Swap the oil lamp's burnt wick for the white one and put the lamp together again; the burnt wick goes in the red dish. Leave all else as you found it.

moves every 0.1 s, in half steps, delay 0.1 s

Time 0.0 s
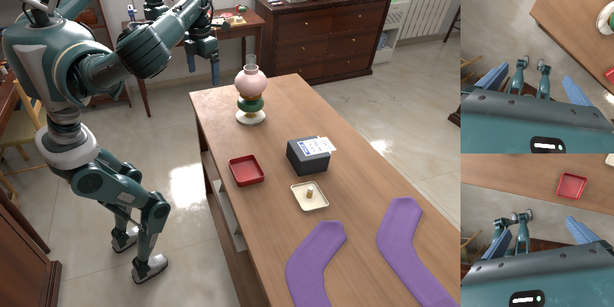C542 R475610464501600500565500424110e455559392 L428611546500600501566501425110e365567584

hold
B500499500
B500497498
B500493496
B501489495
B501486493
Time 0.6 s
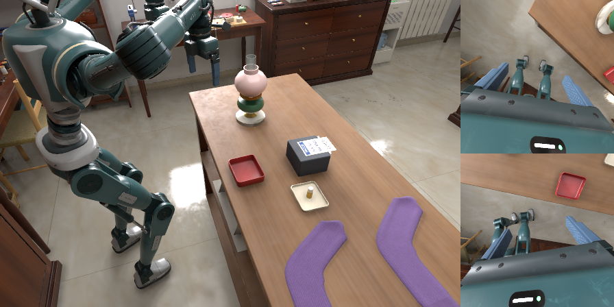C542 R476610462501600500565499424110e455559390 L429611545500600501566501425110e366567583

B501483491
B500479490
B500476488
B501473487
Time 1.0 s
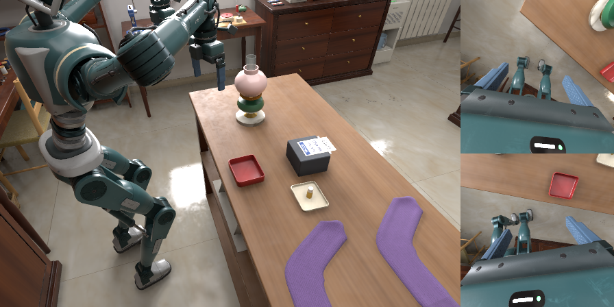C542 R481610454501600500563499422110e458559383 L435611538500600501564501423110e374567578

B501471485
B501469484
B501467483
B501465483
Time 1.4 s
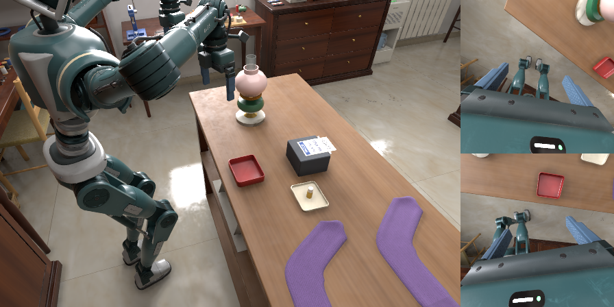C542 R488610440501600500560500420110e462559369 L446611525500600501561501421110e386567568

B501463482
B501461481
B501461480
B501461480
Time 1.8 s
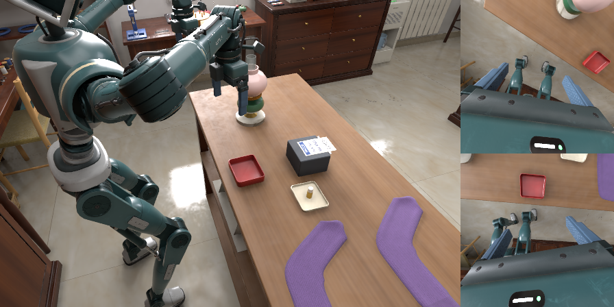C542 R496610424501600500556500417110e467559352 L458611511500600501557501418110e402567555

B501460480
B501459480
B501460480
B501461480
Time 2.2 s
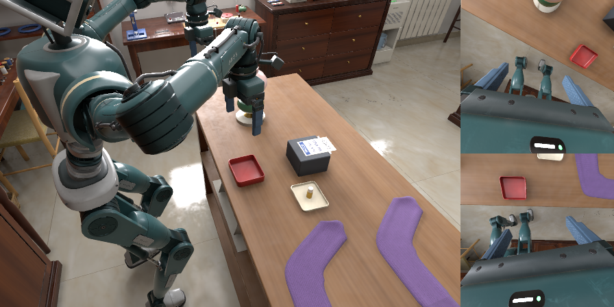C542 R505610400501600500550500414110e472559333 L473611490500600501551501414110e418567539

B501462481
B501463481
B501464482
B501467483
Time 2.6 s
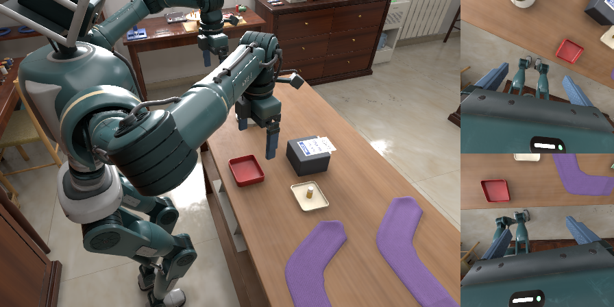C542 R512610380501600500545500411110e474559314 L485611471500600501546501411110e433567523

B501469484
B501471485
B501473487
B501476488
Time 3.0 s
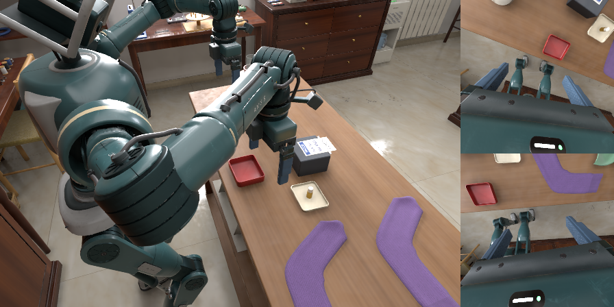C542 R516610362501600500541500409110e476559299 L494611455500600501542501409110e445567509

B501480490
B500483491
B500486493
B500489495
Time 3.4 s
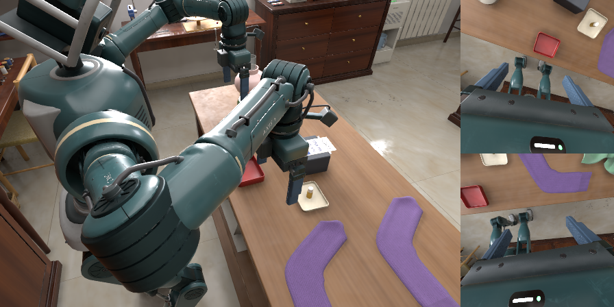C542 R519610351500600500538500407110e477559289 L500611444500600501539501408110e452567500

B501493496
B500496498
hold
hold
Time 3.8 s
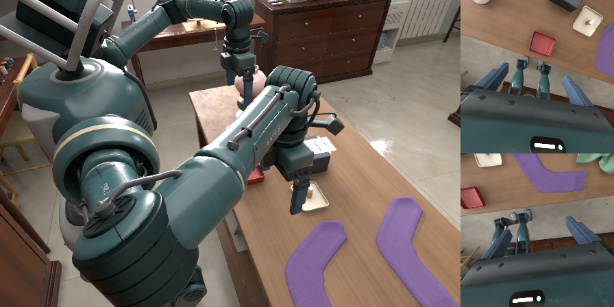C542 R520610346500600500537500407110e477559285 L502611440500600501538501408110e455567496

hold
hold
hold
hold
L499502528503498493500
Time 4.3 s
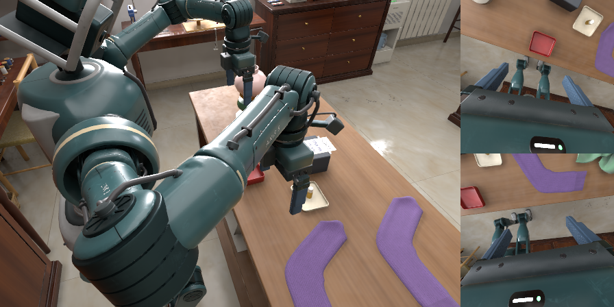C542 R520610346500600500537500407110e477559285 L502611440500600501538501408110e455567496

L502504559509496484500
L501506587512496475500
L502506600514496471500
L501506608515494469500
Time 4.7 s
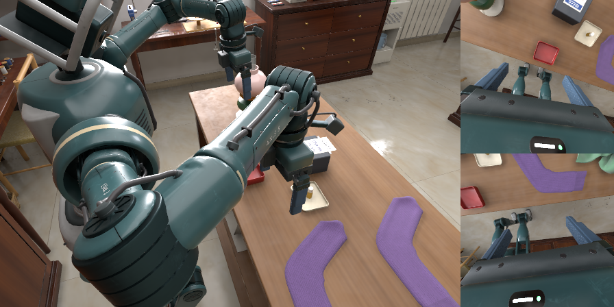C542 R520610346500600500537500407110e477559285 L502611450510599506540502408110e448567503

L501506608515494469500e422512559
L501504608515494467500e418512553
L502504607515494467500
L502504607515494469500
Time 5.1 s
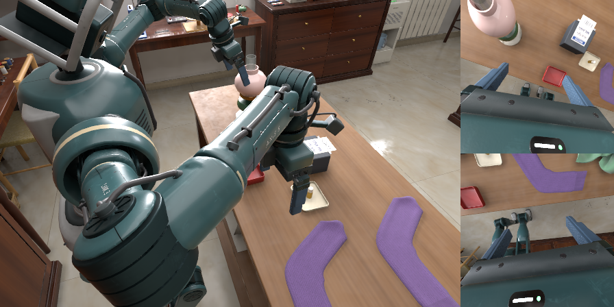C542 R520610346500600500537500407110e477559285 L502613473532593518544502410110e432570516

L501504608515494469500
L500502606515494469500
L500502601515494469500
L500502584512494475500
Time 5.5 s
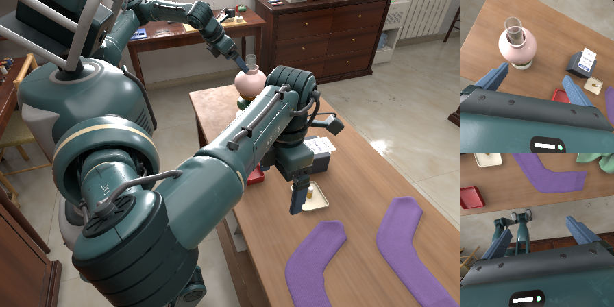C542 R520610346500600500537500407110e477559285 L502613496551581529549501413110e414578525

L499502560509496482500
L500500532506498492500
hold
hold
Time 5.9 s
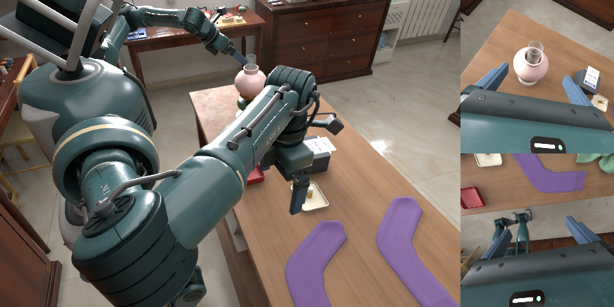C542 R520610346500600500537500407110e477559285 L502614509561571536551500414110e404583527

hold
L513516512500500500464e505494498
L527532524e511504500
L538542535e517512501
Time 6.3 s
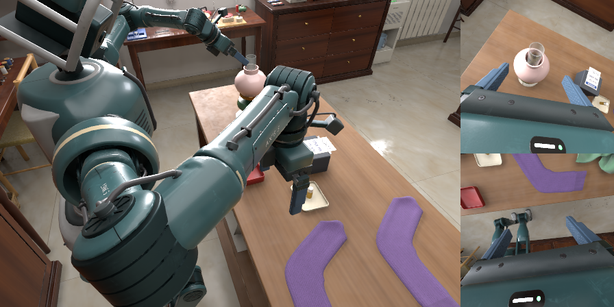C542 R520610346501600500537500407110e477559285 L503616511560571536551500414104e404583527

L543548537e522516500
L544552535e527514498
L544552531e529512497
L538544524
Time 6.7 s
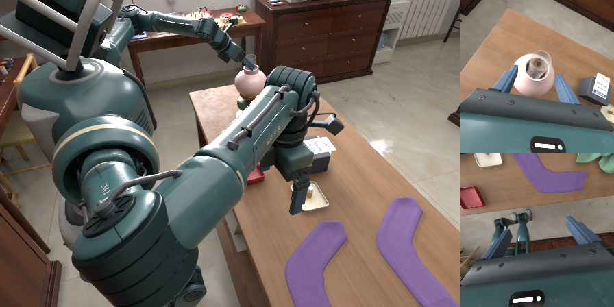C542 R520610346500600500537500407110e477559285 L512626519560571536551500414074e409585527

L527536518
L516520509
L506506502
hold
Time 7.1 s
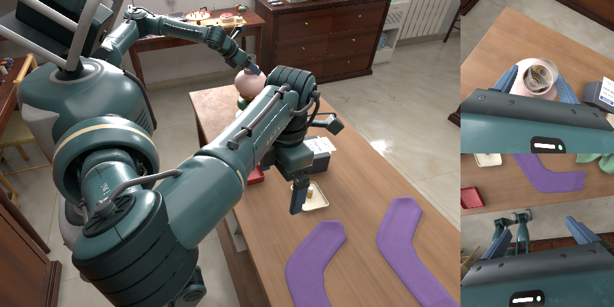C542 R520610346500600500537500407110e477559285 L517632522560571536551500414074e413587526

hold
L500500500500500500477
hold
hold
hold
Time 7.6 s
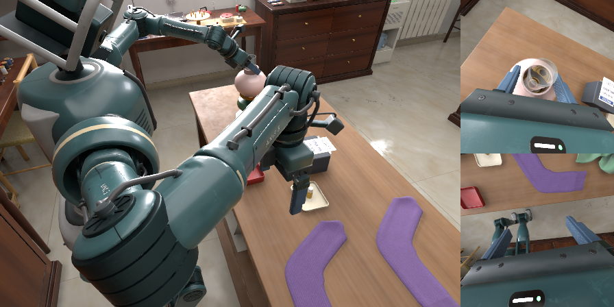C542 R520610346500600500537500407110e477559285 L517632522561571536551500414061e414587526

hold
hold
L500484500
L500454500
L502416501
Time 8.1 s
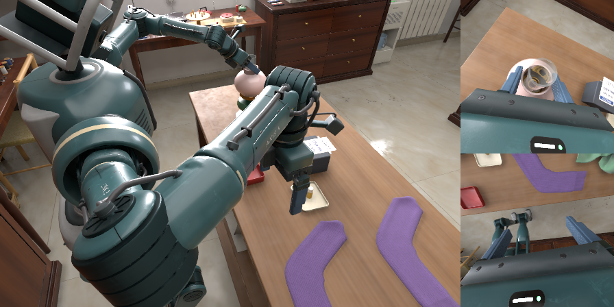C542 R520610346500600500537500407110e477559285 L517632522560571536551500414057e414587526

L500392500
L500382500e503458493
L502380501e504454491
L503382499e509456489
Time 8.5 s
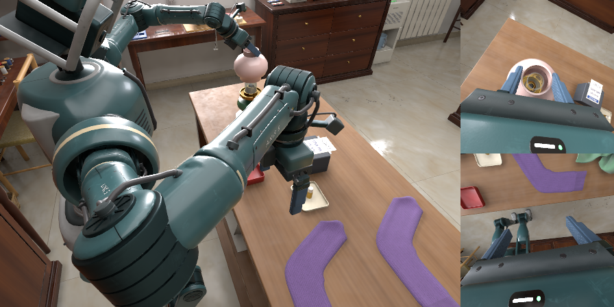C542 R520610346500600500537500407110e477559285 L517611522560571536551500414057e413581525

L505384493501500498500e517456485
L512404470501504498500
L525434434501510498500
L537470405501514498500
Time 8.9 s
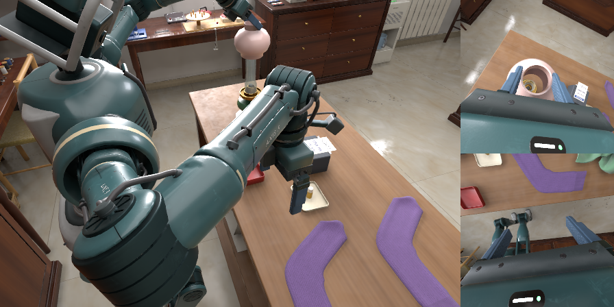C542 R520610346501600500537500407110e477559285 L518590521561571535551500414057e417572522

L543502394500516500500
L541530396500516500500e550492477
L538550403500516500500e545500480
L530568415500516500500e541512484
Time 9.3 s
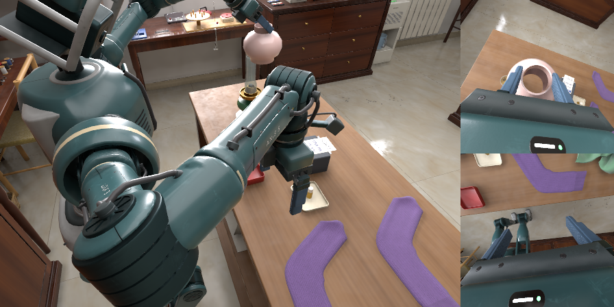C542 R520610346500600500537500407110e477559285 L527587499564571528540500408057e428568517

L524584430500514500500e534524490
L515598452500510500500e525532497
L506608474
L502614490
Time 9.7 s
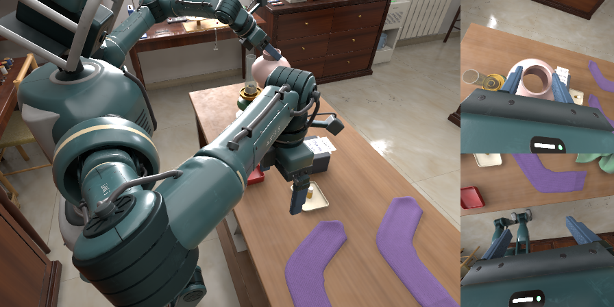C542 R520610346500600500537500407110e477559285 L532602485567571523532500405057e435573515

L499614497
L498614499e509548504
L498614499e507546503
L498614499e508552501
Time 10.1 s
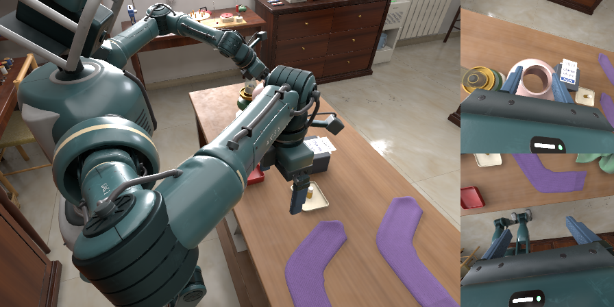C542 R520610346500600500537500407110e477559285 L533629483567571522531500405057e438583516

L498612499e512554496
L496602498e509550495
L496584498e509542493
L497564501e507534494
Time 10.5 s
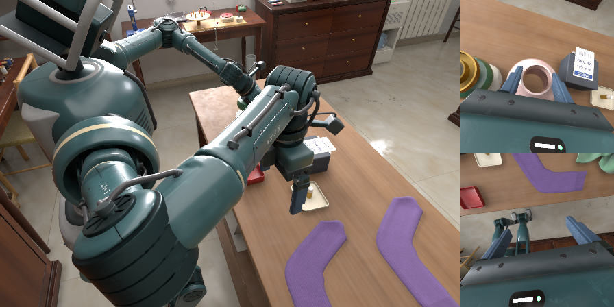C542 R520611346500600500537500407110e477559285 L533653483567571522531500405057e440594516

L500544500498500499500e504524495
L498530499
hold
hold
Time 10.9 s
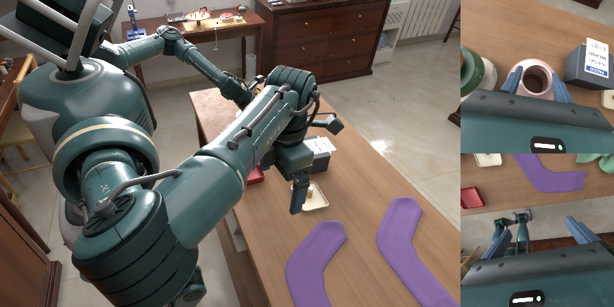C542 R520610346500600500537500407110e477558285 L533663483568570523531500405057e441600515

L498506499
hold
L498508499497500501517
hold
hold
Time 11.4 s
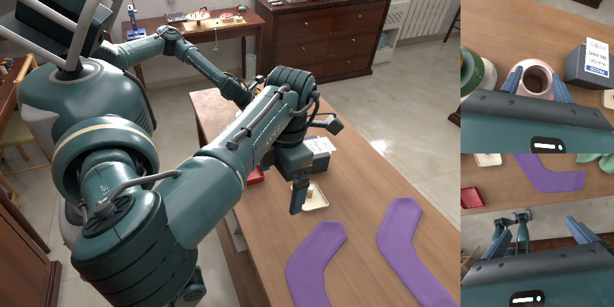C542 R520610346500600500537500407110e477559285 L533663483567570522531500405062e441600515

hold
hold
L500498500
L491488496
L475470492
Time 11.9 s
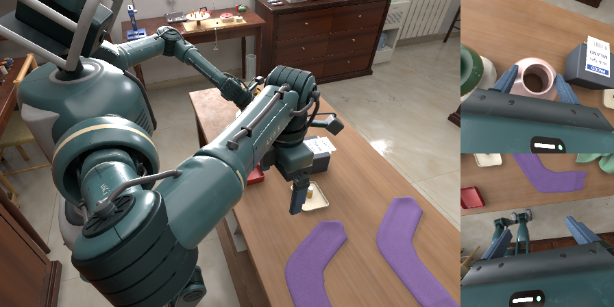C542 R520610346500600500537500407110e477559285 L533664483567571522531500405074e441601515

L457450493
L444434501500498500500
Re500500500 L443428518502494501500e453458526
L452424539502492501500e446454526
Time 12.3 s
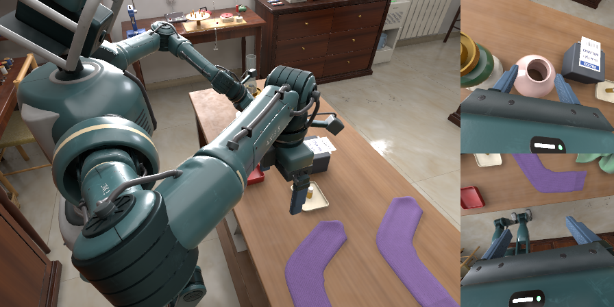C542 R520610346500600500537500407110e477559285 L525654482567571522531500405074e435596519

L461426558499488502500
L467430571499486502500
L472432575500486500500
L472432575500488500500
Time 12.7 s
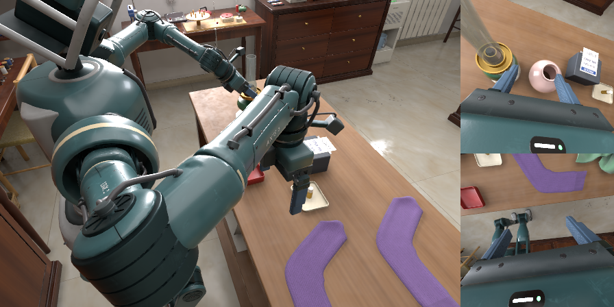C542 R520610346500600500537500407110e477558285 L516639492565571527539500408074e422588524

L472432575500488500500
L472434573500486500500
L475442566502488501500
L481454551502490501500
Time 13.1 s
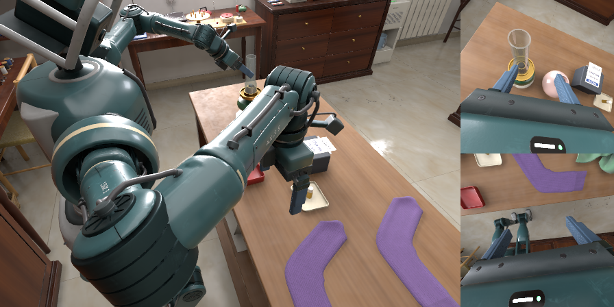C542 R520610346500600500537500407110e477558285 L509625508562571533547499412074e410585527

L487472531
L495486513
hold
hold
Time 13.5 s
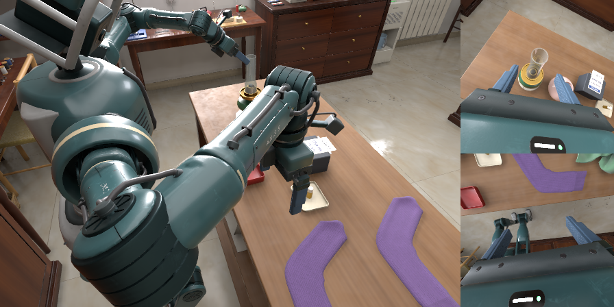C542 R520610346500600500537500407110e477558285 L506618515561571536551500414074e405584527

hold
L514518508500498500480e512500498
L529536518e520504498
L540546523e525506497
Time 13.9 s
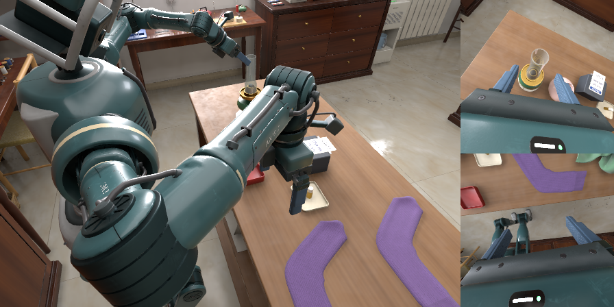C542 R519610346501600500537500407110e477558285 L508620516560571536551500414068e406584527

L543550526
L537544521
L528536516
L516520509
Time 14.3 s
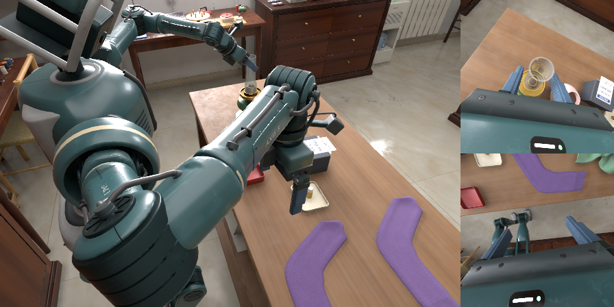C542 R520610346501600500537500407110e477559285 L516630521560571536552500414054e412586526

hold
hold
hold
L500500500500500500477
hold
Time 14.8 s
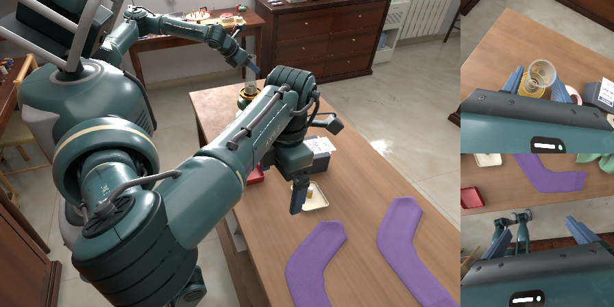C542 R520610346501600500537500407110e477559285 L518631522560571536551500414054e414587526

hold
hold
hold
hold
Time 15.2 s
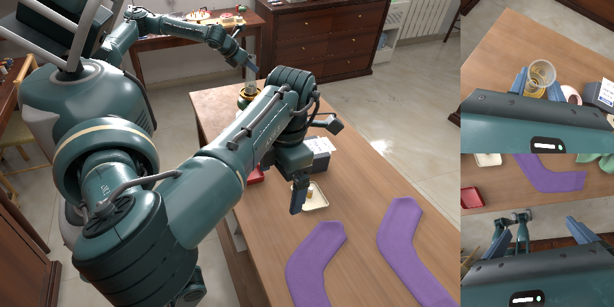C542 R520610346500600500537500407110e477559285 L518631522560571536552500414037e414587526

L500484500
L500458500
L500432506
L498418516
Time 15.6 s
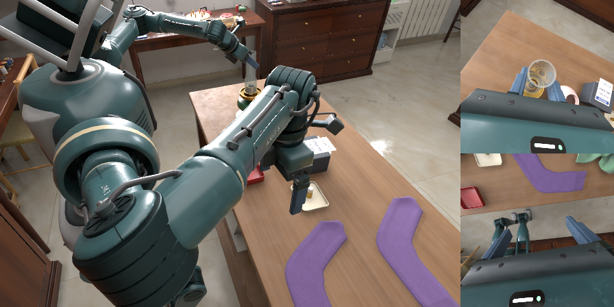C542 R520610346500600500537500407110e477559285 L518626522560571536551500414037e414586526

L493434538501496498500e485478500
L489476569501494498500e477492504
L486520587500492500500
L484550586500492500500
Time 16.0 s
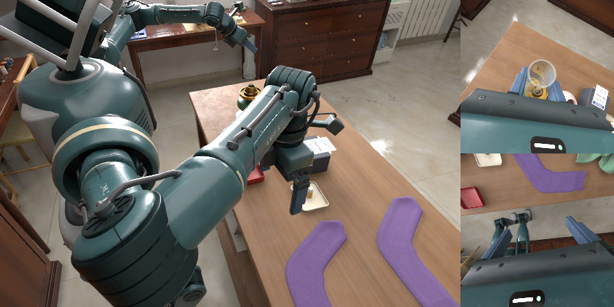C542 R520610346500600500537500407110e477558285 L516616532560571538554500416037e411582526

L486566576500492500500
L487578568500492500500
L490586556500494500500
L491592542501494498500
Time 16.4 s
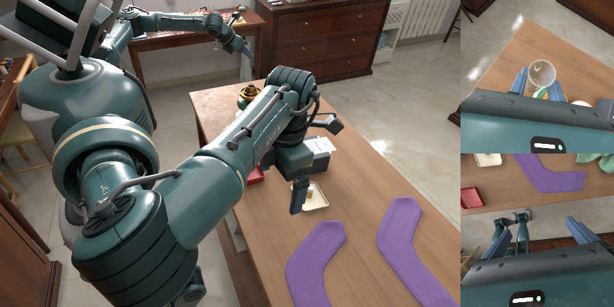C542 R520610346500600500537500407110e477559285 L513631548557571541559500419037e407588527

L493598527e504522500
L497600514500498500500
L498588504
L498570499
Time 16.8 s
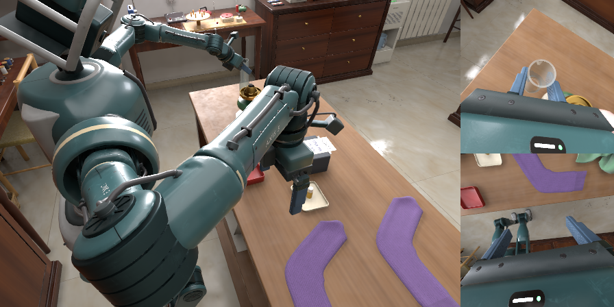C542 R520610346500600500537500407110e477559285 L512652553556571543560500420037e408593527

L499552497
L501538498
L500526500
hold
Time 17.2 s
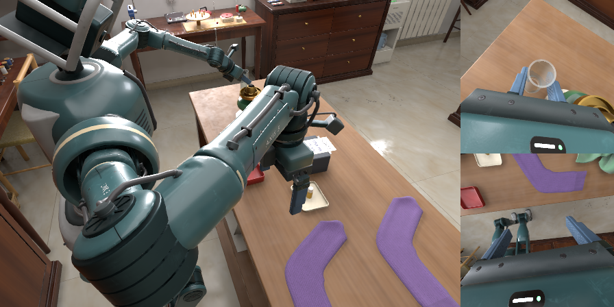C542 R520610346501600500537500407110e477559285 L512662554556571543560500420037e411598527

hold
hold
L498506499499500502517
hold
hold
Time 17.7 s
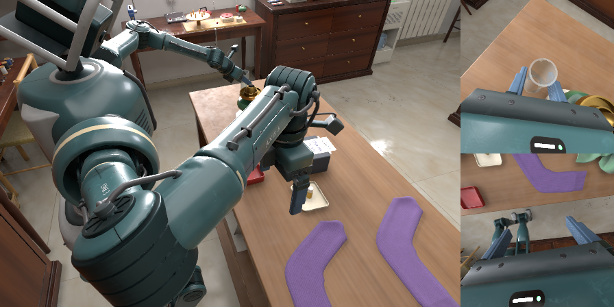C542 R520610346500600500537500407110e477559285 L512663553556571543561500420045e411598527

hold
L499496497
L487482490
L473464480
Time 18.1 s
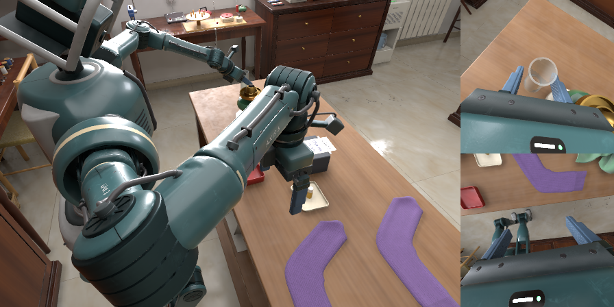C542 R520610346500600500537500407110e477559285 L512663553556571543560500420054e411598527

L459448468
L453440457499502502500
L454440444497504503500
L463446433495506507500
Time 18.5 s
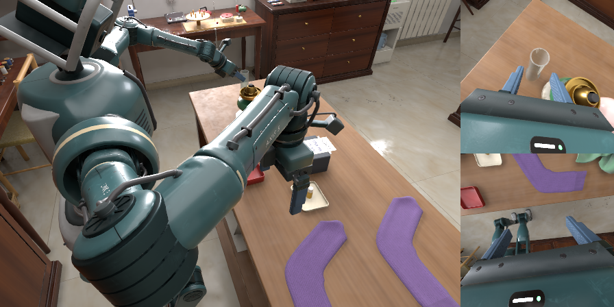C542 R520610346500600500537500407110e477559285 L503651545556571542560500420054e401595528

L482458421493508512500e494478498
L505468414492508514500
L532480416490508513500
L548490425491508511500
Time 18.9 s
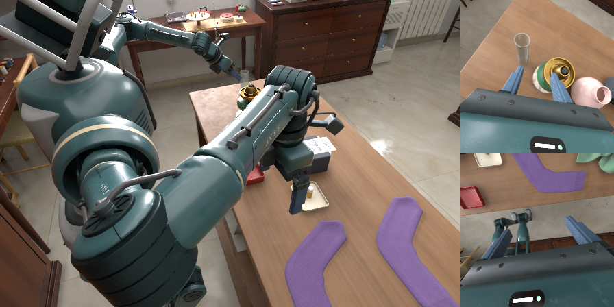C542 R520610346501600500537500407110e477558285 L501643529553577535555500417054e399591528

L548494442494508508500
L535496458495506507500
L517498479
L507498494
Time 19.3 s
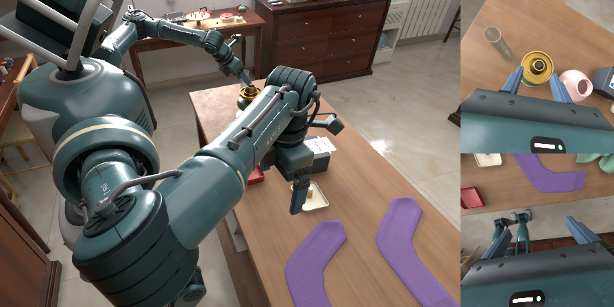C542 R520610346500600500537500407110e477558285 L510642518549582529551500414054e411590527

L502500501500500500500
L500500500
L502504501
L514524508e517500496
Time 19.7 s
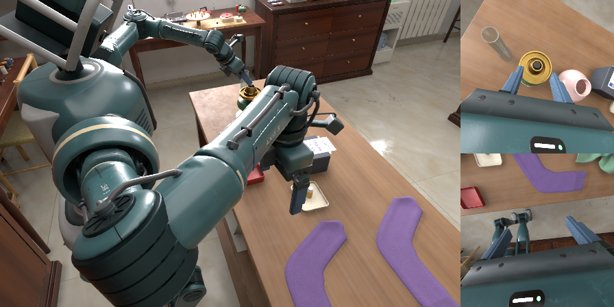C542 R520610346500600500537500407110e477558285 L510642517549582529551500414054e413589526

L528546516
L533554520
L527548518
L516528509
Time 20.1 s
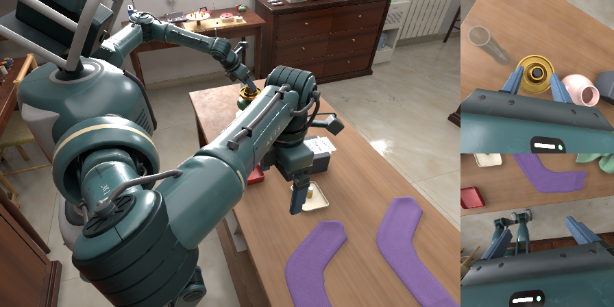C542 R520610346500600500537500407110e477559285 L515651521549582529551500414054e417591526

hold
L500500500
hold
L500500500500500500479
L500500500
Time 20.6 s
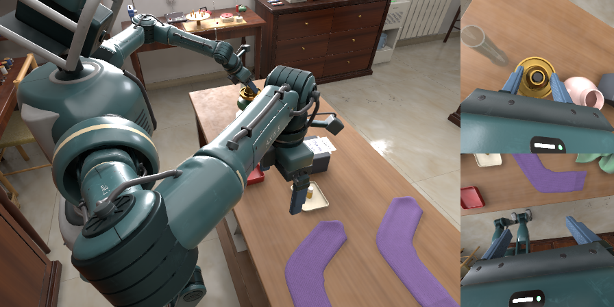C542 R520610346501600500537500407110e477559285 L517653521549582529551500414054e419593525

hold
hold
L500496500
L500472500
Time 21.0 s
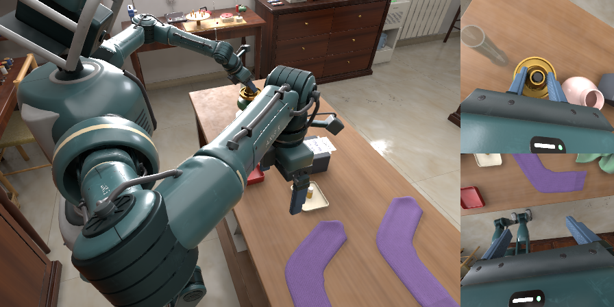C542 R520610346500600500537500407110e477559285 L517653521549582529551500414040e419593525

L498444499
L492422494
L477420488e477468504
L450450473
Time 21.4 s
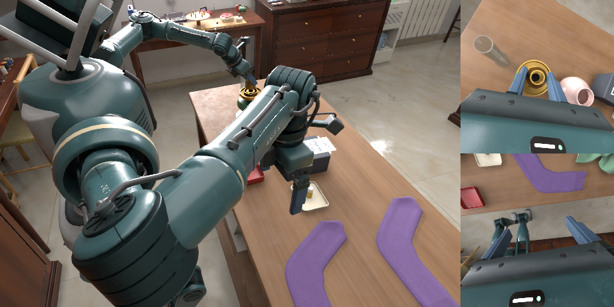C542 R520610346500600500537500407110e477559285 L516643521549582529551500414040e417590525

L426492459
L421532455
L426558459499500502500
L435578463
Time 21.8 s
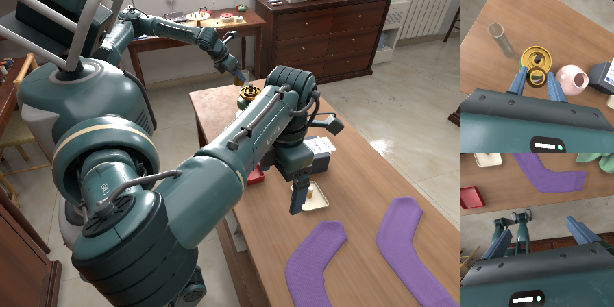C542 R520610346500600500537500407110e477559285 L503639514550582529551500414040e407588527

L448586470
L463594479e493524501
L476600486e507524499
L489602491
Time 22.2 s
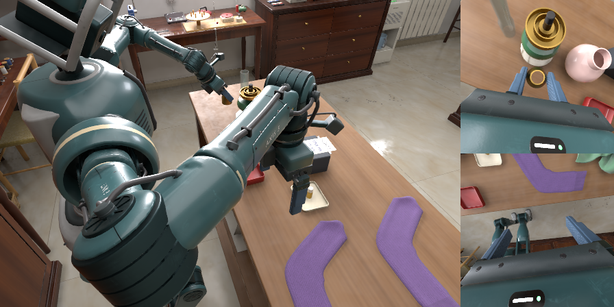C542 R520610346500600500537500407110e477559285 L492657507549582530552500414040e402594528

L495600496
L498584499
L500560500
L500544500
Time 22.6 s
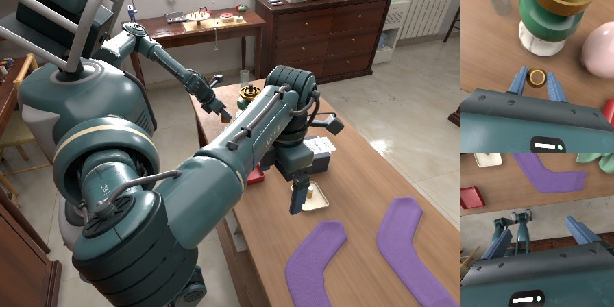C542 R520610346501600500537500407110e477559285 L490677506549582530551500414040e406601527

L500534500
L500518500
hold
L498502499
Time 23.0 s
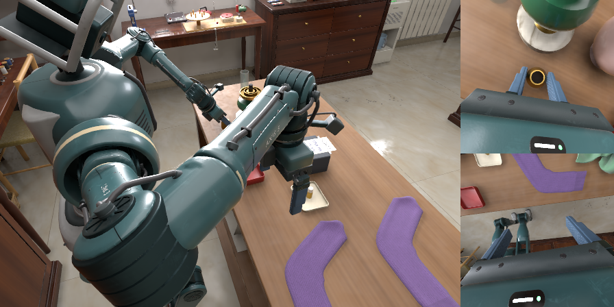C542 R520610346501600500537500407110e477559285 L491684506549582530551500414040e408604527

hold
L498502499499500502514
hold
hold
hold
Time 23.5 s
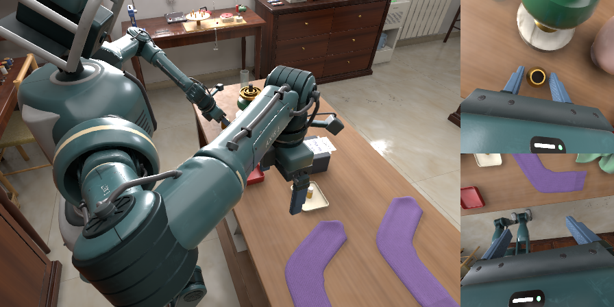C542 R520610346500600500537500407110e477559285 L490685506549582529551500414054e408604527

L500496500
L488478493e490486503
L477454486e476476505
L484430491e470474505
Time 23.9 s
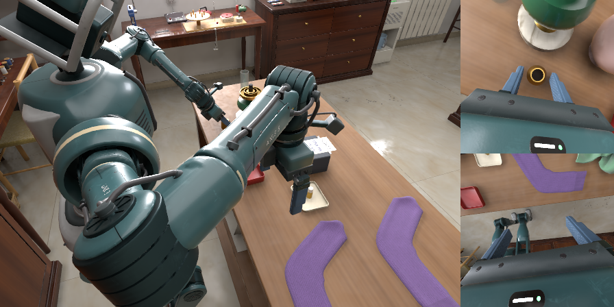C542 R520610346500600500537500407110e477559285 L489681505549582529551500414054e407603527

L502418501e474468506
L528418516
L551424529
L563426537501500498500
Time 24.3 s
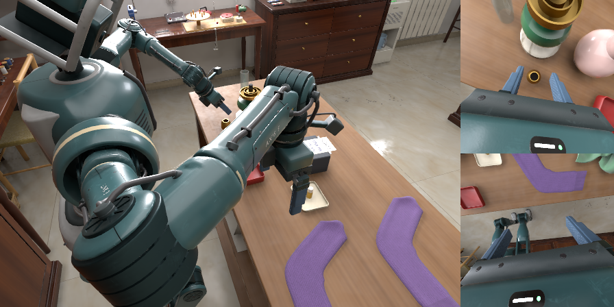C542 R520610346500600500537500407110e477559285 L489667506549582529551500414054e403597528

L565428535
L564428535
L562430534
L549444529e528474494
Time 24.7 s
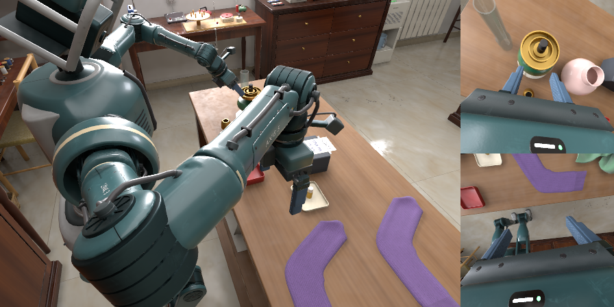C542 R520610346501600500537500407110e477559285 L504650514549582529551500414054e408592527

L537458521
L519478512
L507494505
hold
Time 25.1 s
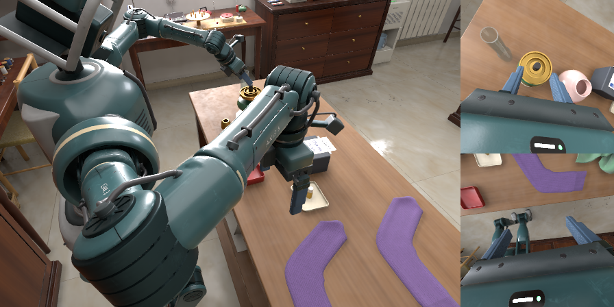C542 R520610346501600500537500407110e477559285 L510642518549582529551500414054e413588526

hold
L512524507500500500479
L524544514
L530552517
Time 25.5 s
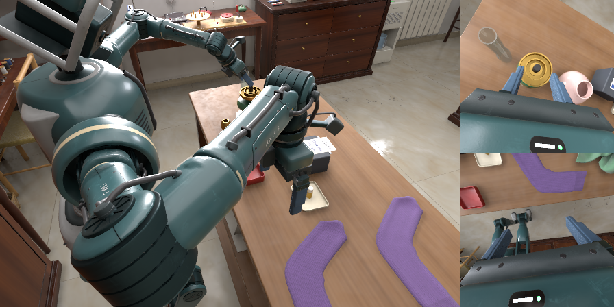C542 R520610346501600500537500407110e477559285 L512645519549582529551500414049e414589526

L526544515
L516526509
hold
L500500500
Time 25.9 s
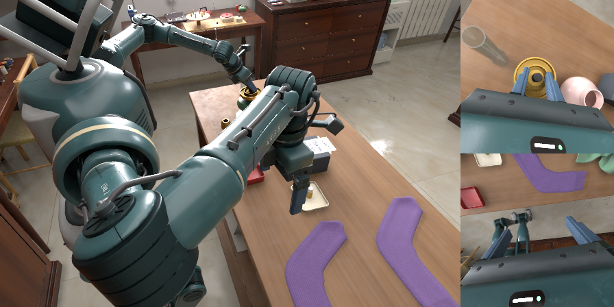C542 R520610346500600500537500407110e477559285 L517653521549582529551500414033e419592525

hold
L500500500500500500478
hold
hold
hold
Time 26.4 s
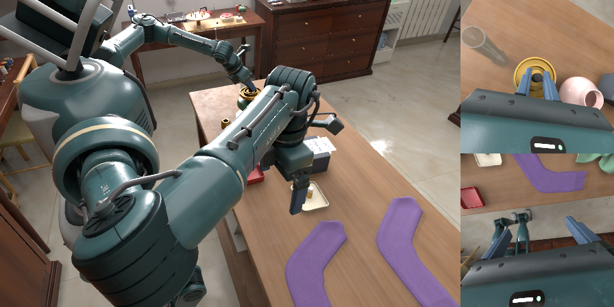C542 R520610346500600500537500407110e477559285 L517653521549582529551500414018e419592525

hold
hold
L500494500
L499472497
L499448491
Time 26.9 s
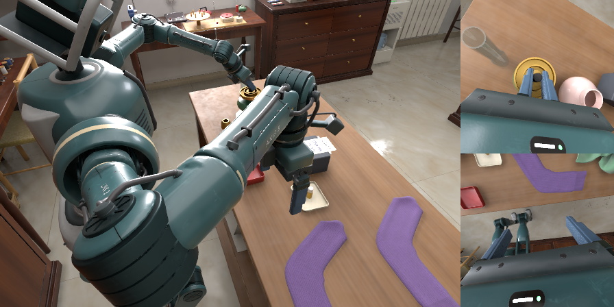C542 R520610346500600500537500407110e477559285 L517652521549582529551500414017e419592525

L497452466502504501500e496476500
L494470435500510500500e505484498
L491502410500512500500e515492495
L489524396500514500500
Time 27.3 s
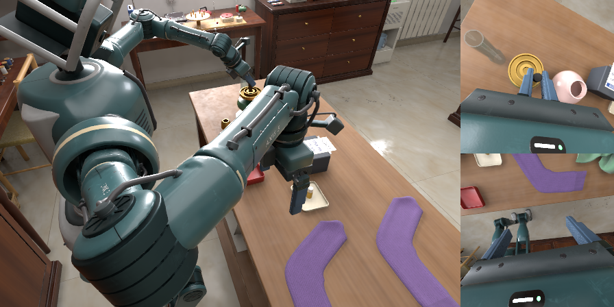C542 R520610346500600500537500407110e477559285 L516644514550582528548500412017e419589525

L488536391500516500500
L488536391499516502500
L488536391499514502500
L488536391500514500500e552514478
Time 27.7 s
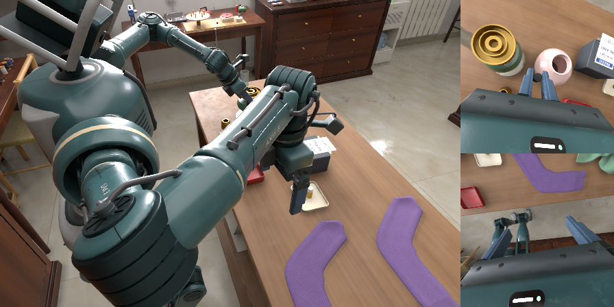C542 R520610346500600500537500407110e477559285 L514651489553582522538501407017e425590523

L487536393498514499500e554514474
L486534391498516499500
L486536391500516500500
L487534393500514500500
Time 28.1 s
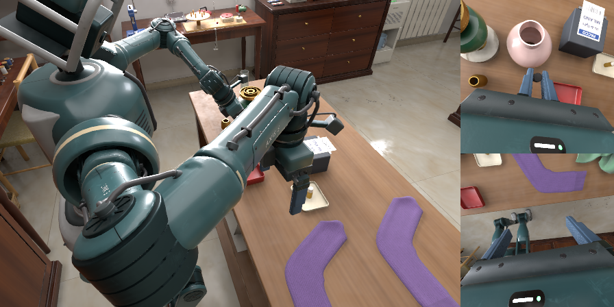C542 R520610346500600500537500407110e477559285 L511658466555582516527500404017e437594518

L488536391499514502500e566524449
L489538396499514502500
L490552407500514500500
L490566425498510499500
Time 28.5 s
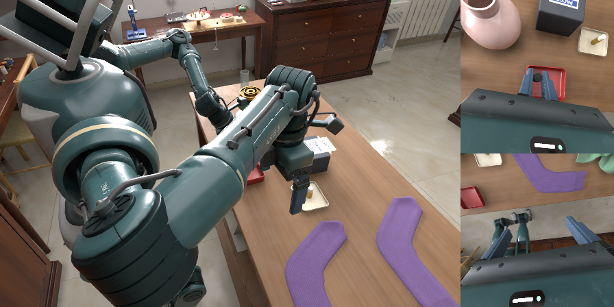C542 R520610346501600500537500407110e477558285 L509666444556582510517500402017e451600507

L493566454498506499500e523544464
L498558480
L500546496500502500500
L498536499
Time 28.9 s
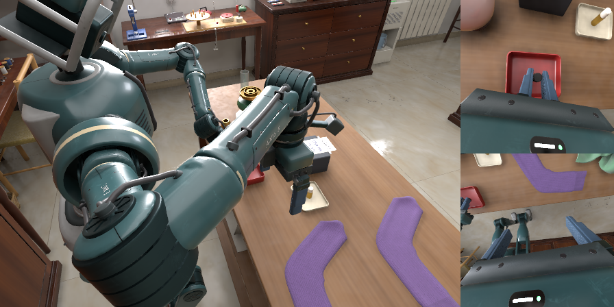C542 R520610346500600500537500407110e477559285 L508680435557582508514500401017e457610499

L499520502
L500508500
hold
hold
L500504500500500500516
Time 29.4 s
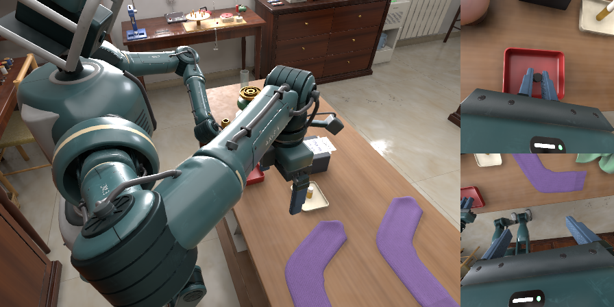C542 R520610346501600500537500407110e477559285 L508683436557582508513500401017e456613498

hold
hold
hold
hold
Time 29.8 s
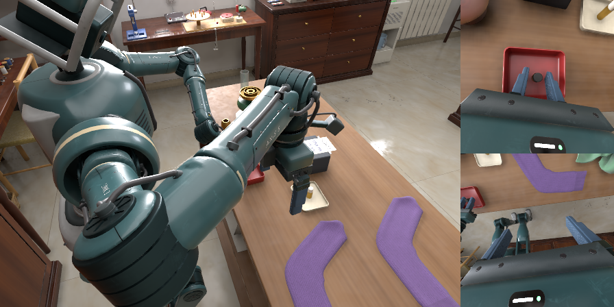C542 R520610346500600500537500407110e477559285 L508684435557582508513500401033e456613498

hold
L491488501
L477466497
L473446491e503466508
L481434484500504500500
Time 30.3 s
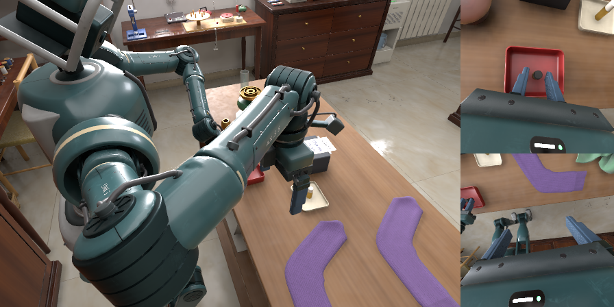C542 R520610346500600500537500407110e477559285 L506680435557582508513500401033e456612499

L510442471500510500500
L549464460500514500500
L580482453500516500500
L592490454500516500500
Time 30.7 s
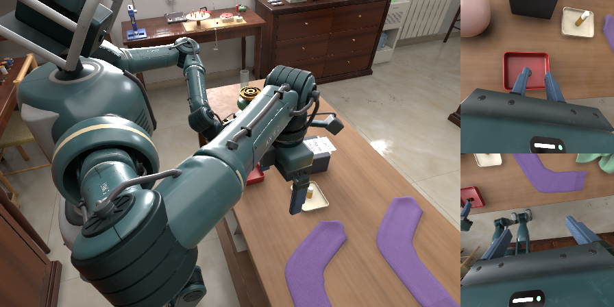C542 R520610346501600500537500407110e477559285 L508669430558582504507500400033e459605497

L594492454500518500500e533488451
L592494454500518500500e533488446
L592492454500518500500
L595492452499518497500
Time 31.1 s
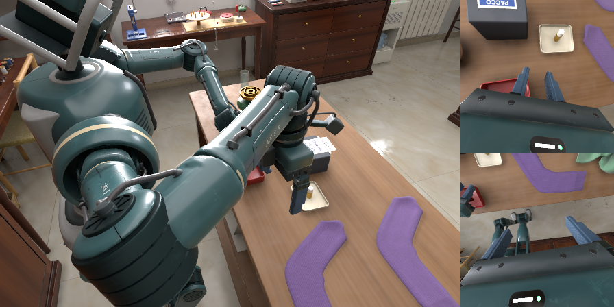C542 R520610346501600500537500407110e477558285 L525668421557582498496500400033e466603487

L594494454499518497500
L592496455500516500500
L581494460501514498500
L562496469499512497500
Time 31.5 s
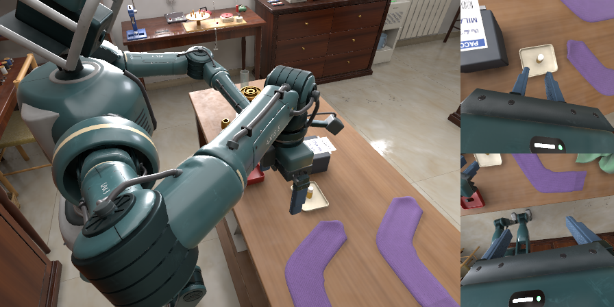C542 R520610346501600500537499407110e477558285 L548666410556582490482500402033e472604473

L540498482499508497500
L518500492
hold
L499500502500500500500
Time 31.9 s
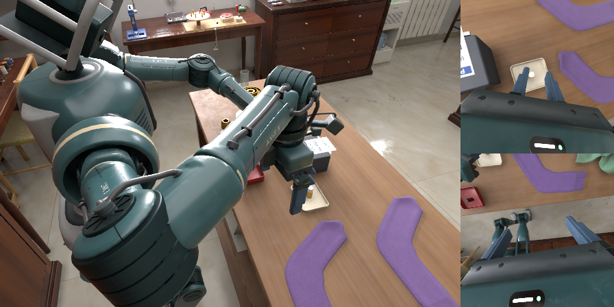C542 R520610346501600500537500407110e477558285 L557665405556582487476500403033e474605464

hold
hold
L504522506
L507544509e499520491
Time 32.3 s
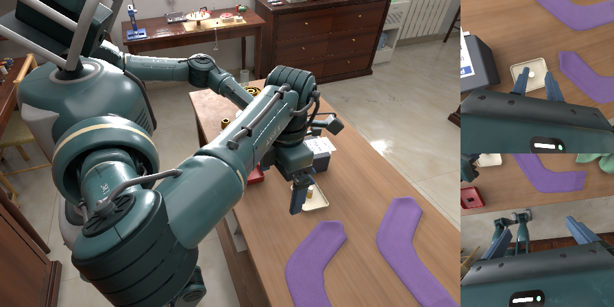C542 R520610346500600500537500407110e477558285 L557665406556582486476500403033e474605464

L508560507e498528484
L507564503e495536481
L506558500e496534477
L506544500
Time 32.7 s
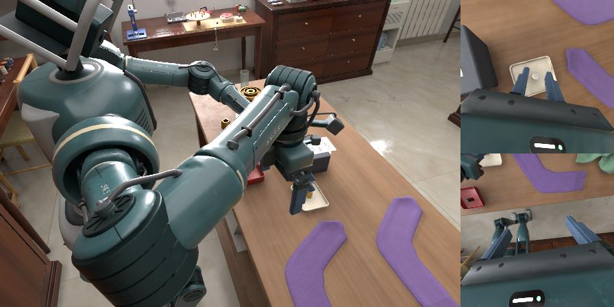C542 R520610346501600500537500407110e477558285 L558677407556582486476500403033e473611461

L504522500
hold
L500500500
hold
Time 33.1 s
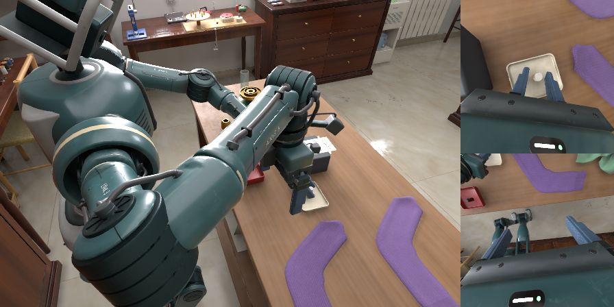C542 R520610346501600500537500407110e477559285 L559683407556582486476500403033e472615459

L500500500500500500478
hold
hold
hold
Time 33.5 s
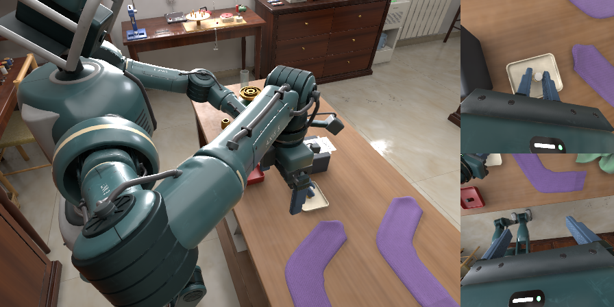C542 R520610346501600500537500407110e477559285 L559683407556582486476500403018e472615459

hold
hold
L499496502
L499472502
L498444506500498500500
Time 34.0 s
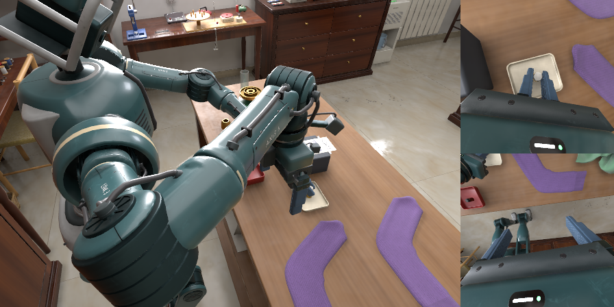C542 R520610346500600500537500407110e477559285 L559682407556582487476500403017e472614459

L494420521501494498500
L484414543501492498500e497440566
L476426570502488496500
L469446587500484496500
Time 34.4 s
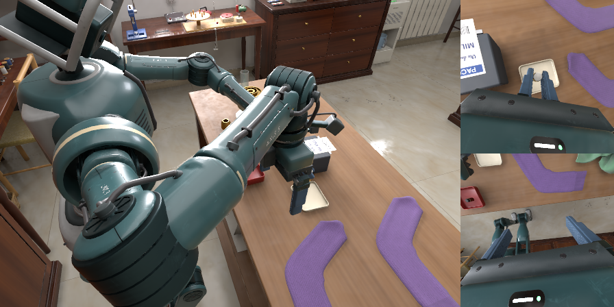C542 R520610346500600500537500407110e477559285 L557665414558581489481501402017e473605468

L464458598500480494500
L463462601500480494500e462468588
L465462602502480494500
L465464602502480494500
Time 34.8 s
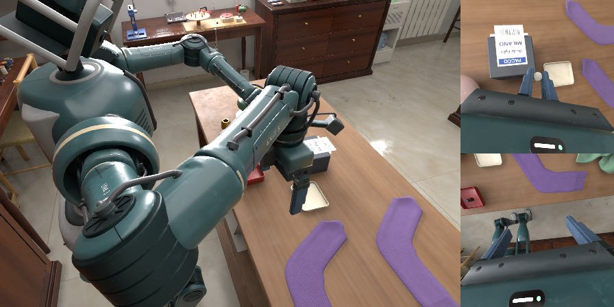C542 R520610346500600500537500407110e477559285 L549656434563578498495502400017e467598487

L462468603502478494500
L462470603500478494500e444480568
L464470604500480494500e441480565
L464474604500480494500e439486559
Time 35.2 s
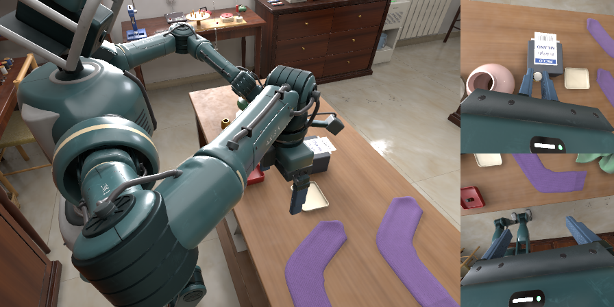C542 R520610346500600500537500407110e477559285 L541649455566575508510502401017e456593502

L461476605502480494500e433488557
L461478605502480494500e435488549
L461480605500478494500e432492546
L462482603500478494500e431496541
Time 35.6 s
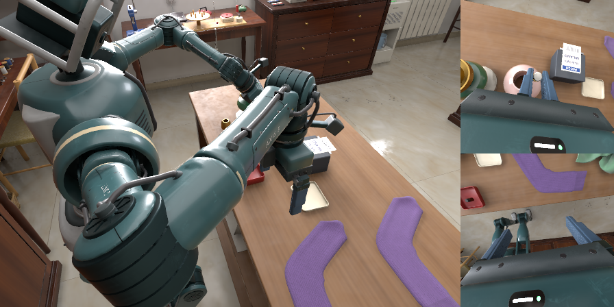C542 R520611346500600500537500407110e477559285 L533644478568571519524502403017e442591514

L461484605503480493500e428498538
L461488605503480493500e428502533
L461488607500480494500e425504530
L460490603500480494500e433502522
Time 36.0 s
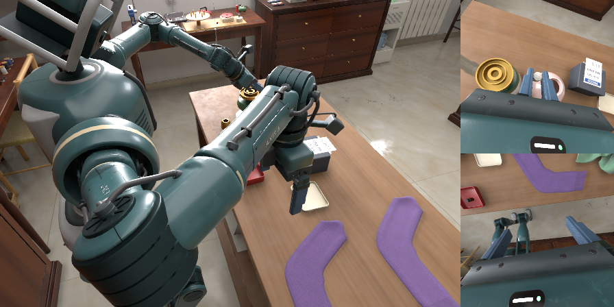C542 R520610346500600500537500407110e477559285 L524640500568567530539502408017e427590522

L462498597502482494500
L467510586502484494500
L479526556502488496500
L491536527
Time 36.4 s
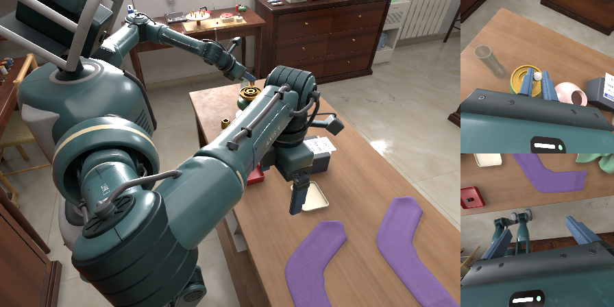C542 R520610346500600500537500407110e477559285 L516641519566564539550501414017e413592526

L498528506
hold
hold
hold
L502508501498500499505
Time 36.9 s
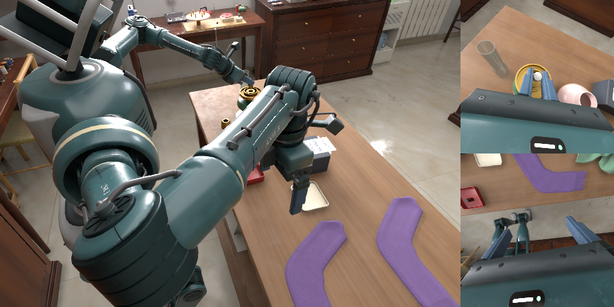C542 R520610346501600500537500407110e477559285 L515645521566564540551501414017e412594527

L501516503
L501516503
L500512500
L495508496
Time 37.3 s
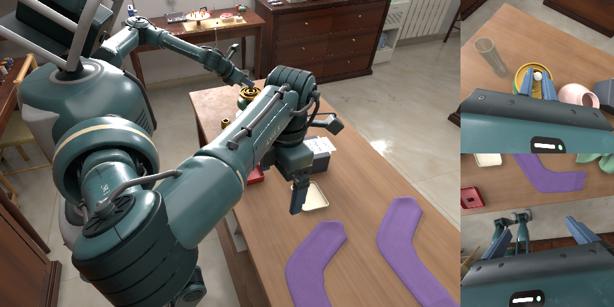C542 R520610346500600500537500407110e477559285 L516648521566564539551500414017e412595527

L492506494499500502500
L496506498493500512500
L503508503486500524500
Re500500500 L507510505483500532500e535474493
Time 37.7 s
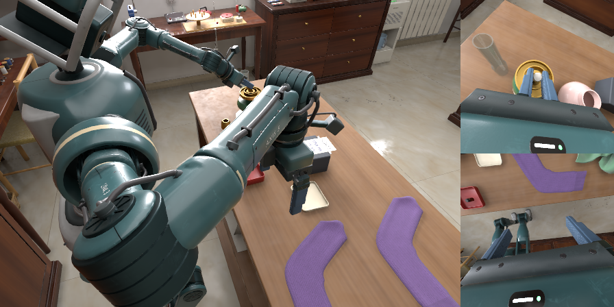C542 R520610346501600500537500407110e477559285 L515649521564567538551500414017e412595527

L507510503483500530500
L506510502491500518500
L502508501
hold
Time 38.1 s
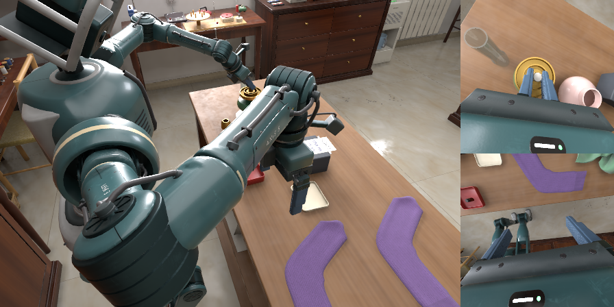C542 R520610346500600500537500407110e477559285 L516651521549582530551500414017e419591525

hold
hold
L500500500500500500537
hold
hold
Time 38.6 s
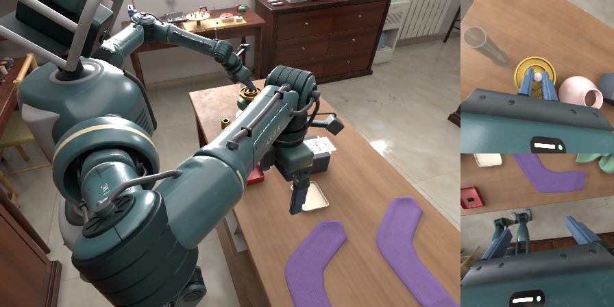C542 R520610346500600500537500407110e477559285 L516652521549582530551500414017e419591525

hold
hold
hold
hold
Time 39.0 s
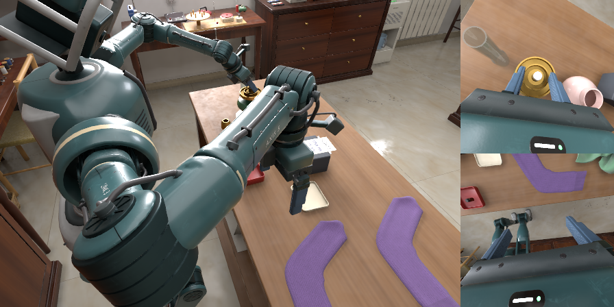C542 R520610346500600500537500407110e477559285 L516652521549582530551500414052e419591525

hold
L493490495
L481468488
L465462479
L449478471
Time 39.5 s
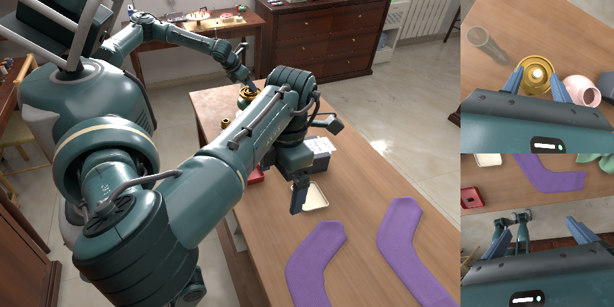C542 R520610346500600500537500407110e477559285 L515649520549582530551500414054e417591526

L440510467
L436544465
L437568463e467520506
L437574463497500501500e472518504
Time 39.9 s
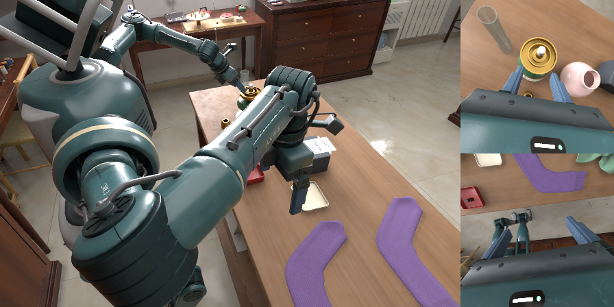C542 R520610346500600500537500407110e477559285 L503650513549582530551500414054e409592527

L439572464
L439572464
L446562469
L456548476
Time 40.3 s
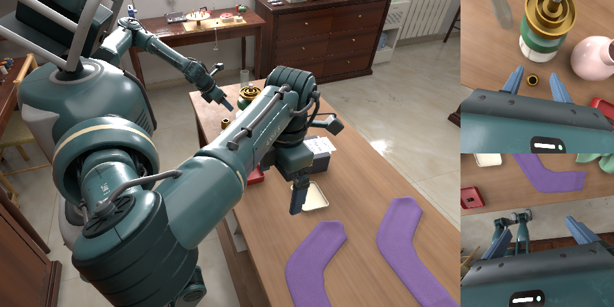C542 R520610346500600500537500407110e477559285 L490666506549582529551500414054e403597528

L472530484
hold
L498504499
hold
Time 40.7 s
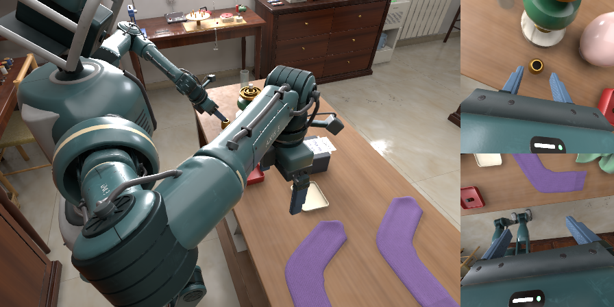C542 R520610346500600500537500407110e477559285 L484673502549582529551500414054e401600528

hold
L514524508
L528548516
L533556520
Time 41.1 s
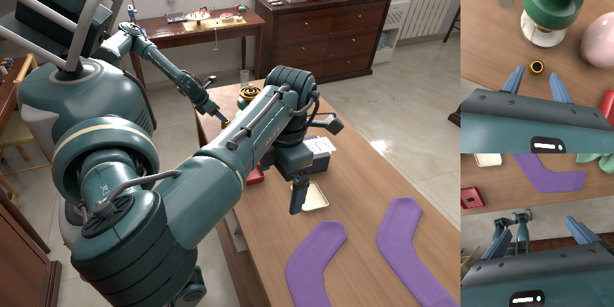C542 R520610346501600500537500407110e477559285 L486676503549582529551500414054e402600528

L530548517e535514495
L518528509e523504496
hold
hold
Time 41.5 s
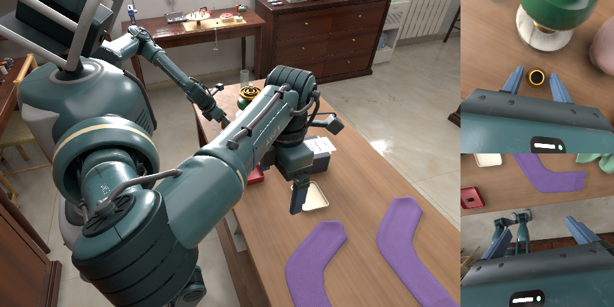C542 R520610346501600500537500407110e477558285 L491684506549582529551500414054e409603527

hold
L500500500500500500480
hold
hold
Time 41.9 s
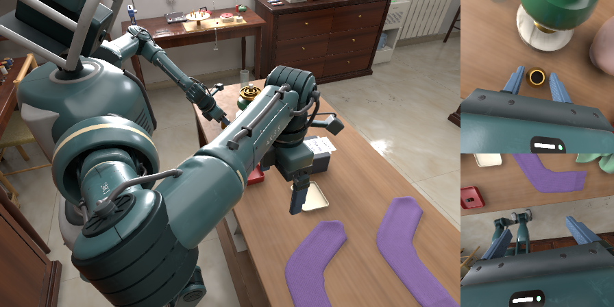C542 R520610346500600500537500407110e477558285 L491684506549582529551500414047e409603527

hold
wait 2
L500494500
L499470502
L501442503
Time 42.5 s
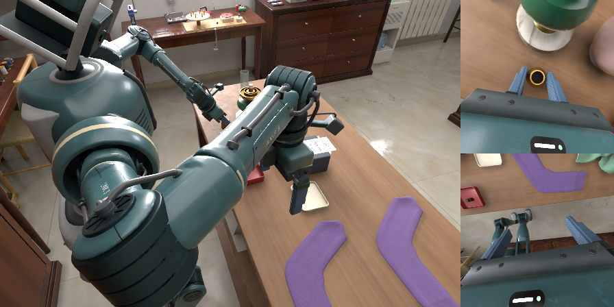C542 R520610346500600500537500407110e477558285 L490684506549582529551500414040e409603527

L502416501
L506400502
L516394509503500499500
Re500502500 L528398516503500497500e496462500
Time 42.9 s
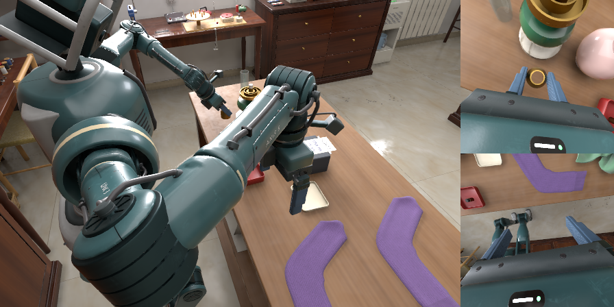C542 R520610346500600500537500407110e477558285 L491668506549582529551500414040e404597528

L542406524504500495500
L556412532505500493500
L568422539505500493500
L576432542504500491500
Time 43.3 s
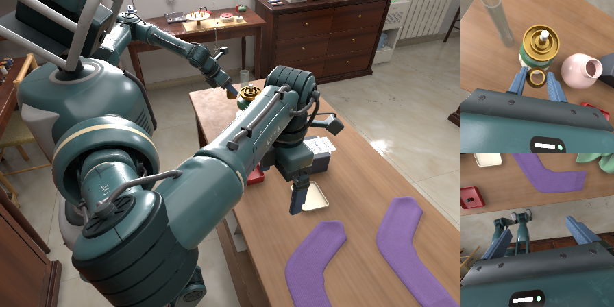C542 R520610346500600500537500407110e477559285 L499647511552580531551500414040e405591528

L574450541504500491500
L563472537506500492500e533488494
L540502523
L517524511
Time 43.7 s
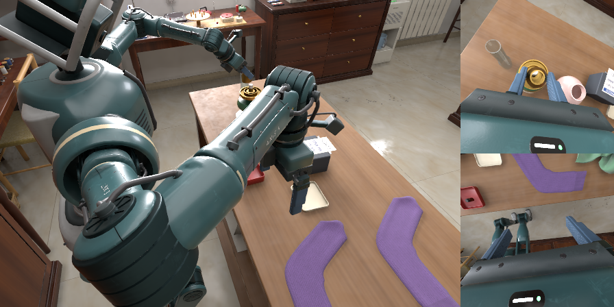C542 R520610346501600500537500407110e477559285 L514636520556576533551500414040e413587526

L505524504501500498500
hold
hold
hold
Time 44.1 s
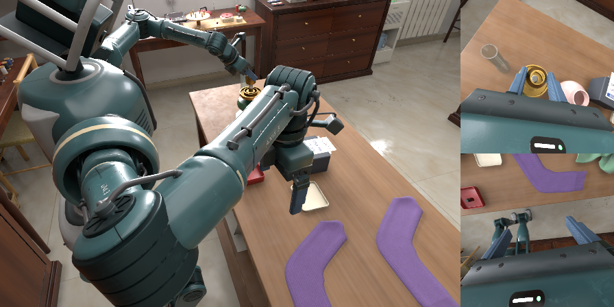C542 R520610346501600500537500407110e477559285 L516640521557575534551500414040e414589526

L496520498500500500505
L496540498
L496544498
L499532497
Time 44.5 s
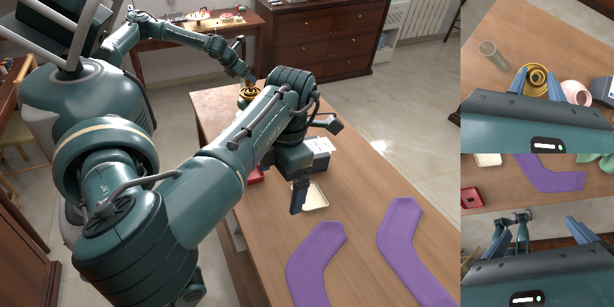C542 R520610346501600500537500407110e477559285 L516644521557575534551500414040e415590526

L499522497
L498516499
L501510503
L505506504499500502500
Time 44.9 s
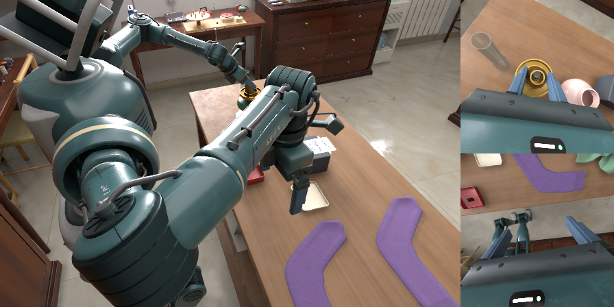C542 R520610346500600500537500407110e477559285 L516649521557575534551500414040e415592526

L507508503493500512500
L506512502487498521500
L504512502489500515500
L500512500
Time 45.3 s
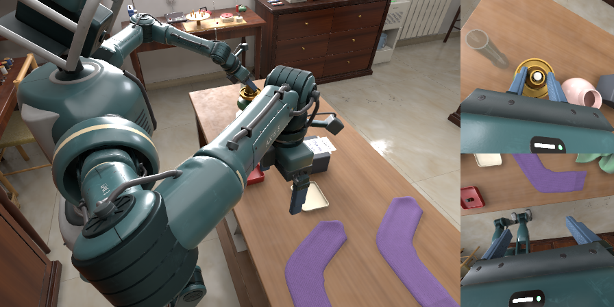C542 R520610346501600500537500407110e477559285 L517651521551580531551500414040e418592525

L498510499
Le503494499
hold
hold
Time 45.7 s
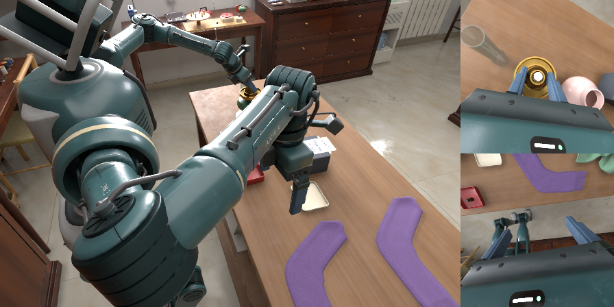C542 R520610346501600500537500407110e477559285 L516653521549582529551500414040e419592525

L500500500500500500514
hold
hold
hold
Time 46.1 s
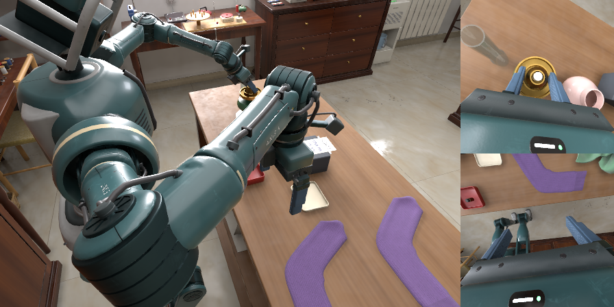C542 R520610346500600500537500407110e477559285 L517653521549582529551500414051e419591525

L498496499
L488478493
L474458489
L462440502503498499500
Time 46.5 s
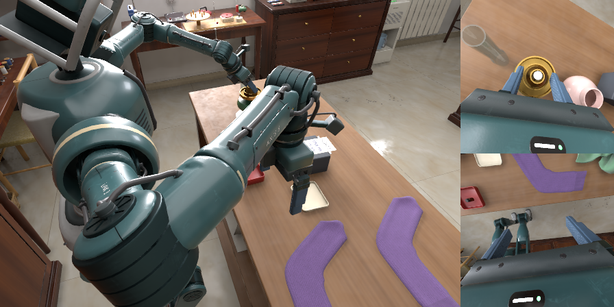C542 R520610346500600500537500407110e477559285 L516651521549582529551500414054e418591525

L457440526504494495500
L461458558506492490500
L468488584509490489500
L472520590509490489500
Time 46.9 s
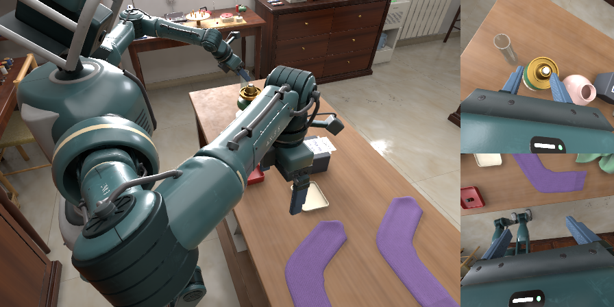C542 R520610346500600500537500407110e477559285 L507640526552579533554500416054e407589527

L476540581507490488500
L481544563506492490500
Re498500499 L486534544506496492500e485506500
L493518523
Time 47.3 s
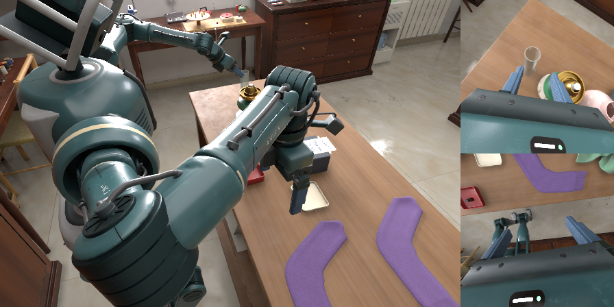C542 R520610346500600500537500407110e477559285 L502646542555573541560500420054e399593528

hold
hold
hold
L514516508
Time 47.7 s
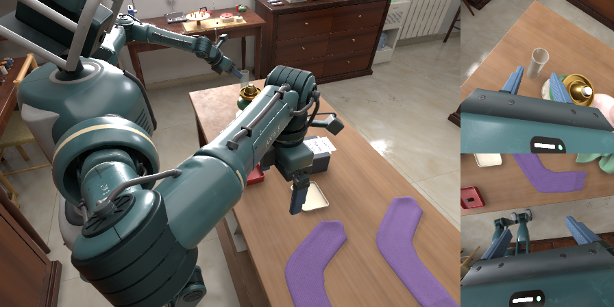C542 R520610346501600500537500407110e477558285 L501649545556571542560500420054e397593528

L527534520
L538548529500498500500
L540552529
L535544525
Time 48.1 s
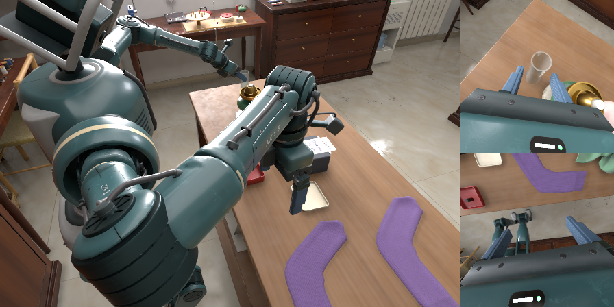C542 R520610346501600500537500407110e477558285 L506655549556571542560500420054e403594528

L527532520
L515516511
hold
L500500500
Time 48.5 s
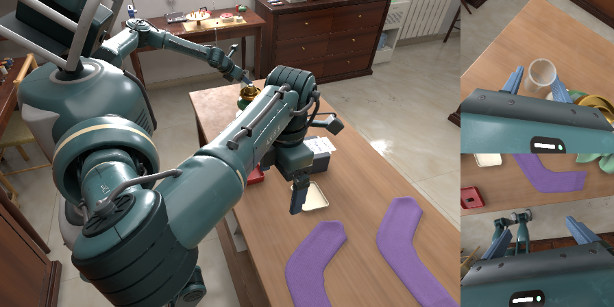C542 R520610346501600500537500407110e477558285 L512662553556571543561500421054e411597527

hold
L500500500500500500477
hold
hold
hold
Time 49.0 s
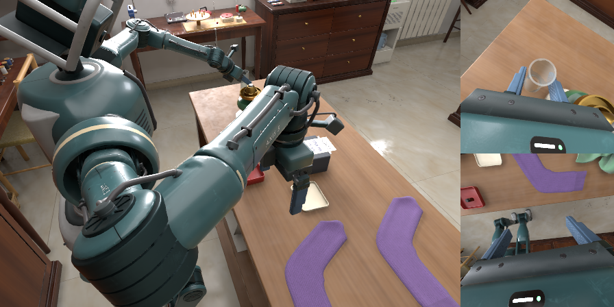C542 R520610346500600500537500407110e477558285 L512662553556571543561500421039e411597527

L500494500
L500468500
L502438501
L501410498
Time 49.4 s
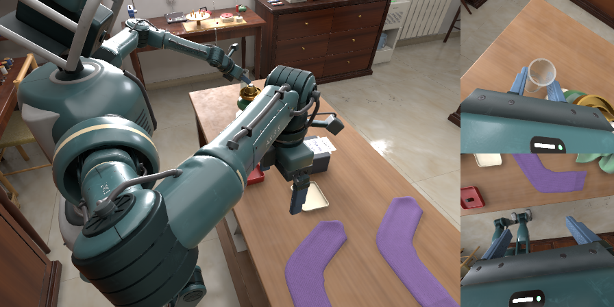C542 R520610346500600500537500407110e477559285 L512660553556571543561500420037e410596527

L501394492e482464501
L503390477503502497500e485460500
L503396462504504495500
L504404443505506493500
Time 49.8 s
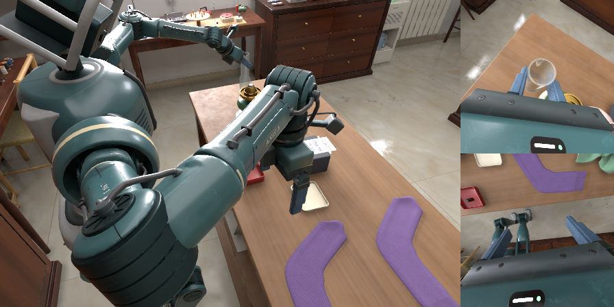C542 R520610346500600500537500407110e477558285 L512639551557570543560500420037e407589527

L505414429505508493500
L506428416506508492500
L506436407506508490500
L505452409506508490500
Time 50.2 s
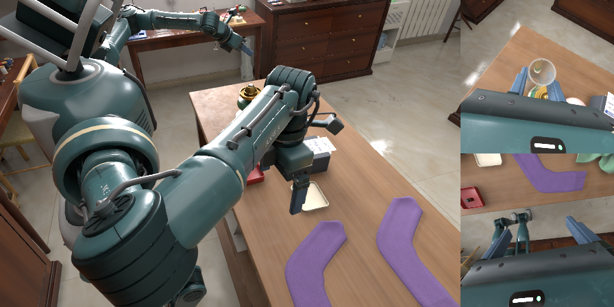C542 R520610346500600500537500407110e477559285 L513621537562566542556500417037e405585527

L505470420506508492500e514488497
L504500448505506493500e512496498
L501526477e504502500
L500526494
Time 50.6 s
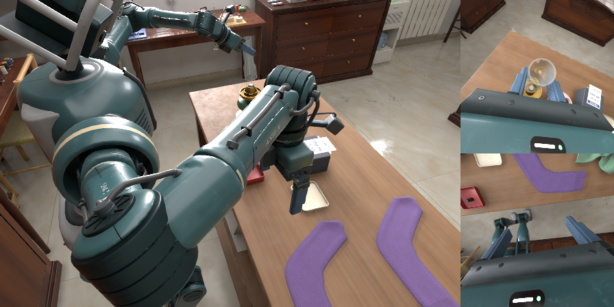C542 R520610346501600500537500407110e477558285 L514614521569559542552501415037e407583527

L501510498
hold
hold
L499520502500502500505
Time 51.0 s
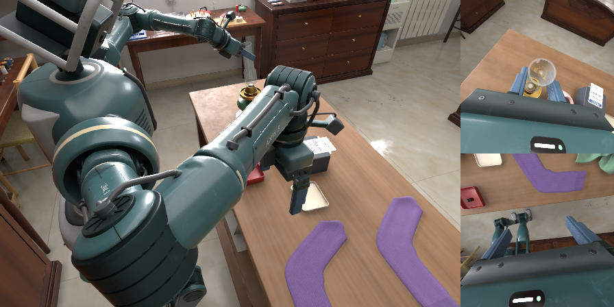C542 R520610346500600500537500407110e477559285 L514617520569559542552500414037e408584527

L499540502
L499544502498500499500
L501534503
L501522503
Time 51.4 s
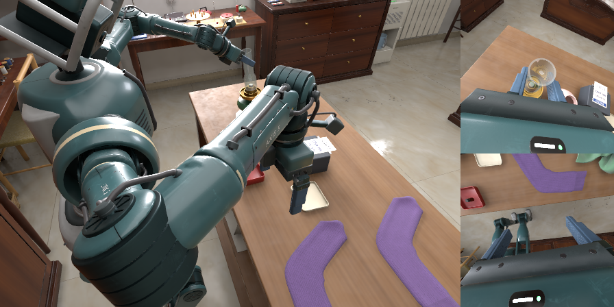C542 R520610346500600500537500407110e477559285 L514625520569559541551500414037e407586527

L498516499
L496508498
L495506496498500504500
L502506501494500508500
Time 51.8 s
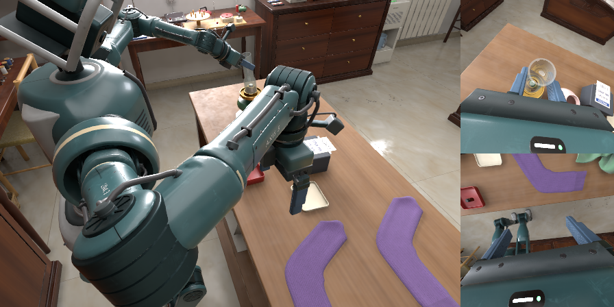C542 R520610346500600500537500407110e477559285 L514628520569559541551500414037e407588527

L512506507492500514500
L518510509491500518500
L518512509491500516500
L512510507494500510500
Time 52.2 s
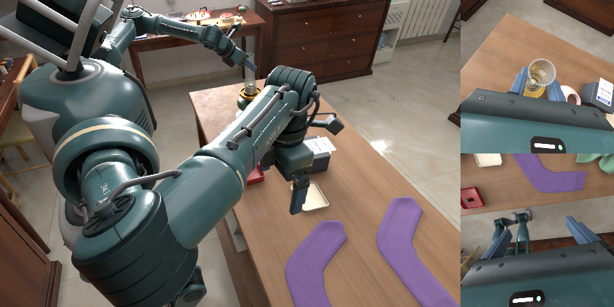C542 R520610346500600500537500407110e477559285 L516630521562569537551500414037e411586527

L506508502498500504500
hold
L500502500
hold
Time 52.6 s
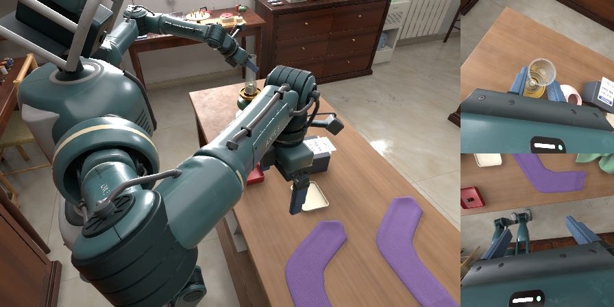C542 R520610346501600500537500407110e477559285 L517631522560571536551500414037e414586526

hold
L500500500500500500537
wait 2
L500500500
hold
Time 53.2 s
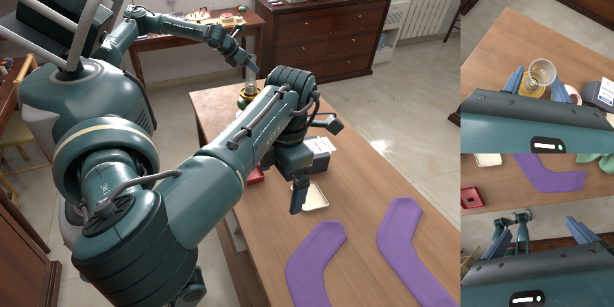C542 R520610346500600500537500407110e477559285 L517631522560571536551500414056e414586526

hold
hold
hold
L491490496
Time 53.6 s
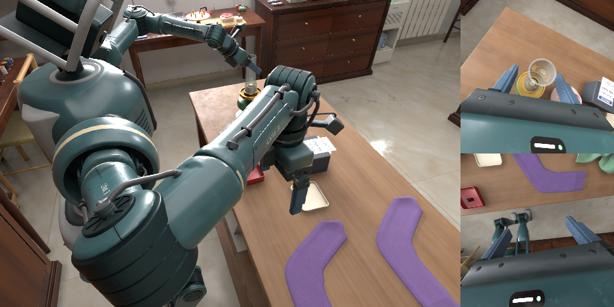C542 R520610346500600500537500407110e477559285 L517631522560571536551500414074e414586526

L477472486
L465456470e475484503
L456450454500502500500e473480502
L470464436500506500500e492482499
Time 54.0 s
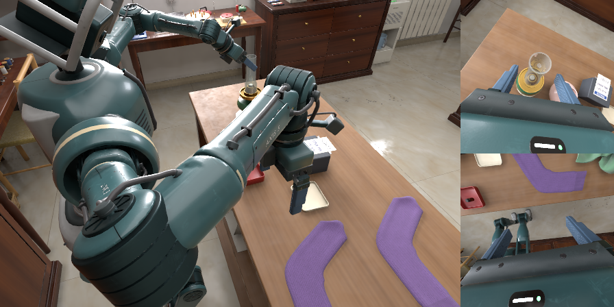C542 R520610346501600500537500407110e477559285 L512625517560571536551500414074e410584526

L498498421500510500500e524490495
L520530413500512500500e552498489
L530550417500512500500e562504486
L529562423500512500500
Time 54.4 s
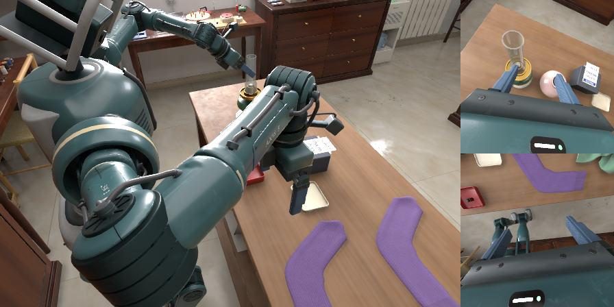C542 R520611346500600500537500407110e477558285 L512626501563571532545500411074e414582525

L527570429497514501500
L525576434497514501500
L525576439500514500500
L520570446500512500500
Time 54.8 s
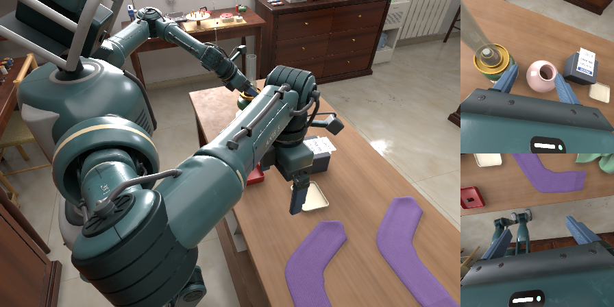C542 R520610346501600500537500407110e477558285 L518641487565571525536500407074e426586522

L516554457500508500500e537522485
L511532474500506500500e521508491
L505514489
hold
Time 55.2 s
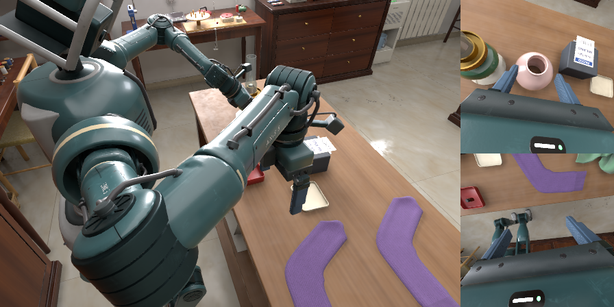C542 R520610346501600500537500407110e477558285 L521650479567571522531500405074e434591519

hold
hold
L516514504
L530530510
L540544514
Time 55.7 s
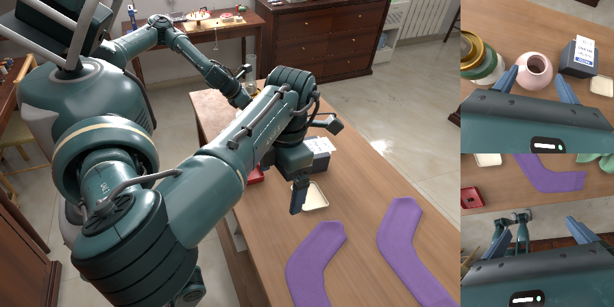C542 R520610346501600500537500407110e477558285 L522651479567571522530500405074e435592519

L544548514
L539542511
L529530510499500497500
L515516506
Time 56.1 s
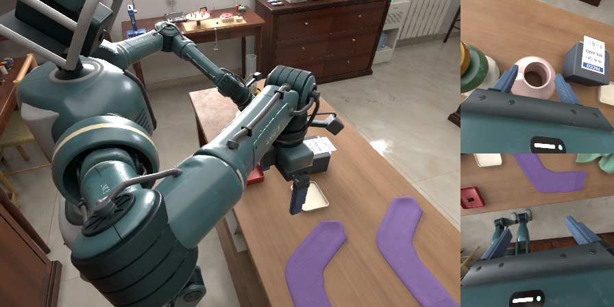C542 R520610346500600500537500407110e477558285 L531661482567571522530500405074e440598515

hold
hold
hold
L500500500500500500477
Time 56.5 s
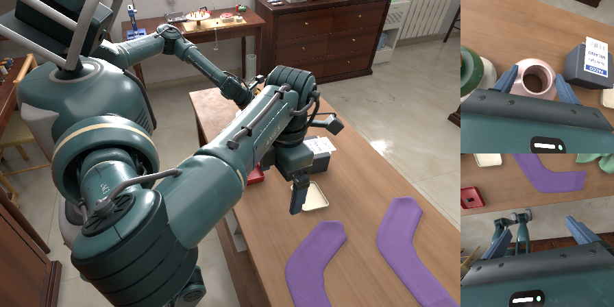C542 R520610346501600500537500407110e477558285 L533663483567571521531500405074e441599515

hold
hold
hold
hold
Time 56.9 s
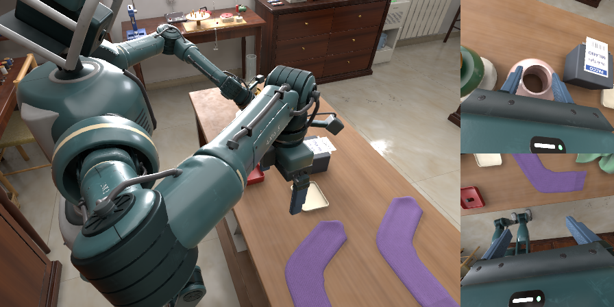C542 R520610346501600500537500407110e477558285 L533663483567571521531500405057e441599515

hold
L500484500e499484502
L500454500e496470505
Re498502499 L502418501e493454506
L502394501
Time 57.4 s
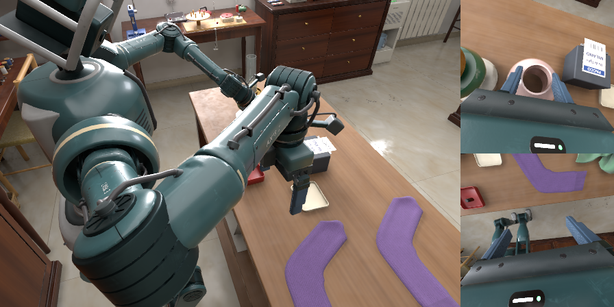C542 R520611346500600500537500407110e477558285 L533659483567571521530500405057e441596515

L502384501
L502384501
L502386501e490444498
L502384501503498499500e492442494
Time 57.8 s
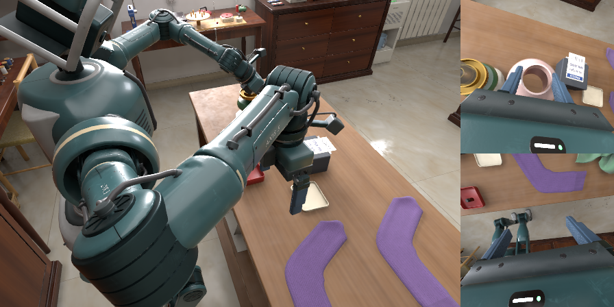C542 R520610346500600500537500407110e477558285 L533636483567571521530499405057e438585516

L499382508e487446495
L496386516500496500500e481454499
L489392532500494500500e475460503
L484400550501490498500e467466506
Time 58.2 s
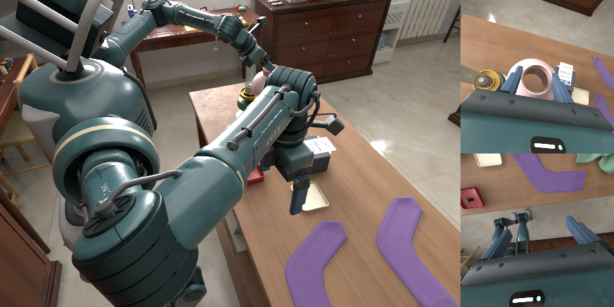C542 R520610346500600500537500407110e477559285 L533612484567571522532500405057e435574516

L477410566501488498500e461472510
L473418576501486498500e461478510
L467428586500484500500e458486513
L464442593500484500500e455492514
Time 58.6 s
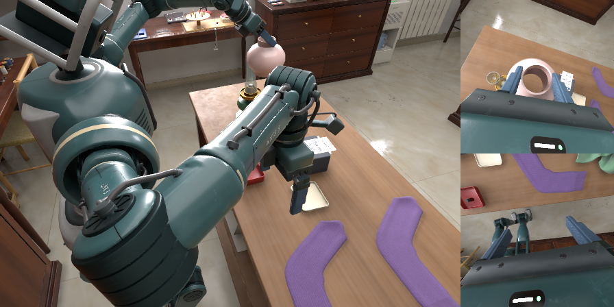C542 R520610346500600500537500407110e477558285 L528595495565571527538500408057e428568517

L463460595501486498500
L464482593503486499500
L472504575502490501500
L485526541500494500500
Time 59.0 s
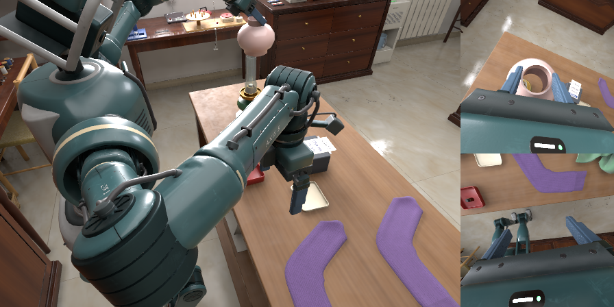C542 R520610346500600500537500407110e477558285 L520584517562571534549500413057e418568521

L495532513
hold
L499502497
hold
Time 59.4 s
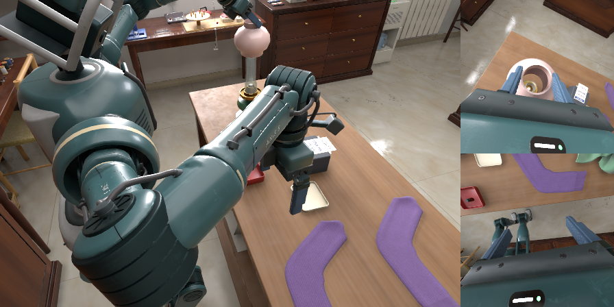C542 R520610346500600500537500407110e477558285 L518589522561571536551500414057e415571523

hold
L500540500500500500505
L498584499e487524510
L498612499
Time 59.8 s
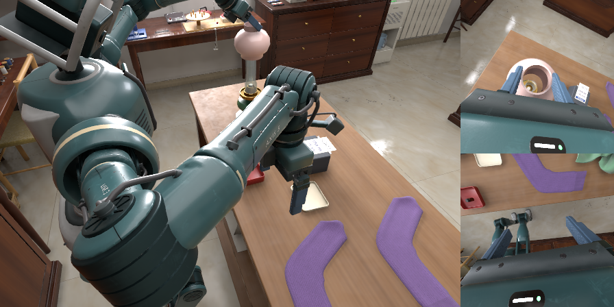C542 R520610346501600500537500407110e477558285 L518595522561571536551500414057e415572523

L497608497501500498500
L495604496502500496500
L493598495502500494500
L493580497502500494500
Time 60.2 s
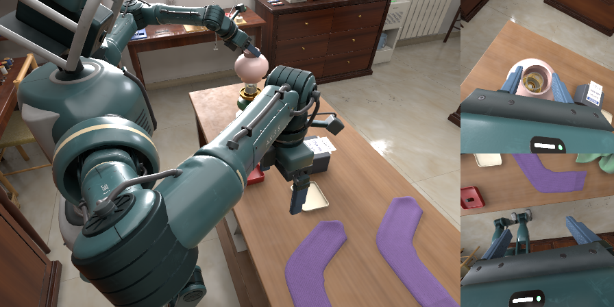C542 R520610346500600500537500407110e477558285 L517618522562569537551500414057e413580525

L493558495504500495500e494520504
L496534498504500495500e495508502
L497520497
L494510498500500500500
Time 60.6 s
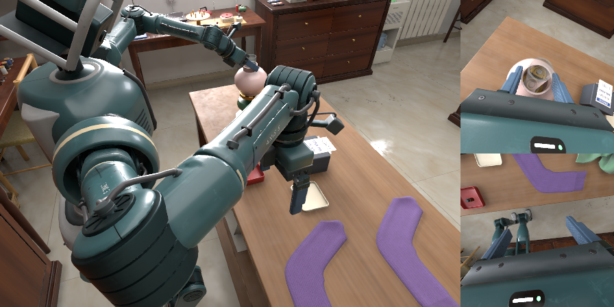C542 R520610346500600500537500407110e477558285 L517629521565565539551500414057e411585526

L492504494498500504500
L496500498496500505500
L502500501495500507500
L507504503494500508500
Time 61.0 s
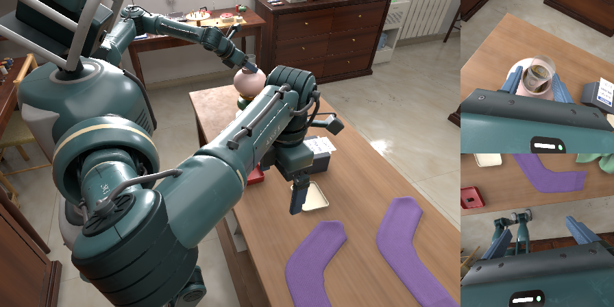C542 R520610346500600500537500407110e477558285 L516630521563568538551500414057e411586526

L507504503495500507500
L507506505498500504500
L506506502
L504504502
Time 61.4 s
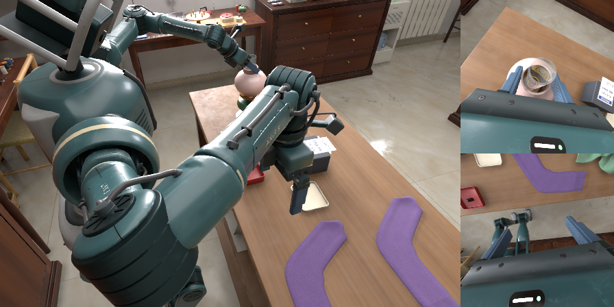C542 R520610346500600500537500407110e477558285 L517632522560571536551500414057e413585526

hold
hold
L500502500500500500533
hold
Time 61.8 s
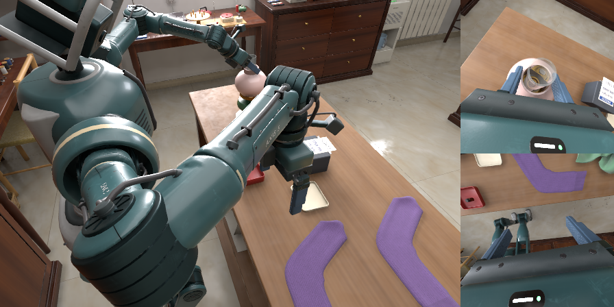C542 R520610346501600500537500407110e477558285 L518632522560571536551500414057e414585526

hold
hold
hold
hold
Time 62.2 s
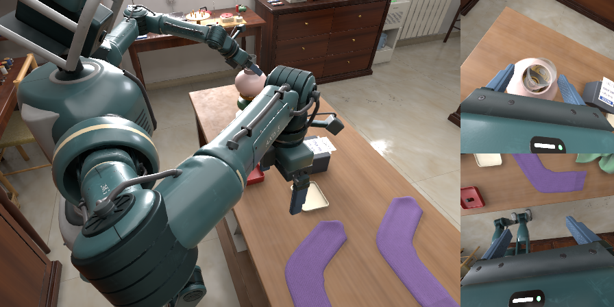C542 R520610346500600500537500407110e477558285 L518632522560571536551500414090e414585526

L496498498
L484482491
L468462483
L455444473
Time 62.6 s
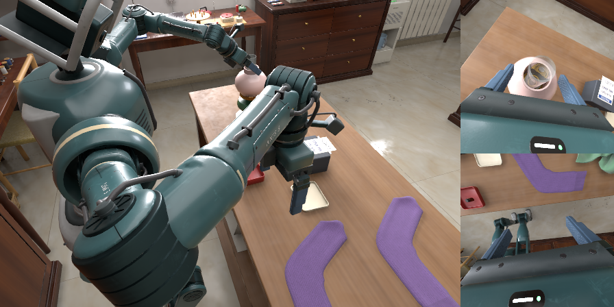C542 R520610346500600500537500407110e477558285 L515630521560571536551500414090e413585526

L446434469
L443432466500500500500
L443434466e463482500
L453446472e470480499
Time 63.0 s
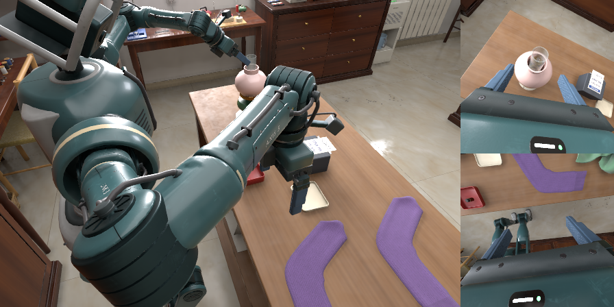C542 R520610346500600500537500407110e477558285 L504616514561571536551500414090e405583527

L466460482
L482480491
hold
hold
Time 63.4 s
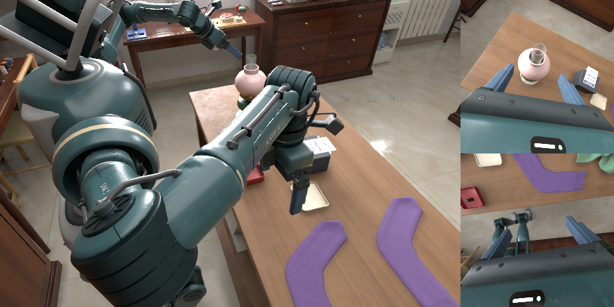C542 R520610346500600500537500407110e477558285 L498609510561571536551500414090e400580527

hold
hold
hold
hold
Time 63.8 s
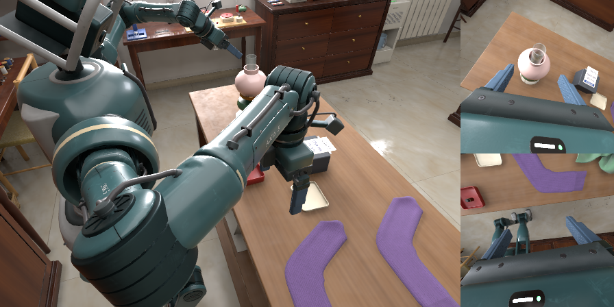C542 R520610346500600500537500407110e477558285 L498609510560571536551500414090e400580527

hold
hold
hold
hold
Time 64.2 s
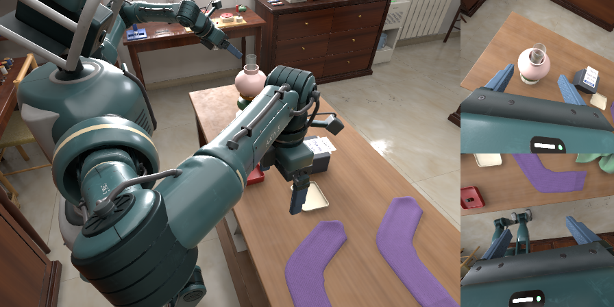C542 R520610346500600500537500407110e477558285 L498609510560571536551500414090e400580527

done
